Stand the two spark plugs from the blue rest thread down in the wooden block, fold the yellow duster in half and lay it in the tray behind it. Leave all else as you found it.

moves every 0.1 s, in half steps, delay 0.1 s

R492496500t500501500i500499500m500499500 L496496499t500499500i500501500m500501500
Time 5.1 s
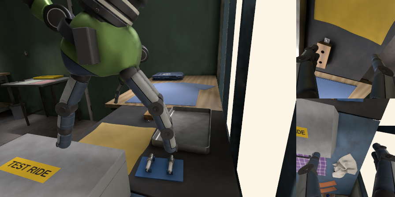C517 R489527296500600500600500491126t500425646i512574647m488574647e425440299 L476560440500600500400500509126t500575645i512426647m488426647e416465425

R498502500499506494500t500509500i500491500m500491500 L502500499501502496500t500491500i500509500m500509500
R509514498499516487500t500512500i500488500m500488500 L513504497500502492500t500488500i500512500m500512500
R522530495497532479500t500511500i500489500m500489500 L526504494499504487500t500489500i500511500m500511500
R535534490496550472500t500510499i500490499m500490499 L537498491498506483500t500489500i500511500m500511500
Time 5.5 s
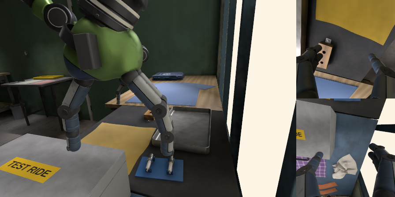C517 R491530296506600499598494483108t500436646i512562647m488562647e424442299 L478561440503600500401503510109t500564646i512438647m488438647e417464425

R534532488499562471500t500511500i500489500m500489500 L541484485497506485500t500489500i500511500m500511500
R526522488503568472500t500511500i500489500m500489500 L535470482497502487500t500489500i500511500m500511500
R513512489505568470500t500512500i500488500m500488500 L532458479498500489500t500489500i500511500m500511500
R504504491507566471500t500511500i500489500m500489500 L524454479t500489500i500511500m500511500
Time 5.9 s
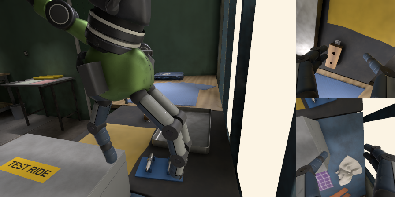C517 R498535294521598494583479449082t500450646i512549647m488549647e417454296 L486557437511599498401511512083t500551646i512450647m488450647e418463424

R498500493507558471500t500511500i500489500m500489500 L521460482499500494500t500489500i500511500m500511500
R499500494506544475500t500511500i500488500m500488500 L516470485499500494500t500494500i500505500m500505500
R500500498504530483500t500512500i500488500m500488500 L511482490t500491499i500507499m500507499
Rt500512500i500488500m500488500 Lt500497500i500503500m500503500
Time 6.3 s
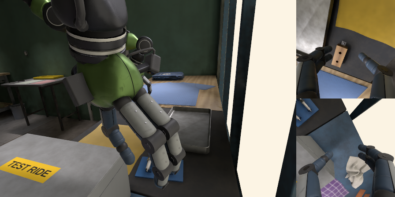C517 R498535293531594490563471428059t500461646i512537647m488537647e407465296 L489552435514599498402514512065t500541646i512459647m488459647e418464423

Rt500512500i500488500m500488500 Lt500492499i500507500m500507500
Rt500504499i500496499m500496499 Lt500480496i500516498m500516498
Rt500515495i500488497m500488497 Lt500495499i500504499m500504499
R496498499t500503499i500498499m500498499 Lt500506501i500497500m500497500
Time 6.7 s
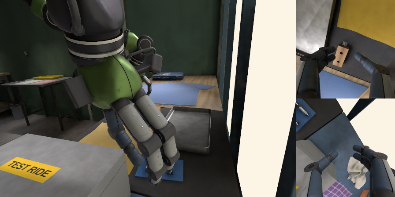C517 R499535293533594489559470425036t500473645i512526646m488526646e404468296 L490552434515599498402515512039t500527644i512471646m488471646e418464423

Rt500514496i500489497m500489497
Rt500497502i500501501m500501501
R496498499t500505499i500495500m500495500 L494496501
R494498499t500494503i500503502m500503502 L492494500
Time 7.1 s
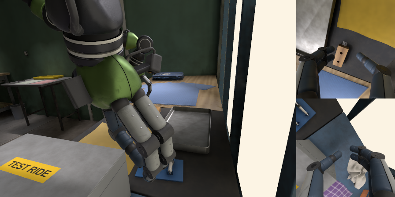C517 R498535293533594489559470425021t500481643i512519645m488519645e404468296 L490552434515599498402515512055t500537646i512465646m488465646e417464423

hold
Ri500503501m500503501
hold
hold
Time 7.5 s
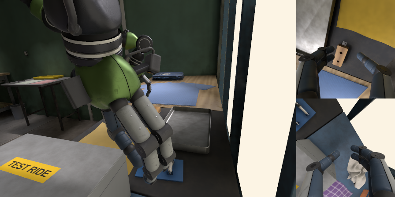C517 R498535292533594489559470425027t500477646i512521646m488521646e404468296 L489551435515599498402515512055t500537646i512465646m488465646e416465423

hold
B501502500
B504508498
B508517496
B512526495
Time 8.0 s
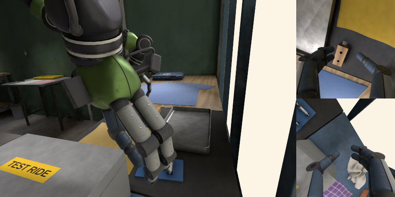C517 R499535293533594489559471424027t500477646i512521646m488521646e406468299 L490551435515599498402515512055t500537646i512465646m488465646e419465426

B515534493
R502498511498500500500 B519541492
B522547491
B524552489
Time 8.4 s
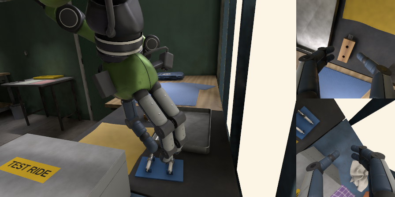C517 R505535303533594489557470423027t500477646i512521646m488521646e411468309 L499551445515599498402515514055t500537646i512465646m488465646e427465436

B526556488
R496496499 B528559488
B529561487
B529563487
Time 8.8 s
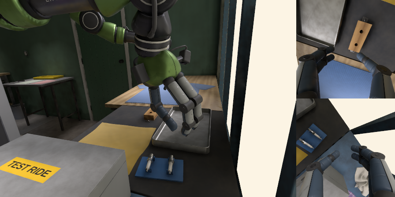C517 R516535320533594487554470422027t500477646i512521646m488521646e422468329 L515551462515599497403515517055t500537646i512465646m488465646e442465455

B529563487
B529561488
B527557488
B525553489
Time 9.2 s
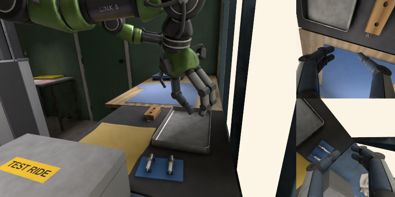C517 R530535339532594486551470420027t500477646i512521646m488521646e436468351 L535552481515599497403515521055t500537646i512465646m488465646e461465476

B523549490
B520543491
B517536492
B513529494
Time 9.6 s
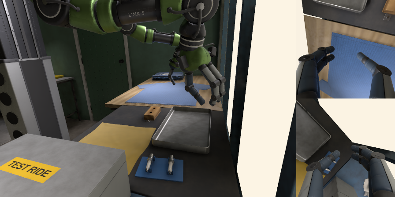C517 R542535354532594484549470418027t500477646i512521646m488521646e450469371 L552552496514599496404515524055t500537646i512465646m488465646e479466495

B509521496
B505512498
hold
hold
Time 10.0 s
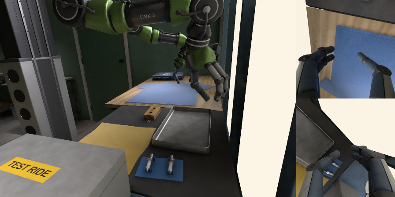C517 R547535359532594484548470417027t500477646i512521646m488521646e453469376 L558552501514599496404515525055t500537646i512465646m488465646e483466499

hold
hold
hold
hold
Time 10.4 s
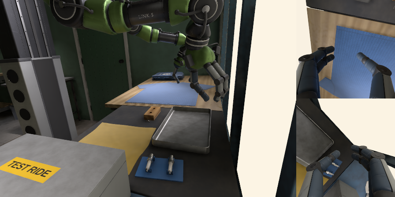C517 R546535358532594484548470417027t500477646i512521646m488521646e453469376 L557551500515599496404515525055t500537646i512465646m488465646e483466499

hold
hold
hold
hold
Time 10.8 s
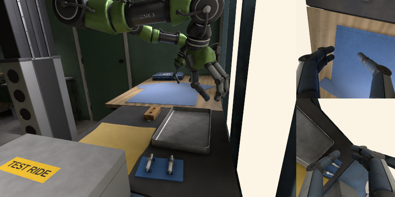C517 R546535359532594484548470417027t500477646i512521646m488521646e453468376 L557552501514599496404515525055t500537646i512465646m488465646e483465499

hold
hold
hold
R498500501 L496500501
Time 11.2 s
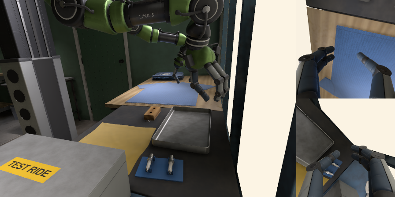C517 R546535359532594484548470417027t500477646i512521646m488521646e453468376 L557551501514599496404515525055t500537646i512465646m488465646e483465499

R496510501e506506499 L496510501e506506499
R496528499e506524499 L496526499e506522499
R496548499e507540498 L496546499e511536498
R498560500e507546498 L496558499e513540499
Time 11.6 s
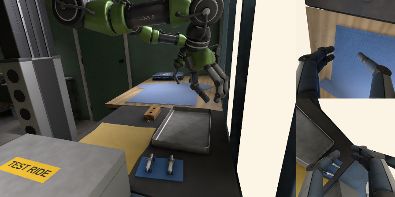C517 R546537359532594484548470417027t500477646i512521646m488521646e453470376 L557554501514599496404515525055t500537646i512465646m488465646e483467499

R498562500e507546498 L498560500e515540499
R498558500e506548499 L498556500e513540499
R496546501e504548499 L498546501e504548499
R496530501e504542499 L496530501e498548500
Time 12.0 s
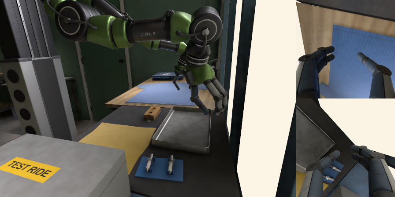C517 R546549359532594484548470417027t500477646i512521646m488521646e453481376 L557565501514599496404515525055t500537646i512465646m488465646e484477499

hold
hold
hold
hold
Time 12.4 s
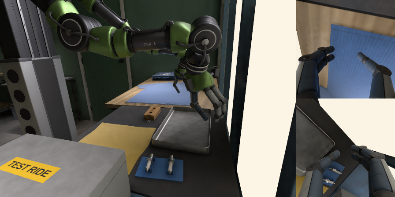C517 R546551359532594484548470417027t500477646i512521646m488521646e453485376 L557568501514599496404515525055t500537646i512465646m488465646e483482499

hold
R490504500502514500500 L499500485499498498500
R480508497504530501500 L503502470498496493500
R464514495508552502500 L505504448497492489500
R452516492512570503500 L504504431497488487500
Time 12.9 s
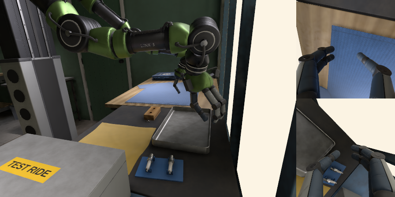C517 R545552359530594483542471414027t500477646i512521646m488521646e452486376 L558568499516599496404516524055t500537646i512465646m488465646e483482499

R441518490514582501500 L503500418495486486500
R437516489515588499500 L503496412495484486500
R433512490515592496500 L499490411495484488500
R432508492518592494500 L495486412494484490500
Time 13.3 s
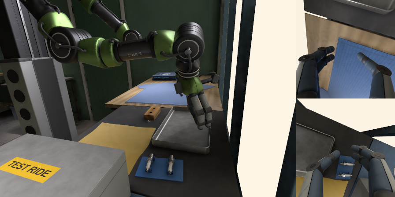C517 R535555357519596478495479402027t500477646i512521646m488521646e438496378 L559569484524597495404525515055t500537646i512465646m488465646e479486493

R428506491518592492500 L492482414494484492500
R428504491521592491500 L488480415493486494500
R428506493523592491500 L488478415493486494500
R428506493525590490500 L485476416493486494500
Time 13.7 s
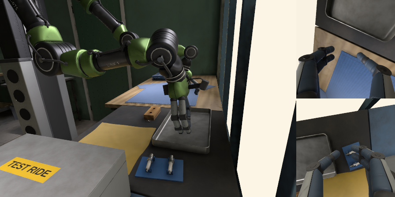C517 R523557355512597481444491418027t500477646i512521646m488521646e423504381 L559566470529596495405529506055t500537646i512465646m488465646e476488487

R427508495526590488500 L483476418493484494500
R427510495528588486500 L481476417493484494500
R428516493530588485500 L484476416492484492500
R428524491530586485500 L484476416492484492500
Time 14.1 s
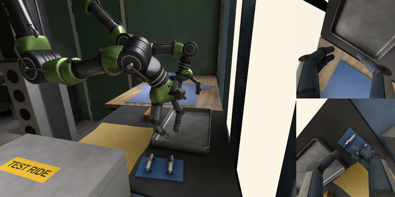C517 R513558354510599490413504451027t500477646i512521646m488521646e411508384 L557563457532594495405532497055t500537646i512465646m488465646e473489484

R431536489530584485500 L485478418490484489500
R434542492530576487500 L486480422490484489500
R446540493525562490500 L489484436492486490500
R460532494518544494500 L493488453494490492500
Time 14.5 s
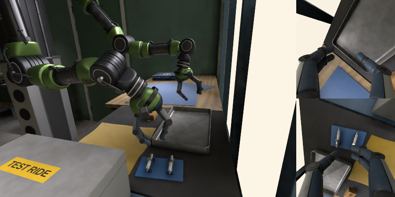C517 R501563352517599502401517500027t500477646i512521646m488521646e397510390 L555559443538592494408537486055t500537646i512465646m488465646e469491480

R478520499509526496500 L494494474
hold
L499498498
R498500501
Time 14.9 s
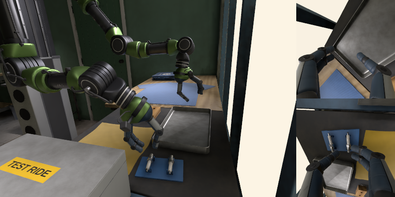C517 R496568351521598506404519522027t500477646i512521646m488521646e391510392 L554558437542591493410540481055t500537646i512465646m488465646e468492478

hold
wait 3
R500498502 L501500502
hold
hold
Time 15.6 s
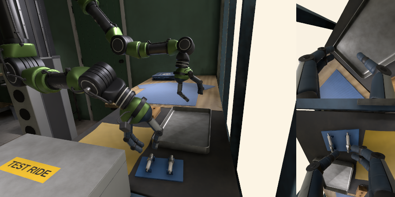C517 R496568351521598506404519522027t500477646i512521646m488521646e391510392 L554558436542591493410540481055t500537646i512465646m488465646e468492478

hold
hold
R501528502503500513500
R503554503506500524500
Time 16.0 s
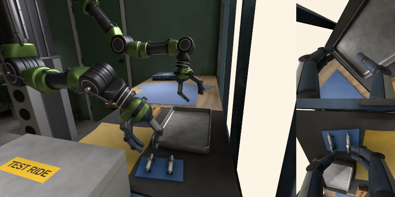C517 R496569352519598507404517522027t500477646i512521646m488521646e392510392 L555558437542591493410540481055t500537646i512465646m488465646e468492478

R505568505505498528500
R505562505505498522500 L500500502
R501550504
R499536504
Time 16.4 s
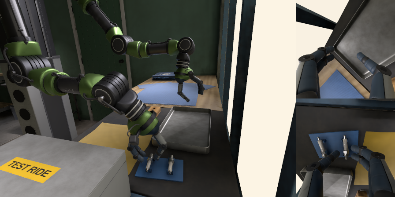C517 R497580352506599510402503521027t500477646i512521646m488521646e400510388 L555558436541591493410540481055t500537646i512465646m488465646e468492478

R497522503
hold
hold
hold
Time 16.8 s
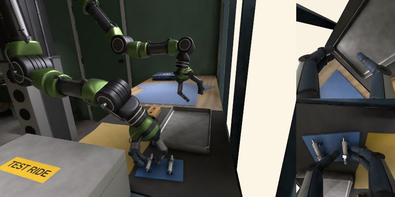C517 R497583353505599510402503521027t500477646i512521646m488521646e401510388 L555558437542591493410540481055t500537646i512465646m488465646e468492478

hold
hold
Rt500505500i500496500m500496500
hold
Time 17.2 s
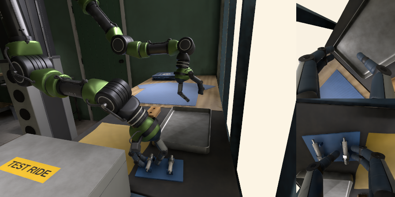C517 R497583352505599510402503521026t500478646i512521646m488521646e401510388 L555558437542591493410540481055t500537646i512465646m488465646e468492478

Rt500506500i500495500m500495500
Rt500506500i500495500m500495500
Rt500506500i500495500m500495500
Rt500501500i500495500m500495500
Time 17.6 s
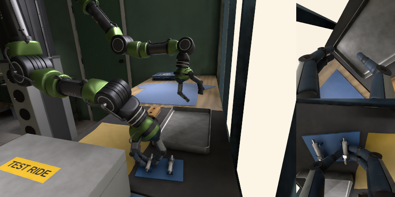C517 R497583352505599510402503521015t500484646i512516646m488516647e401510388 L555558437542591493410540481055t500537646i512465646m488465646e468492478

Ri500495500m500500499
Ri500495500m500500499
Ri500495500
Rt500505498i500499499m500497499
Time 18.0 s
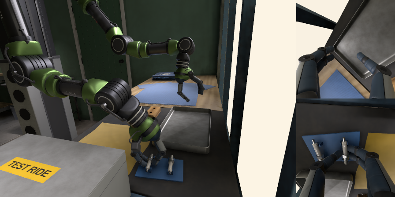C517 R497583353505599510402503521013t500483646i512511647m488515646e401510388 L555558437542591493410540481055t500537646i512465646m488465646e468492478

Rt500509497i500497498m500494499
hold
R498496501i500496498m500495499
R498480501
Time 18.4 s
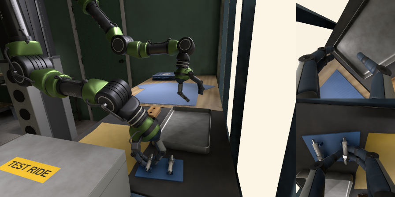C517 R497583352505599510402503521011t500485645i512511647m488515647e401510388 L555558437542591493410540481055t500537646i512465646m488465646e468492478

R497462503499494498500t500506498
R499436512494476490500
R498418524488456483500
R499416545483440477500
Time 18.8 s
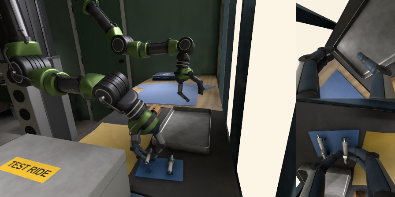C517 R497576353507599508401506514011t500486645i512512646m488515647e399510389 L555558437542591493410540481055t500537646i512465646m488465646e468492478

R500424566480432472500
R502446585478428470500
R503466597477426470500
R504484602477426468500
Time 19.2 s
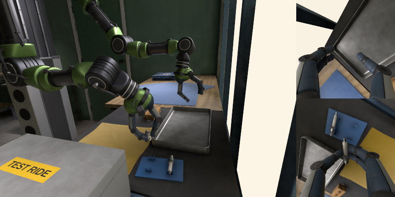C517 R498564364521598502406521474011t500486645i512511646m488515647e391510393 L555558437542591493410540481055t500537646i512465646m488465646e468492478

R505494604476428465500
R503498606478430464500
R503500608478430462500
R502500612479432458500m500494497
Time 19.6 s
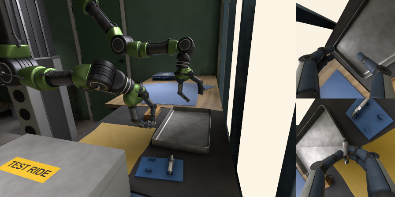C517 R499563384542591501435531431011t500486645i512512646m488515647e381510395 L555558437542591493410540481055t500537646i512465646m488465646e468491478

R503502616480432454500
R504502620484436449500
R505504625485440445500
R505504631486444441500
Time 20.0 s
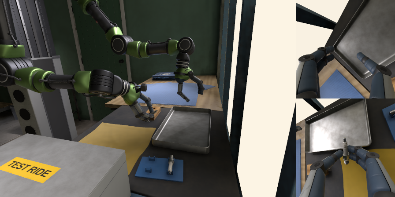C517 R500563402561579510470534411011t500486645i512511646m488515646e377509395 L555558437542591493410540481055t500537646i512465646m488465646e468491478

R504506637487448437500
R506504644486454433500
R507506648485460428500
R507506656483464426500
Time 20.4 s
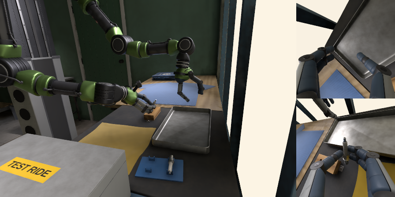C517 R502563429583549526514528405011t500486645i512511646m488515646e378509392 L555558437542591493410540481055t500537646i512465646m488465646e468491478

R507508658481468427500
R508512654479472433500
R507520642479476443500
R503532604485484461500
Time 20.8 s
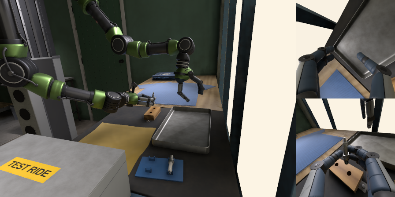C517 R503564452591521536535509407011t500486645i512511646m488515646e386510391 L555558437542591493410540481055t500537646i512465646m488465646e468491478

R501540562491490477500
R499532529
hold
hold
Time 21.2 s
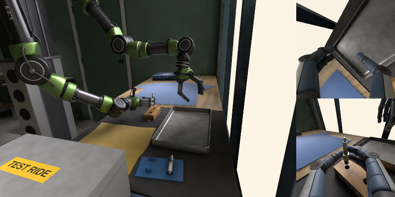C517 R504569462591510540541499409011t500486645i512511646m488515646e398510396 L555558437542591493410540481055t500537646i512465646m488465646e468492478

hold
hold
R500502500498500501500
R502506500495500505500
R502508500495500505500
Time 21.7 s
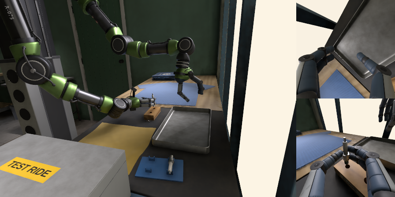C517 R504570463591511541541499409011t500486645i512511646m488515646e398510396 L555558437542591493410540481055t500537646i512465646m488465646e468492478

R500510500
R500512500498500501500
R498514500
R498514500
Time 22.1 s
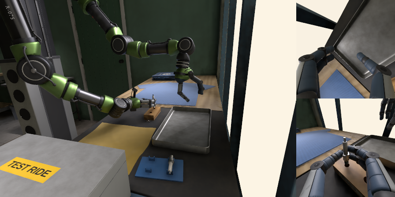C517 R504571463591514540541498409011t500486645i512511646m488515646e399510396 L555558437542591493410540481055t500537646i512465646m488465646e468492478

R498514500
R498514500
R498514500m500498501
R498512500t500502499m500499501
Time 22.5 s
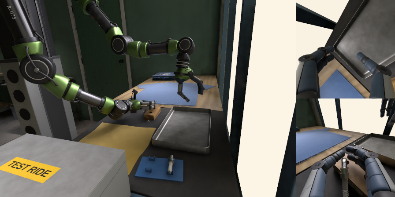C517 R504574462590514540541497409001t500491644i512508645m488510644e402510397 L555558437542591493410540481055t500537646i512465646m488465646e468492478

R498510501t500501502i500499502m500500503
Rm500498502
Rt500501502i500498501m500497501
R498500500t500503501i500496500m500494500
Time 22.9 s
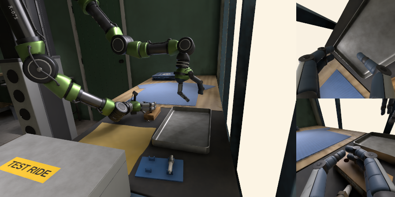C517 R504576463590514540541497409000t500492645i512507647m488509647e403510398 L555558437542591493410540481055t500537646i512465646m488465646e468492478

R498498500t500502499i500498499m500498499
R492498500t500499499i500502499m500502499
R481496502t500491500i500509500m500509500 L498496501
R471496501t500485501i500515501m500514501
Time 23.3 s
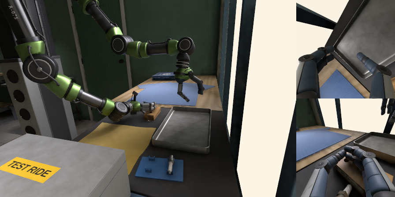C517 R504576463590514540541497409000t500493645i512506646m488507646e402510397 L555558437542591493410540481055t500537646i512465646m488465646e468492478

R467494502t500486501i500514501m500513501 L497496503
R465482502t500491500m500509500 L497496503499498498500
R465464502 L497494505
R459434498501500502500 L498490510497498497500
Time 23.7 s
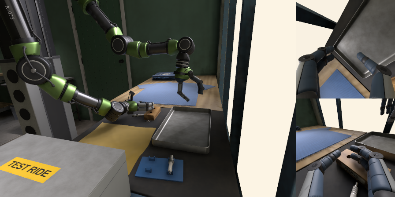C517 R499575463590514540541497409025t500478646i512520647m488520647e397510396 L555558437542591493410540481055t500537646i512465646m488465646e468492478

R454408493504500509500 L496486516495496495500
R455410491509500523500 L496482517493494494500
R463436493512498536500 L493480519493494494500
R475470500513494548500 L495480519495494495500
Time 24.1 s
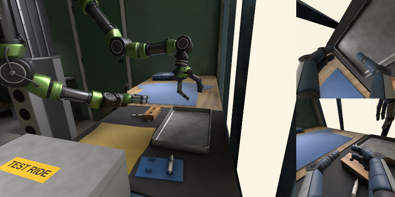C517 R492563462589519541541501409028t500477646i512522647m488522647e383510388 L555556439544589491412542478055t500537646i512465646m488465646e465494480

R488498507512492559500 L497482520496496493500
R495514513509490566500 L497484520496496493500
R494524517503490573500 L495484519495496495500
R493524519496490575500 L495482519495496495500
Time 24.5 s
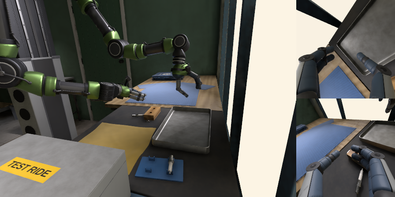C517 R489561463575546547541523412028t500477646i512522647m488522647e381510388 L554552443548587490414544474055t500537646i512465646m488465646e461497483

R489524518489490578500 L493482519493496494500
R491516512481492580500 L494482517494494492500
R490508506474496580500 L493482519494494492500
R492502500464502580500 L495480521494494492500
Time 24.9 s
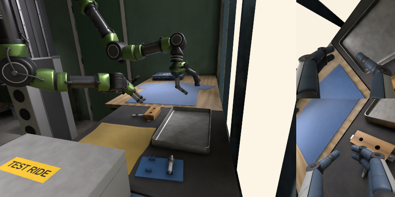C517 R487565466549573547535534412028t500477646i512522647m488522647e388510391 L553550445551585488416546471055t500537646i512465646m488465646e458499485

R494498492454510579500 L494478523494494492500
R495506478447522574500 L492476525494494490500
R496522464445532565500 L492476523494494490500
R495536460451532550500 L491480520494494492500
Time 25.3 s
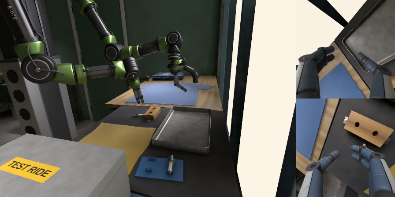C517 R486567465512596526517523404028t500477646i512522647m488522647e404509398 L553546449555582487420549466055t500537646i512465646m488465646e454502488

R495540462463526534500 L495484513495496495500
R495530472477518517500 L496490507
R496516485490510508500
hold
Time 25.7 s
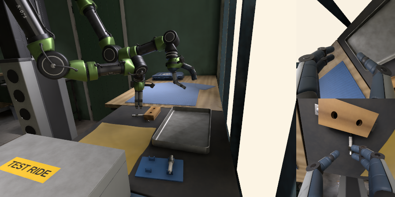C517 R485574457490599501497501400028t500477646i512522647m488522647e412508403 L552544452559580486422550462055t500537646i512465646m488465646e451503490

L496498499
hold
R498500500
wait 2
R499500498
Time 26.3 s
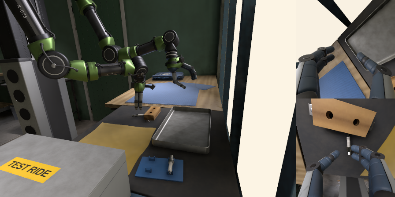C517 R485574457490599501496500400028t500477646i512522647m488522647e412507403 L552544452559580486422551462055t500537646i512465646m488465646e451503490

L499498498
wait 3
R490520491498500493500
R483540486495500486500
R481552485496502485500
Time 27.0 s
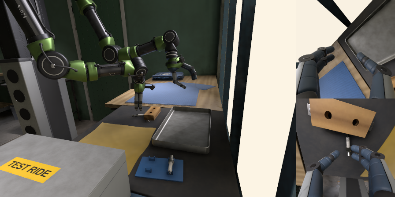C517 R484577456492600499496499400028t500477646i512522647m488522647e410508402 L552544452559580486422550462055t500537646i512465646m488465646e451503490

R486548490 L496498499
R491540494
R497530497
R498520500500500498500
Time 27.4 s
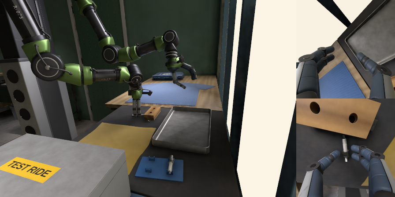C517 R482584454497600498495498400028t500477646i512522647m488522647e408509401 L552543452559580486422551462055t500537646i512465646m488465646e451503490

R498508500
hold
hold
Rt500504500i500495500m500495500
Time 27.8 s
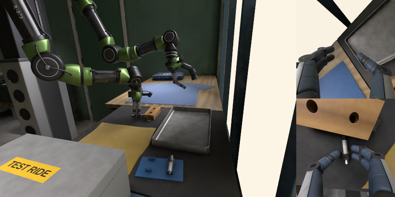C517 R483585455498600499496499400027t500477645i512522647m488522647e408509401 L552544452559580486422551462055t500537646i512465646m488465646e451503490

hold
Rt500505500i500495500m500495500
Rt500505500i500494500m500495500
Rt500506500i500495500m500495500
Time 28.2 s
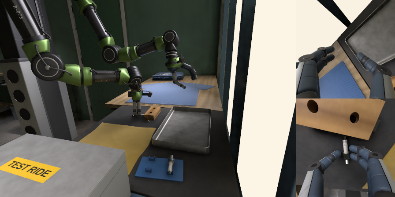C517 R483585455498600499496499400021t500479646i512517647m488517647e408509401 L552544452559580486422551462055t500537646i512465646m488465646e451503490

Rt500506500i500494500m500495500
Rt500506500i500494500m500495500
Rt500507499i500494500m500494500
Rt500502499i500494500m500499500
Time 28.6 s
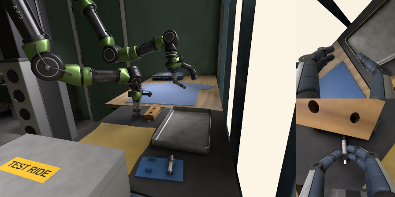C517 R483585455498600499496499400013t500481647i512511647m488513647e408509401 L552544452559580486422551462055t500537646i512465646m488465646e451503490

Rt500506498i500498499m500498499
Rt500509497i500496498m500495498
Rt500510497m500494498
R497496497i500496498
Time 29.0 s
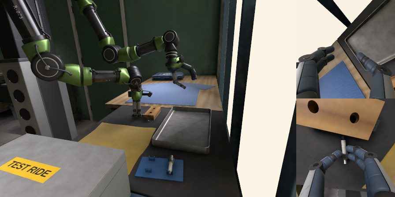C517 R483585455498600499496499400012t500482646i512509647m488512647e408509401 L552544452559580486422551462055t500537646i512465646m488465646e451503490

R497482497500498500500m500495498
R497468497508494494500i500495498
R497458497523484483500
R495456497536476472500
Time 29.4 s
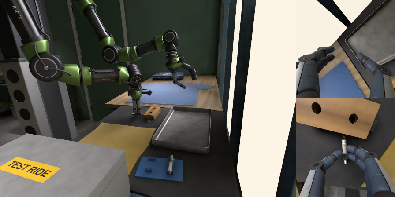C517 R482582454499600502498502400011t500483646i512510647m488512647e406509400 L552544452559580486422550462055t500537646i512465646m488465646e451503490

R497454495544470461500
R499454496546468454500
R503456497546470447500
R506458499545474443500
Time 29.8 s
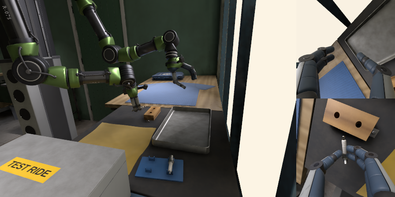C517 R483575454519594527518524405011t500483646i512510647m488512647e397510395 L552544452559580486422551462055t500537646i512465646m488465646e451503490

R510460502542480438500
R516462504537486435500i500494497m500493497
R523466508531492431500
R530474511526498428500
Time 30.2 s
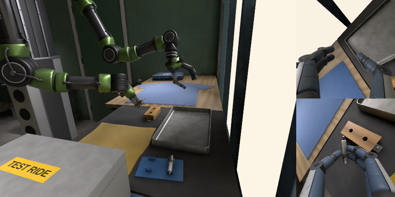C517 R485567455544573551539536415011t500483646i512510647m488512647e387510392 L552544452559580486422551462055t500537646i512465646m488465646e451503490

R535482515520506427500
R541490516512512425500
R547498520506520425500
R551506521499524428500
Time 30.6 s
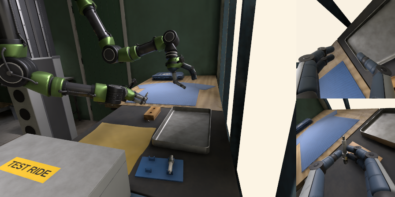C517 R493564458571542556550526417011t500483646i512510647m488512647e385510391 L552544452559580486422551462055t500537646i512465646m488465646e451503490

R552516521492528430500
R547526520487524443500
R534538514489518462500
R518536509493510480500
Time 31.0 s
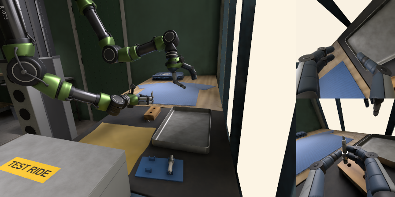C517 R502566461589514544543505410011t500483646i512510647m488512647e393510393 L552544452559580486422551462055t500537646i512465646m488465646e451503490

R507524504
hold
hold
hold
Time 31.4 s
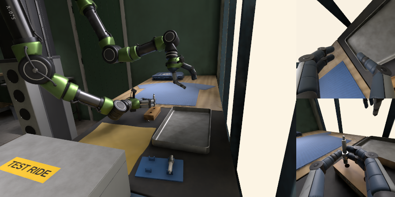C517 R504570462591509541541501409011t500483646i512510647m488512647e400510396 L552544452559580486422551462055t500537646i512465646m488465646e451503490

R498498500
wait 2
R498500500496500499500
R500504498492500498500
R502508499492500498500
R502512499
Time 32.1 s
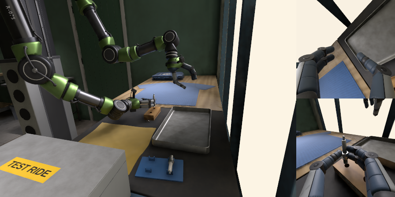C517 R504571462591510541541499409011t500483646i512510647m488512647e400510396 L552544452559580486422551462055t500537646i512465646m488465646e451503490

R500514500
R498514500
R498512500
R498512500
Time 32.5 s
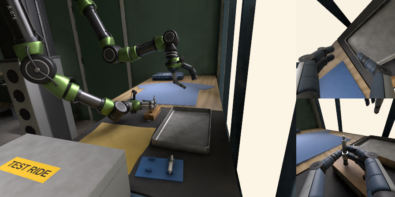C517 R504573462591510540541497409011t500483646i512510647m488512647e402510397 L552544452559580486422551462055t500537646i512465646m488465646e451503490

R498512500
R498514500
R498510500
R498506500
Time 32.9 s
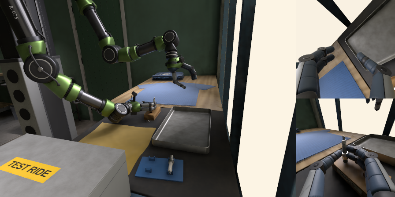C517 R504576462591510540541497409011t500483646i512510647m488512647e404509398 L552544452559580486422551462055t500537646i512465646m488465646e451503490

hold
hold
hold
Rt500504499i500497499m500496499
Rt500501500i500499500m500499500
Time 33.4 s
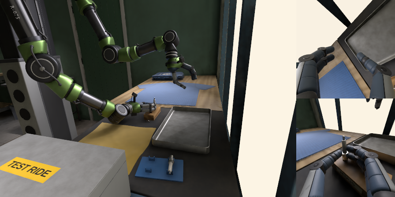C517 R504576462591510540541497409011t500483646i512510647m488512647e405509399 L552544452559580486422551462055t500537646i512465646m488465646e451503490

Rt500499500i500501500m500501500
Rt500497500i500503500m500503500
Rt500496500i500504500m500504500
Rt500493499i500510499m500508499
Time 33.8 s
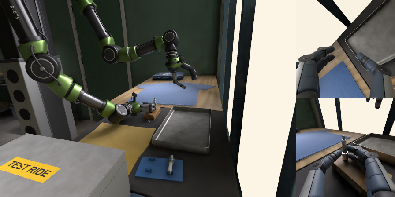C517 R504576462591510540541497409014t500481646i512511647m488514647e405509399 L552544452559580486422551462055t500537646i512465646m488465646e451503490

Rt500496499
Ri500507500
hold
Rt500501500
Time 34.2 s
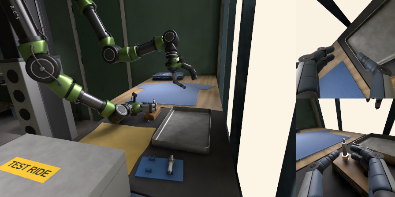C517 R504576462591510540541497409028t500476645i512521647m488521646e405509399 L552544452559580486422551462055t500537646i512465646m488465646e451503490

R492496498
R480490491
R467480473501502502500
R464466444507506512500
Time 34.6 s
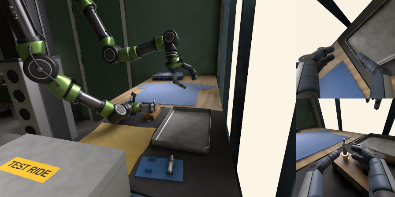C517 R502575460591510540541497409027t500477646i512521647m488522646e400510397 L552544452559580486422550462055t500537646i512465646m488465646e451503490

R472454413514512526500
R489444384521518540500
R504442367525526551500
R512448359525532560500
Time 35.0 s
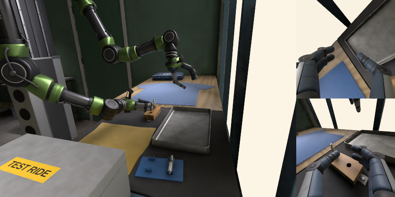C517 R499568446591522535534511406027t500477646i512521647m488522646e387510391 L552544452559580486422551462055t500537646i512465646m488465646e451503490

R516458358526536564500
R517470362526540564500
R516480366524544561500
R515490372523548559500
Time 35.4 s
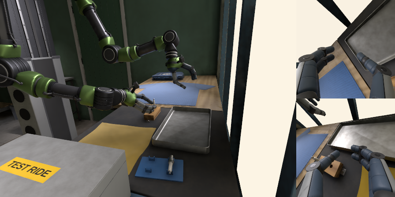C517 R502562419581554521502534406027t500477646i512521647m488522646e376509393 L552544452559580486422551462055t500537646i512465646m488465646e451503490

R515494378523552557500
R516494383526556552500
R515496388527560548500
R514496390528562544500
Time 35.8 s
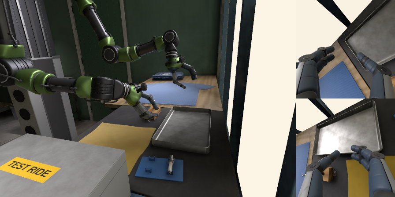C517 R504562401567573510467541415027t500477646i512521647m488522646e377509395 L552544452559580486422551462055t500537646i512465646m488465646e451503490

R515496395530564538500
R515498397531566534500
R513500398532566530500
R513504398532568528500
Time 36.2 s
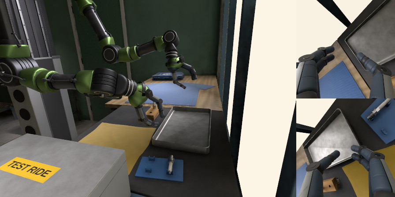C517 R507562382551586502431542442027t500477646i512521647m488522646e383510395 L552544452559580486422551462055t500537646i512465646m488465646e451503490

R513508398533568525500
R513512398532570522500
R513516398531568518500
R513520398529566517500
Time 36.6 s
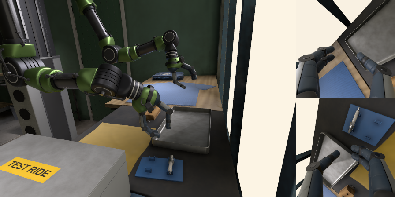C517 R509564365538592502409538482027t500477646i512521647m488522646e391510393 L552544452559580486422551462055t500537646i512465646m488465646e451503490

R510520408523558514500
R507516428518546511500
R504510451511530507500
hold
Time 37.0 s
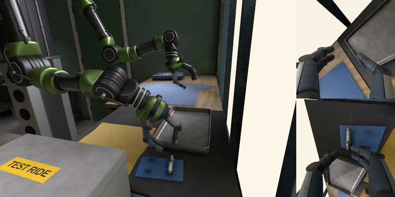C517 R511567349532595504406530518027t500477646i512521647m488522646e400510388 L552544451559580486422551462055t500537646i512465646m488465646e451503490

R498502491
hold
hold
hold
hold
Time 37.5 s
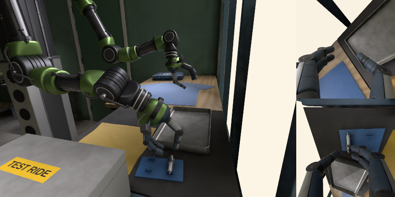C517 R511568348531595504407529521027t500477646i512521647m488522646e400510388 L552544452559580486422551462055t500537646i512465646m488465646e451503490

hold
R500498502
hold
R500496502500502500500
hold
R498498501
hold
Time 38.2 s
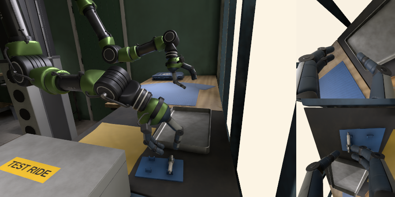C517 R511568348531595504407529522027t500477646i512521647m488522646e400510388 L552544452559580486422551462055t500537646i512465646m488465646e451503490

hold
R501526502503500513500
R505552503504500524500
R510566502506500526500
R509562504505500522500
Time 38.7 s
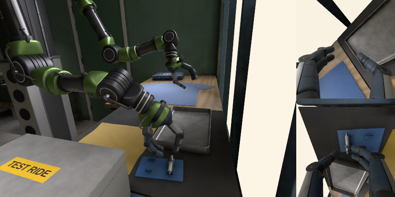C517 R512573349523597505405521522027t500477646i512521647m488522646e406509386 L552543452559580486422551462055t500537646i512465646m488465646e451503490

R507550504
R503536503
R501520502
hold
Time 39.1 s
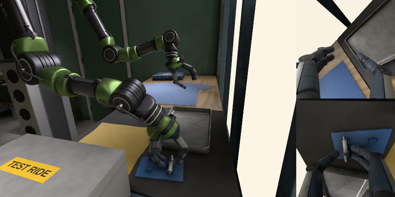C517 R513581349516598507403514522027t500477646i512521647m488522646e410508384 L552544451559580486422551462055t500537646i512465646m488465646e451503490

hold
hold
hold
Rt500505500i500495500m500496500
hold
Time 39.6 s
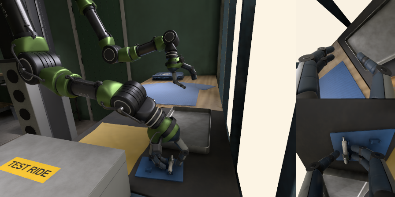C517 R513583349516598507404514522026t500478646i512521647m488521646e411508384 L552544451559580486422551462055t500537646i512465646m488465646e451503490

R498498501t500505500i500495500m500496500
Rt500505500i500495500m500496500
Rt500505500i500495500m500496500
Rt500505500i500495500m500496500
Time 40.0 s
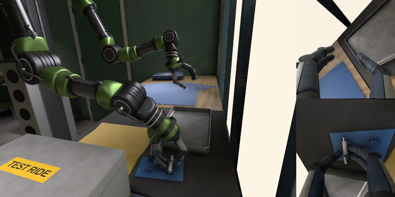C517 R513583349516598507404514522014t500484646i512514647m488516646e411508384 L552544452559580486422551462055t500537646i512465646m488465646e451503490

Rt500501500i500494500m500501500
Rt500502499i500498499m500499499
Rt500505498i500497498m500496499
Rt500507497i500497498m500494499
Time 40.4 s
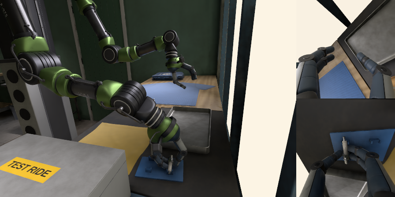C517 R513583349516598507404514522013t500485646i512513647m488516646e411508384 L552544452559580486422551462055t500537646i512465646m488465646e451503490

R498490501i500496498
R498474501500498500500
R499450506495486495500i500495498m500495498
R496428516488468489500
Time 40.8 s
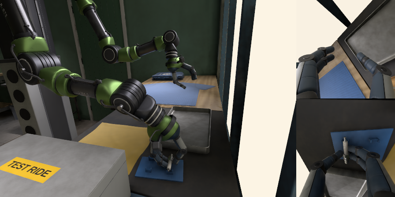C517 R513579349516598507403515520011t500486645i512513647m488516647e410508384 L552544451559580486422551462055t500537646i512465646m488465646e451503490

R492418531482450481500
R489420553477438478500
R486436573473432477500
R484456589471430476500
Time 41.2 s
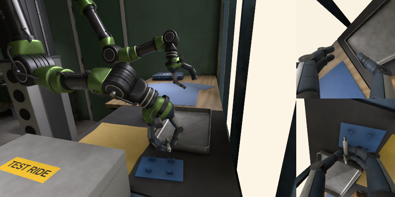C517 R512566357526597501404526486011t500486645i512513646m488516647e401510388 L552544451559580486422551462055t500537646i512465646m488465646e451503490

R485474595471430474500
R484488599472430472500
R484496599472432471500
R484498601473432469500
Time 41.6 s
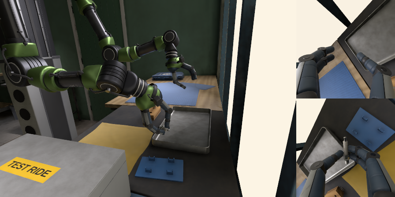C517 R510563373541591498423533445011t500486645i512513646m488516647e392510392 L552544452559580486422551462055t500537646i512465646m488465646e451503490

R481500602471434466500
R483500605472434462500
R480502608475436459500
R481502611478440454500
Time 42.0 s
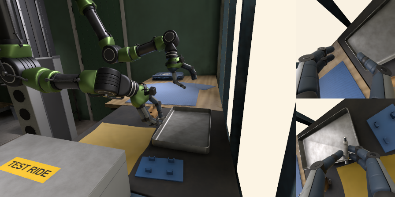C517 R508563388556583501453534419011t500486645i512513646m488516647e386510394 L552544452559580486422551462055t500537646i512465646m488465646e451503490

R480502615479442450500
R480502617481446444500
R479502620482450440500
R478504624483454436500
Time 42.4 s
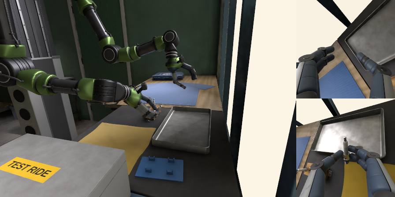C517 R504563411578560516497530405011t500486645i512513646m488516647e378510394 L552544452559580486422551462055t500537646i512465646m488465646e451503490

R479504627483458434500
R478506633482462432500
R478510633482464432500
R478518633483468436500
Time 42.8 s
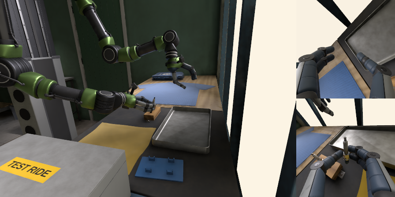C517 R501564433590530531528514405011t500486645i512513646m488516647e379510391 L552544452559580486422551462055t500537646i512465646m488465646e451503490

R484528609486474449500
R489538571491484469500
R493536535496492485500
R497524514
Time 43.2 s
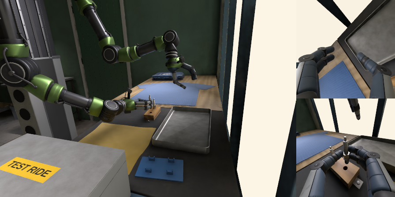C517 R499568447591511539539501408011t500486645i512513646m488516647e387510391 L552544452559580486422551462055t500537646i512465646m488465646e451503490

hold
hold
hold
hold
R497502503496500499500t500504499m500494498
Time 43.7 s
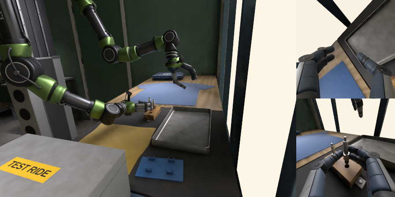C517 R499570448591510540540500409011t500486645i512513646m488516647e390510392 L552544452559580486422551462055t500537646i512465646m488465646e451503490

R497506505492500498500
R497510505
R497512503
R498512501
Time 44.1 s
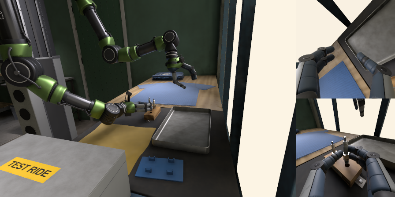C517 R499571449591511540540497409011t500486645i512512646m488515646e390510392 L552544452559580486422551462055t500537646i512465646m488465646e451503490

R498512500
R498514500
R498514500
R500514500
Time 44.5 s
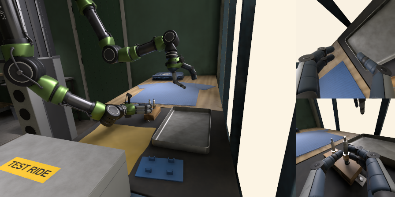C517 R499574449591511540540497409011t500486645i512512646m488515646e392510393 L552544452559580486422551462055t500537646i512465646m488465646e451503490

R500514502
R500512502
R498508501
Rt500505498i500497499
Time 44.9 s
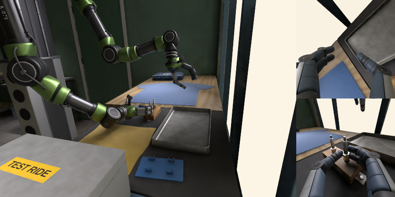C517 R499576449591511540540497409011t500486645i512512646m488515646e394510393 L552544452559580486422551462055t500537646i512465646m488465646e451503490

hold
hold
Rt500504499i500497499m500496498
Rt500501500i500499500m500499500
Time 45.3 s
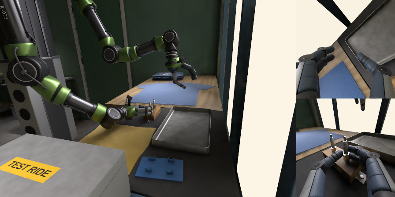C517 R499577449591511540540497409011t500486645i512513646m488515646e395510394 L552544452559580486422551462055t500537646i512465646m488465646e451503490

Rt500499500i500501500m500501500
Rt500498500i500502500m500502500
Rt500496500i500504500m500503500
Rt500495500i500506500m500505500
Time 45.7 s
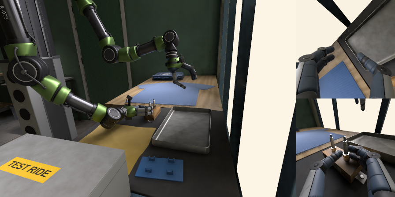C517 R499576449591511540540497409015t500484646i512514647m488517647e395510394 L552544452559580486422551462055t500537646i512465646m488465646e451503490

Rt500494500i500507500
hold
Rt500497500
hold
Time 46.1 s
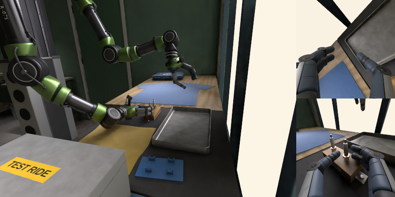C517 R499576449591511540540497409028t500477646i512522647m488522647e395510394 L552544452559580486422551462055t500537646i512465646m488465646e451503490

Ri500501500
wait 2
R498498500 L498496500
R498488500e502490500 L498488500e500488500
R498472500e502472500 L498470500e500472500
R498452500e498456500 L498452500e502456500
R498438500e492448498 L498438501e502448499
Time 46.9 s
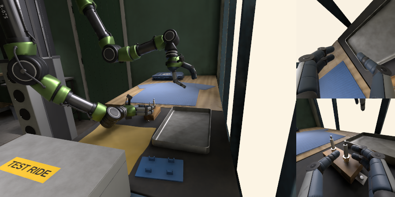C517 R499575449591511540540497409028t500477646i512522647m488522647e394509394 L552542452559580486422551462055t500537646i512465646m488465646e451502490

R498436500e492448498 L498434501e502446499
R498440500e496448499 L498440501e502446499
R498444501e500448500 L498444500e502446499
R498450501e506448501 L498452500e500446500
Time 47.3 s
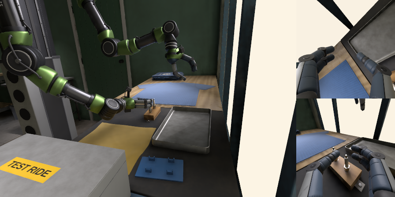C517 R499565449591511540540497409028t500477646i512522647m488522647e393500393 L552531452559580486422551462055t500537646i512465646m488465646e451493490

R498462501e516448504 L498462500e500450500
hold
R498492500
hold
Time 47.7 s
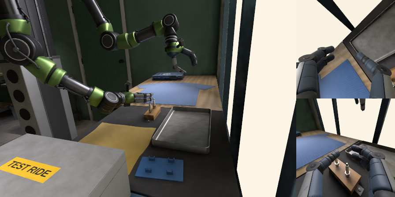C517 R499558449591511540540497409028t500477646i512522647m488522647e395492394 L552525452559580486422551462055t500537646i512465646m488465646e451484490

hold
hold
R485490484498492500500t500498500i500502500m500502500 L482510491501502502500
R469482466496484499500t500489500i500510500m500511500 L461526482505506505500
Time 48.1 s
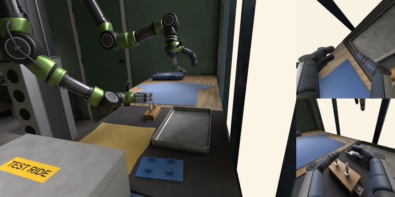C517 R499558449591511540541497409028t500477646i512522647m488522647e395492394 L552525452559580486422551462055t500537646i512465646m488465646e451484490

R445476437488472499500t500486500i500514500m500514500 L428548468510514511500
R426476414477464503500 L401562457513520514500
R416486391463462509500 L381574448516524518500
R411498375449466514500 L371578446518526519500
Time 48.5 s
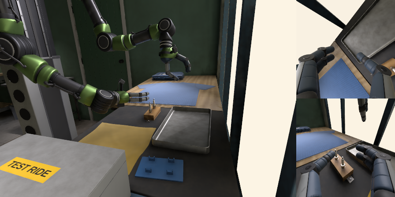C517 R488554436581517555558488419055t500463646i512535647m488535647e382491393 L537535445551585487415547474055t500537646i512465646m488465646e444487489

R416510362441474521500 L367578445518526521500
R422518355436482528500 L369576447518528521500
R429524353434488533500 L372572452516528520500
R431528351436492536500 L374570453516528520500
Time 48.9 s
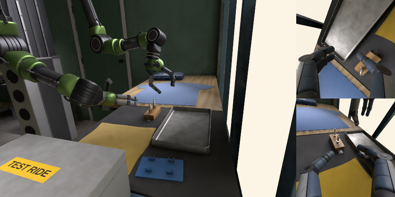C517 R474557412570547554570470435056t500463646i512536647m488536647e375490399 L515548435539592489408538492055t500537646i512465646m488465646e436489488

R429532353437496540500 L373570455516528518500
R428536355436498544500 L371572454517528516500
R428544363434498550500 L369576454515530516500
R430552372434498552500 L367580455513530515500
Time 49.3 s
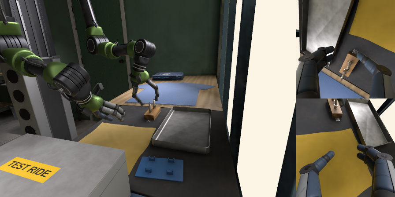C517 R464563390556575536578467447056t500463646i512536647m488536647e375490402 L496559428529595492405530509055t500537646i512465646m488465646e432489487

R436560390435494554500 L368582458511530513500
R446564411438490553500 L375580463508528510500
R462558437448488543500 L399566473504524507500
R477544461459488531500 L428548482502516507500
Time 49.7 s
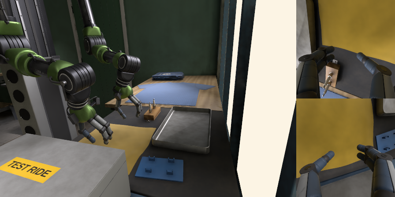C517 R453574371529595506589475461056t500463646i512536647m488536647e378491399 L475573421521598494406522527055t500537646i512465646m488465646e429489484

R488526481 L459528492501510504500
R493510494487496509500 L480512497
hold
hold
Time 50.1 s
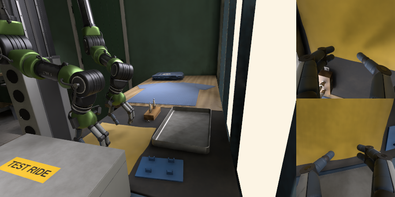C517 R450578367519598494593480468056t500463646i512536647m488536647e381491397 L468578419519598494407520532055t500537646i512465646m488465646e428489483

R500500502
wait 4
L500500502
hold
hold
L500498502
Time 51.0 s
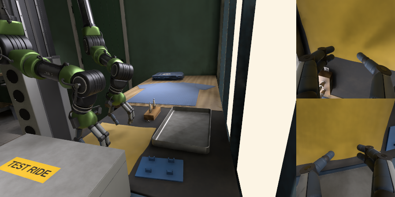C517 R450579367519598494593480468056t500463646i512536647m488536647e381491397 L468578419518598494407519532055t500537646i512465646m488465646e428489483

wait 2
R500516502504500515500 L500518500504500515500
R501534502511500530500 L502536499509500529500
R504540501513500532500 L505542497511500531500
R504536501510500525500 L503536497508500525500
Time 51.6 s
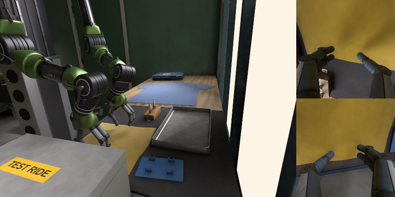C517 R450582367509600497594491468056t500463646i512536647m488536647e390492393 L468582419509600497406510533055t500537646i512464646m488464646e435486475

R500522500 L500522500505500514500
L498508501502500507500
L495504503
Rt500501500
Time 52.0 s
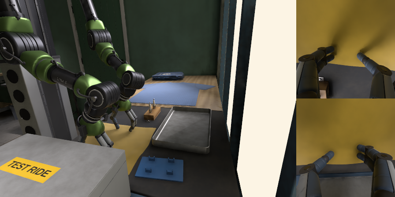C517 R451585367501600500595499468056t500462646i512536647m488536646e395491391 L468585418500600500406500533056t500537645i512464646m488464646e439484470

hold
hold
R498504501500500502500i500498500 Lt500482500i500515501m500515501
Rm500499500 Lt500480500i500517499m500517499
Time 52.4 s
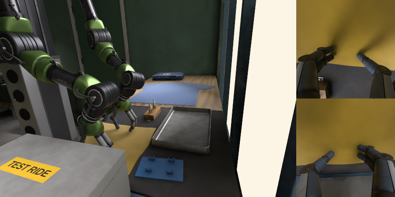C517 R451585367501600500595499468057t500463646i512537647m488537646e395492391 L468585418500600500406500533056t500537645i512464646m488464646e440483470

Lt500479500i500517499m500517499
Lt500479497i500518497m500518497
Lt500479496i500516497m500516497
Rm500498500 Li500516497m500516497
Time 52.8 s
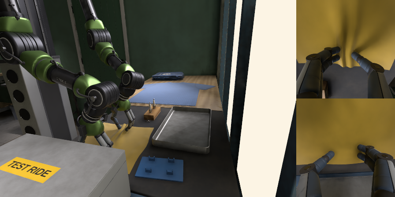C517 R451585367501600500595499468057t500463646i512537646m488537646e395492391 L467585419499600500406499533024t500522647i512481646m488481646e439483470

Ri500497500 Li500513497m500513497
hold
R495502503
Rm500499501
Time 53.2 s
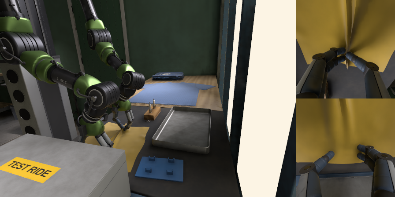C517 R451585367501600500595499468056t500463646i512536646m488536646e395492391 L468586418500600500406499533000t500509645i512492645m488494644e440483470

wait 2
Rt500519500i500485500m500484500
Rt500520500i500483499m500482499
Rt500520499i500483498m500482498
Rt500521497i500483497m500481497
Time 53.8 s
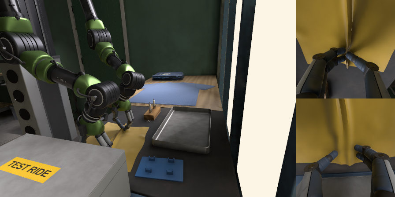C517 R451585367501600499595499468036t500476646i512526647m488532647e395492391 L468585418500600500406500533000t500509645i512492645m488494644e440483470

Rt500518496i500484497m500482497
Rt500514497i500485497m500484497
Rt500505498i500489497m500484496
Rt500503499i500490497m500484496
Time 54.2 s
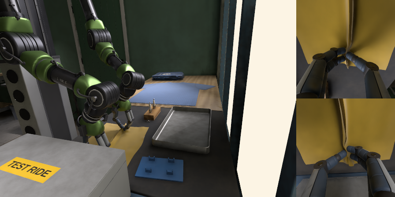C517 R451585367501600500595499468002t500494644i512511645m488516646e395492391 L468585418500600500406500533000t500509645i512492645m488494644e440483470

hold
hold
Rt500504498
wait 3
R496496501499500496500 L500494502498500493500
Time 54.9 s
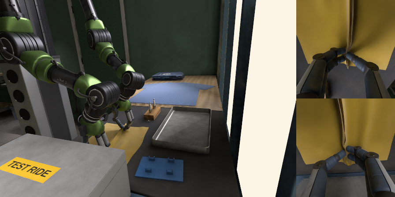C517 R451585367501600500595499468001t500492644i512509645m488511646e395492391 L468585418500600500406500533000t500509645i512492645m488494644e440483470

R498486501497500489500 L500484502495500486500
R500468502493500478500 L501468502491500477500
R504448501488500466500 L504448501488500466500
R510422500484500455500 L512420501484500455500
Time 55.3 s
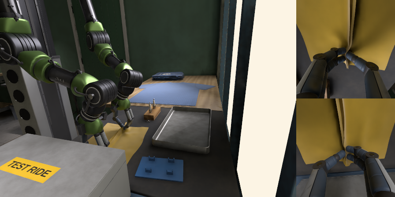C517 R451584367506600498594494468000t500491645i512509645m488508645e391492393 L468583418506600498406506533000t500509645i512493644m488494644e435486474

R520398501480500446500 L520396501482500446500
R535382498479500443500 L535382498479498443500
R552380498479500443500 L552378498479498443500
R573388497482500448500 L575386498482500448500
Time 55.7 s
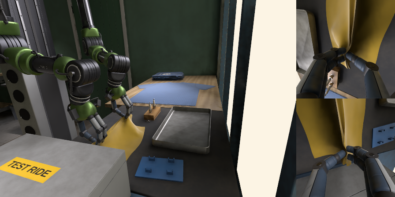C517 R456566367537592487587461470000t500491645i512509645m488508645e371489401 L473565418537592487413539530000t500509645i512493644m488494644e421491492

R591400500485500453500 L593400498485500453500
R607416501487500460500 L610416498485500459500
R619430502488500464500 L621432501488500464500
R626446506489502469500 L629444505489502469500
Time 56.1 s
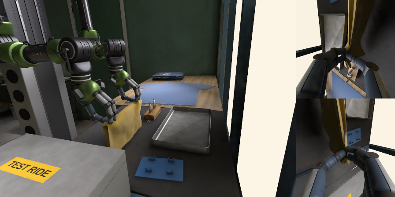C517 R469550366558579480575439474000t500491645i512509645m488508645e369489400 L487550417558579480425561526000t500509645i512493644m488494644e420491495

R629458511490502473500 L633456510490502473500
R630470517492502475500 L634470516492502475500
R632480524491502477500 L637482521493502478500
R633492528493502480500 L638494525493502480500
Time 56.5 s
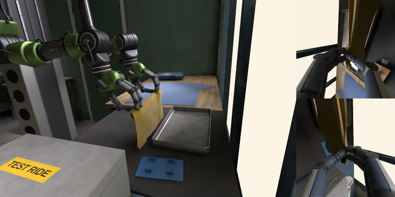C517 R492542368570567475563426478000t500491645i512509645m488508645e379491395 L510542418569568475436574523000t500509645i512493644m488494644e424491492

R633500530494502482500 L637502527492502482500
R632506532494502482500 L637506529494502482500
R632506532494502484500 L637508529494502482500
R632508532494502484500 L636508531494502482500
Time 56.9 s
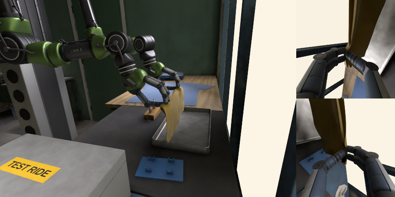C517 R518542373577557471553418480000t500491645i512508645m488508645e400491392 L537542423577557471446582520000t500509645i512493644m488494644e435489486

R632506532494502484500 L636508531494502484500
R630508532496502485500 L635508529494502484500
R622506530496500485500 L627508527493502486500
R599504524497500489500 L603506523495502488500
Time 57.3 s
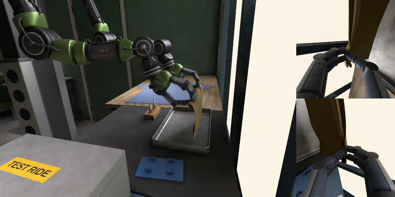C517 R541543378581548468545412482000t500491645i512508645m488508645e420487393 L561543428581549468455587518000t500509645i512493644m488494644e450484482

R570502517496500491500 L574504518496500491500
R536500511 L539500509
hold
L501496502
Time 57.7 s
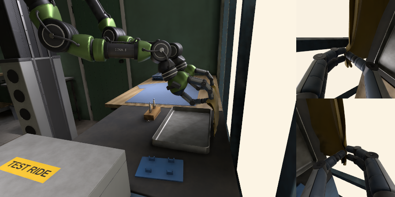C517 R553544381584544467541410484000t500491645i512508645m488508645e428484394 L573544431583544467459590516000t500509645i512493644m488494644e457480481

L498498501
R498500500
hold
hold
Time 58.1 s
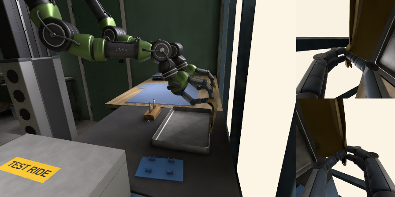C517 R553544381584543467540410484000t500491645i512508645m488508645e429484394 L573544431584544467459590516000t500509645i512493644m488494644e458480481

hold
hold
hold
hold
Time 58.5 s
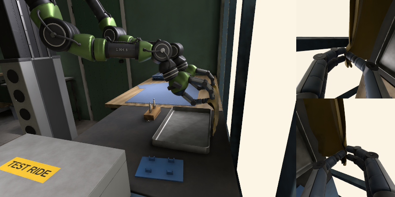C517 R553544381584544467541410484000t500491645i512508645m488508645e429484394 L573544431584544467459590516000t500509645i512493644m488494644e458480481

R498498500
hold
hold
hold
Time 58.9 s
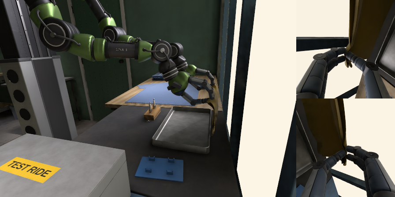C517 R553544381584544467541410484000t500491645i512508645m488508645e429484394 L573544431584544467459590516000t500509645i512493644m488494644e458480481

hold
hold
hold
hold
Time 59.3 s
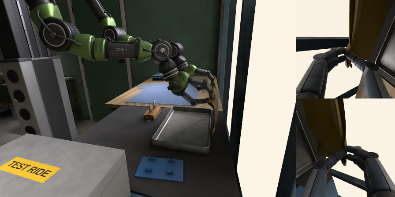C517 R553544381584544467541410484000t500491645i512508645m488508645e429484394 L573544431584544467459590516000t500509645i512493644m488494644e458480481

hold
hold
hold
hold
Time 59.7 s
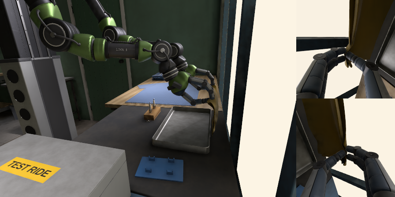C517 R553544381584544467541410484000t500491645i512508645m488508645e429484394 L573544431584544467459590516000t500509645i512493644m488494644e458480481

hold
R498522501 L498522501
R496546501 L496546501
R491570504501500502500 L491570504501500502500
R480576507502500507500 L480576507503502505500
R459566515505500514500 L459564517505502514500
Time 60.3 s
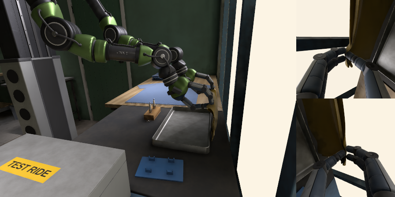C517 R552550382584544467541410484000t500491645i512508645m488508645e431483394 L573550431583544467459590516000t500509645i512493644m488494644e460478480

R439550524507500520500 L438548526507500520500
R423536530510500525500 L424534531510500525500
R418528533514500528500 L418528533514500528500
R418530533513500530500 L418530533513500530500
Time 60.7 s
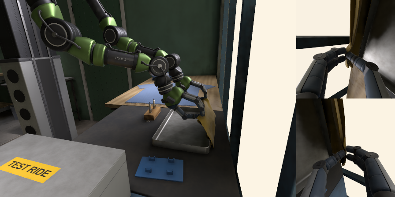C517 R544561385579553469549415481000t500491645i512508645m488508645e428484395 L565561434578553468450585520000t500509645i512493644m488494644e457480481

R423536530513500532500 L422534532513500532500
R427542529513500532500 L427542529513500532500
R429548528511500530500 L431548528513500530500
R434550527512500528500 L436550528512500526500
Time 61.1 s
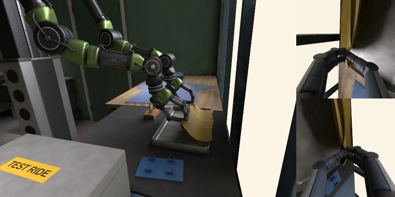C517 R531567390568568473564427475000t500491645i512508645m488508645e423486395 L551567440567569473436573526000t500509645i512493644m488494644e452483484

R440548525511500523500 L439548524509500523500
R452540519508500518500 L450540521508500518500
R461532515505500514500 L461532515505500514500
R477518509 L477520509504500509500
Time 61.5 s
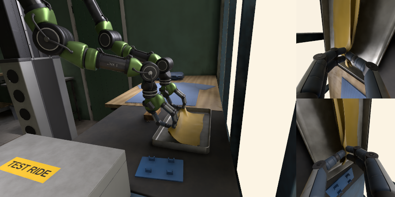C517 R520576394557579478573439471000t500491645i512508645m488508645e422486395 L541575444557579477427561530000t500509645i512493644m488494644e450484484

R489508503503500505500 L489508503
R496502501501500502500
hold
hold
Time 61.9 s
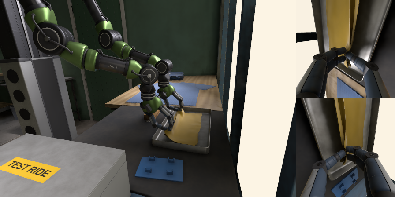C517 R517578395554582479576442470000t500491645i512508645m488508645e422486395 L538578445554582479424558531000t500509645i512493644m488494644e451483484

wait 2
L498498501
Rt500493501i500507502m500508502 Lt500508501i500491503m500490503
R498496500t500482501i500518502m500518502 L498496501t500518501i500480503m500479503
R500492500t500470500i500530501m500530501 L498494500t500529500i500470502m500469502
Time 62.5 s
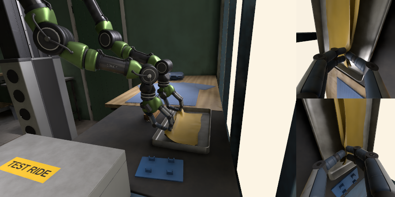C517 R517578395554582479576442470001t500490645i512508645m488508645e422486395 L538578445554582479424558531000t500510645i512493645m488493644e451484484

R500490500t500479500i500521500m500521500 L498490500t500520500i500479500m500479500
R500490500t500490500i500511500m500511500 L500490500t500510500i500490500m500490500
R496492499t500496500i500502500m500502500 L498490501t500503500i500498500
R496488499t500497500 L500488500t500502500
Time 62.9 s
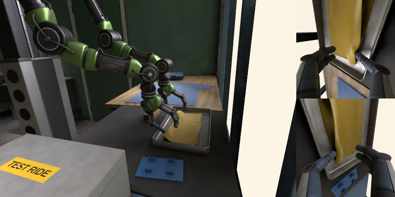C517 R518577395554581479576442470049t500467645i512533646m488533647e422486395 L538577445554582479424558531049t500533645i512467647m488467646e450484484

R498472500499500496500t500497500i500499500 L500470500499500496500t500501500
R500450500496500491500t500499500 L500450500496500491500
R493428502492500482500t500501500 L494426501492500482500t500499500
R484412506487500470500 L485410504487500470500
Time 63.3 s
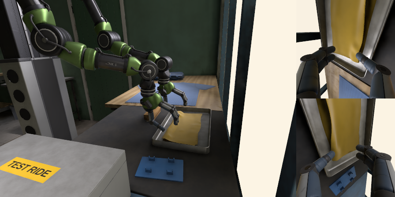C517 R518572395556580478574440471052t500464645i512533647m488534647e417488395 L539571445556580478426560530051t500535645i512467647m488467647e445486487

R477406509484500463500 L478404507484500463500
R475406510483500459500 L475406510483500459500
R478420507486500464500 L477420509486500464500
R484438506489500470500 L484438506489500470500
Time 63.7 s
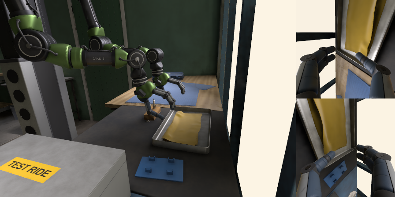C517 R516558396569567473562426475051t500465645i512533647m488533647e404491395 L536558446569567472438574525050t500534645i512467647m488467647e432490493

R491462502492500482500 L491462502492500482500
hold
hold
hold
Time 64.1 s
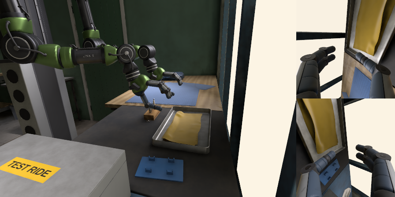C517 R514550397577556470552417479051t500465645i512533647m488533647e396492394 L534550446577557469448582521050t500534645i512467647m488467647e423491497

L498498501
hold
hold
hold
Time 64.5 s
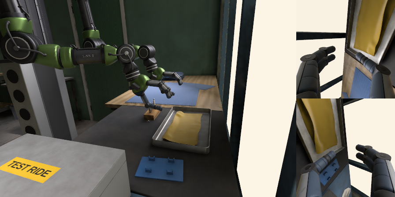C517 R514549397577556469552417480051t500465645i512533647m488533647e396492394 L534549447577556469448583521050t500534645i512467647m488467647e423491497

hold
hold
hold
hold
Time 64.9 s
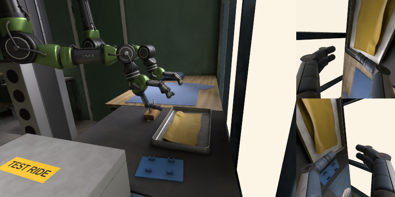C517 R514549397577556469552417480051t500465645i512533647m488533647e396492394 L534549447577556469448583521050t500534645i512467647m488467647e423491497

hold
hold
hold
hold
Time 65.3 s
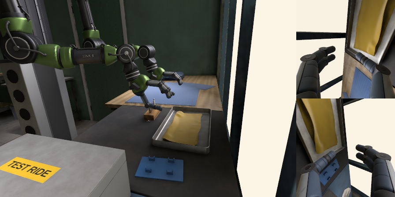C517 R514549397577556469552417480051t500465645i512533647m488533647e396492394 L534549447577556469448583521050t500534645i512467647m488467647e423491497

done
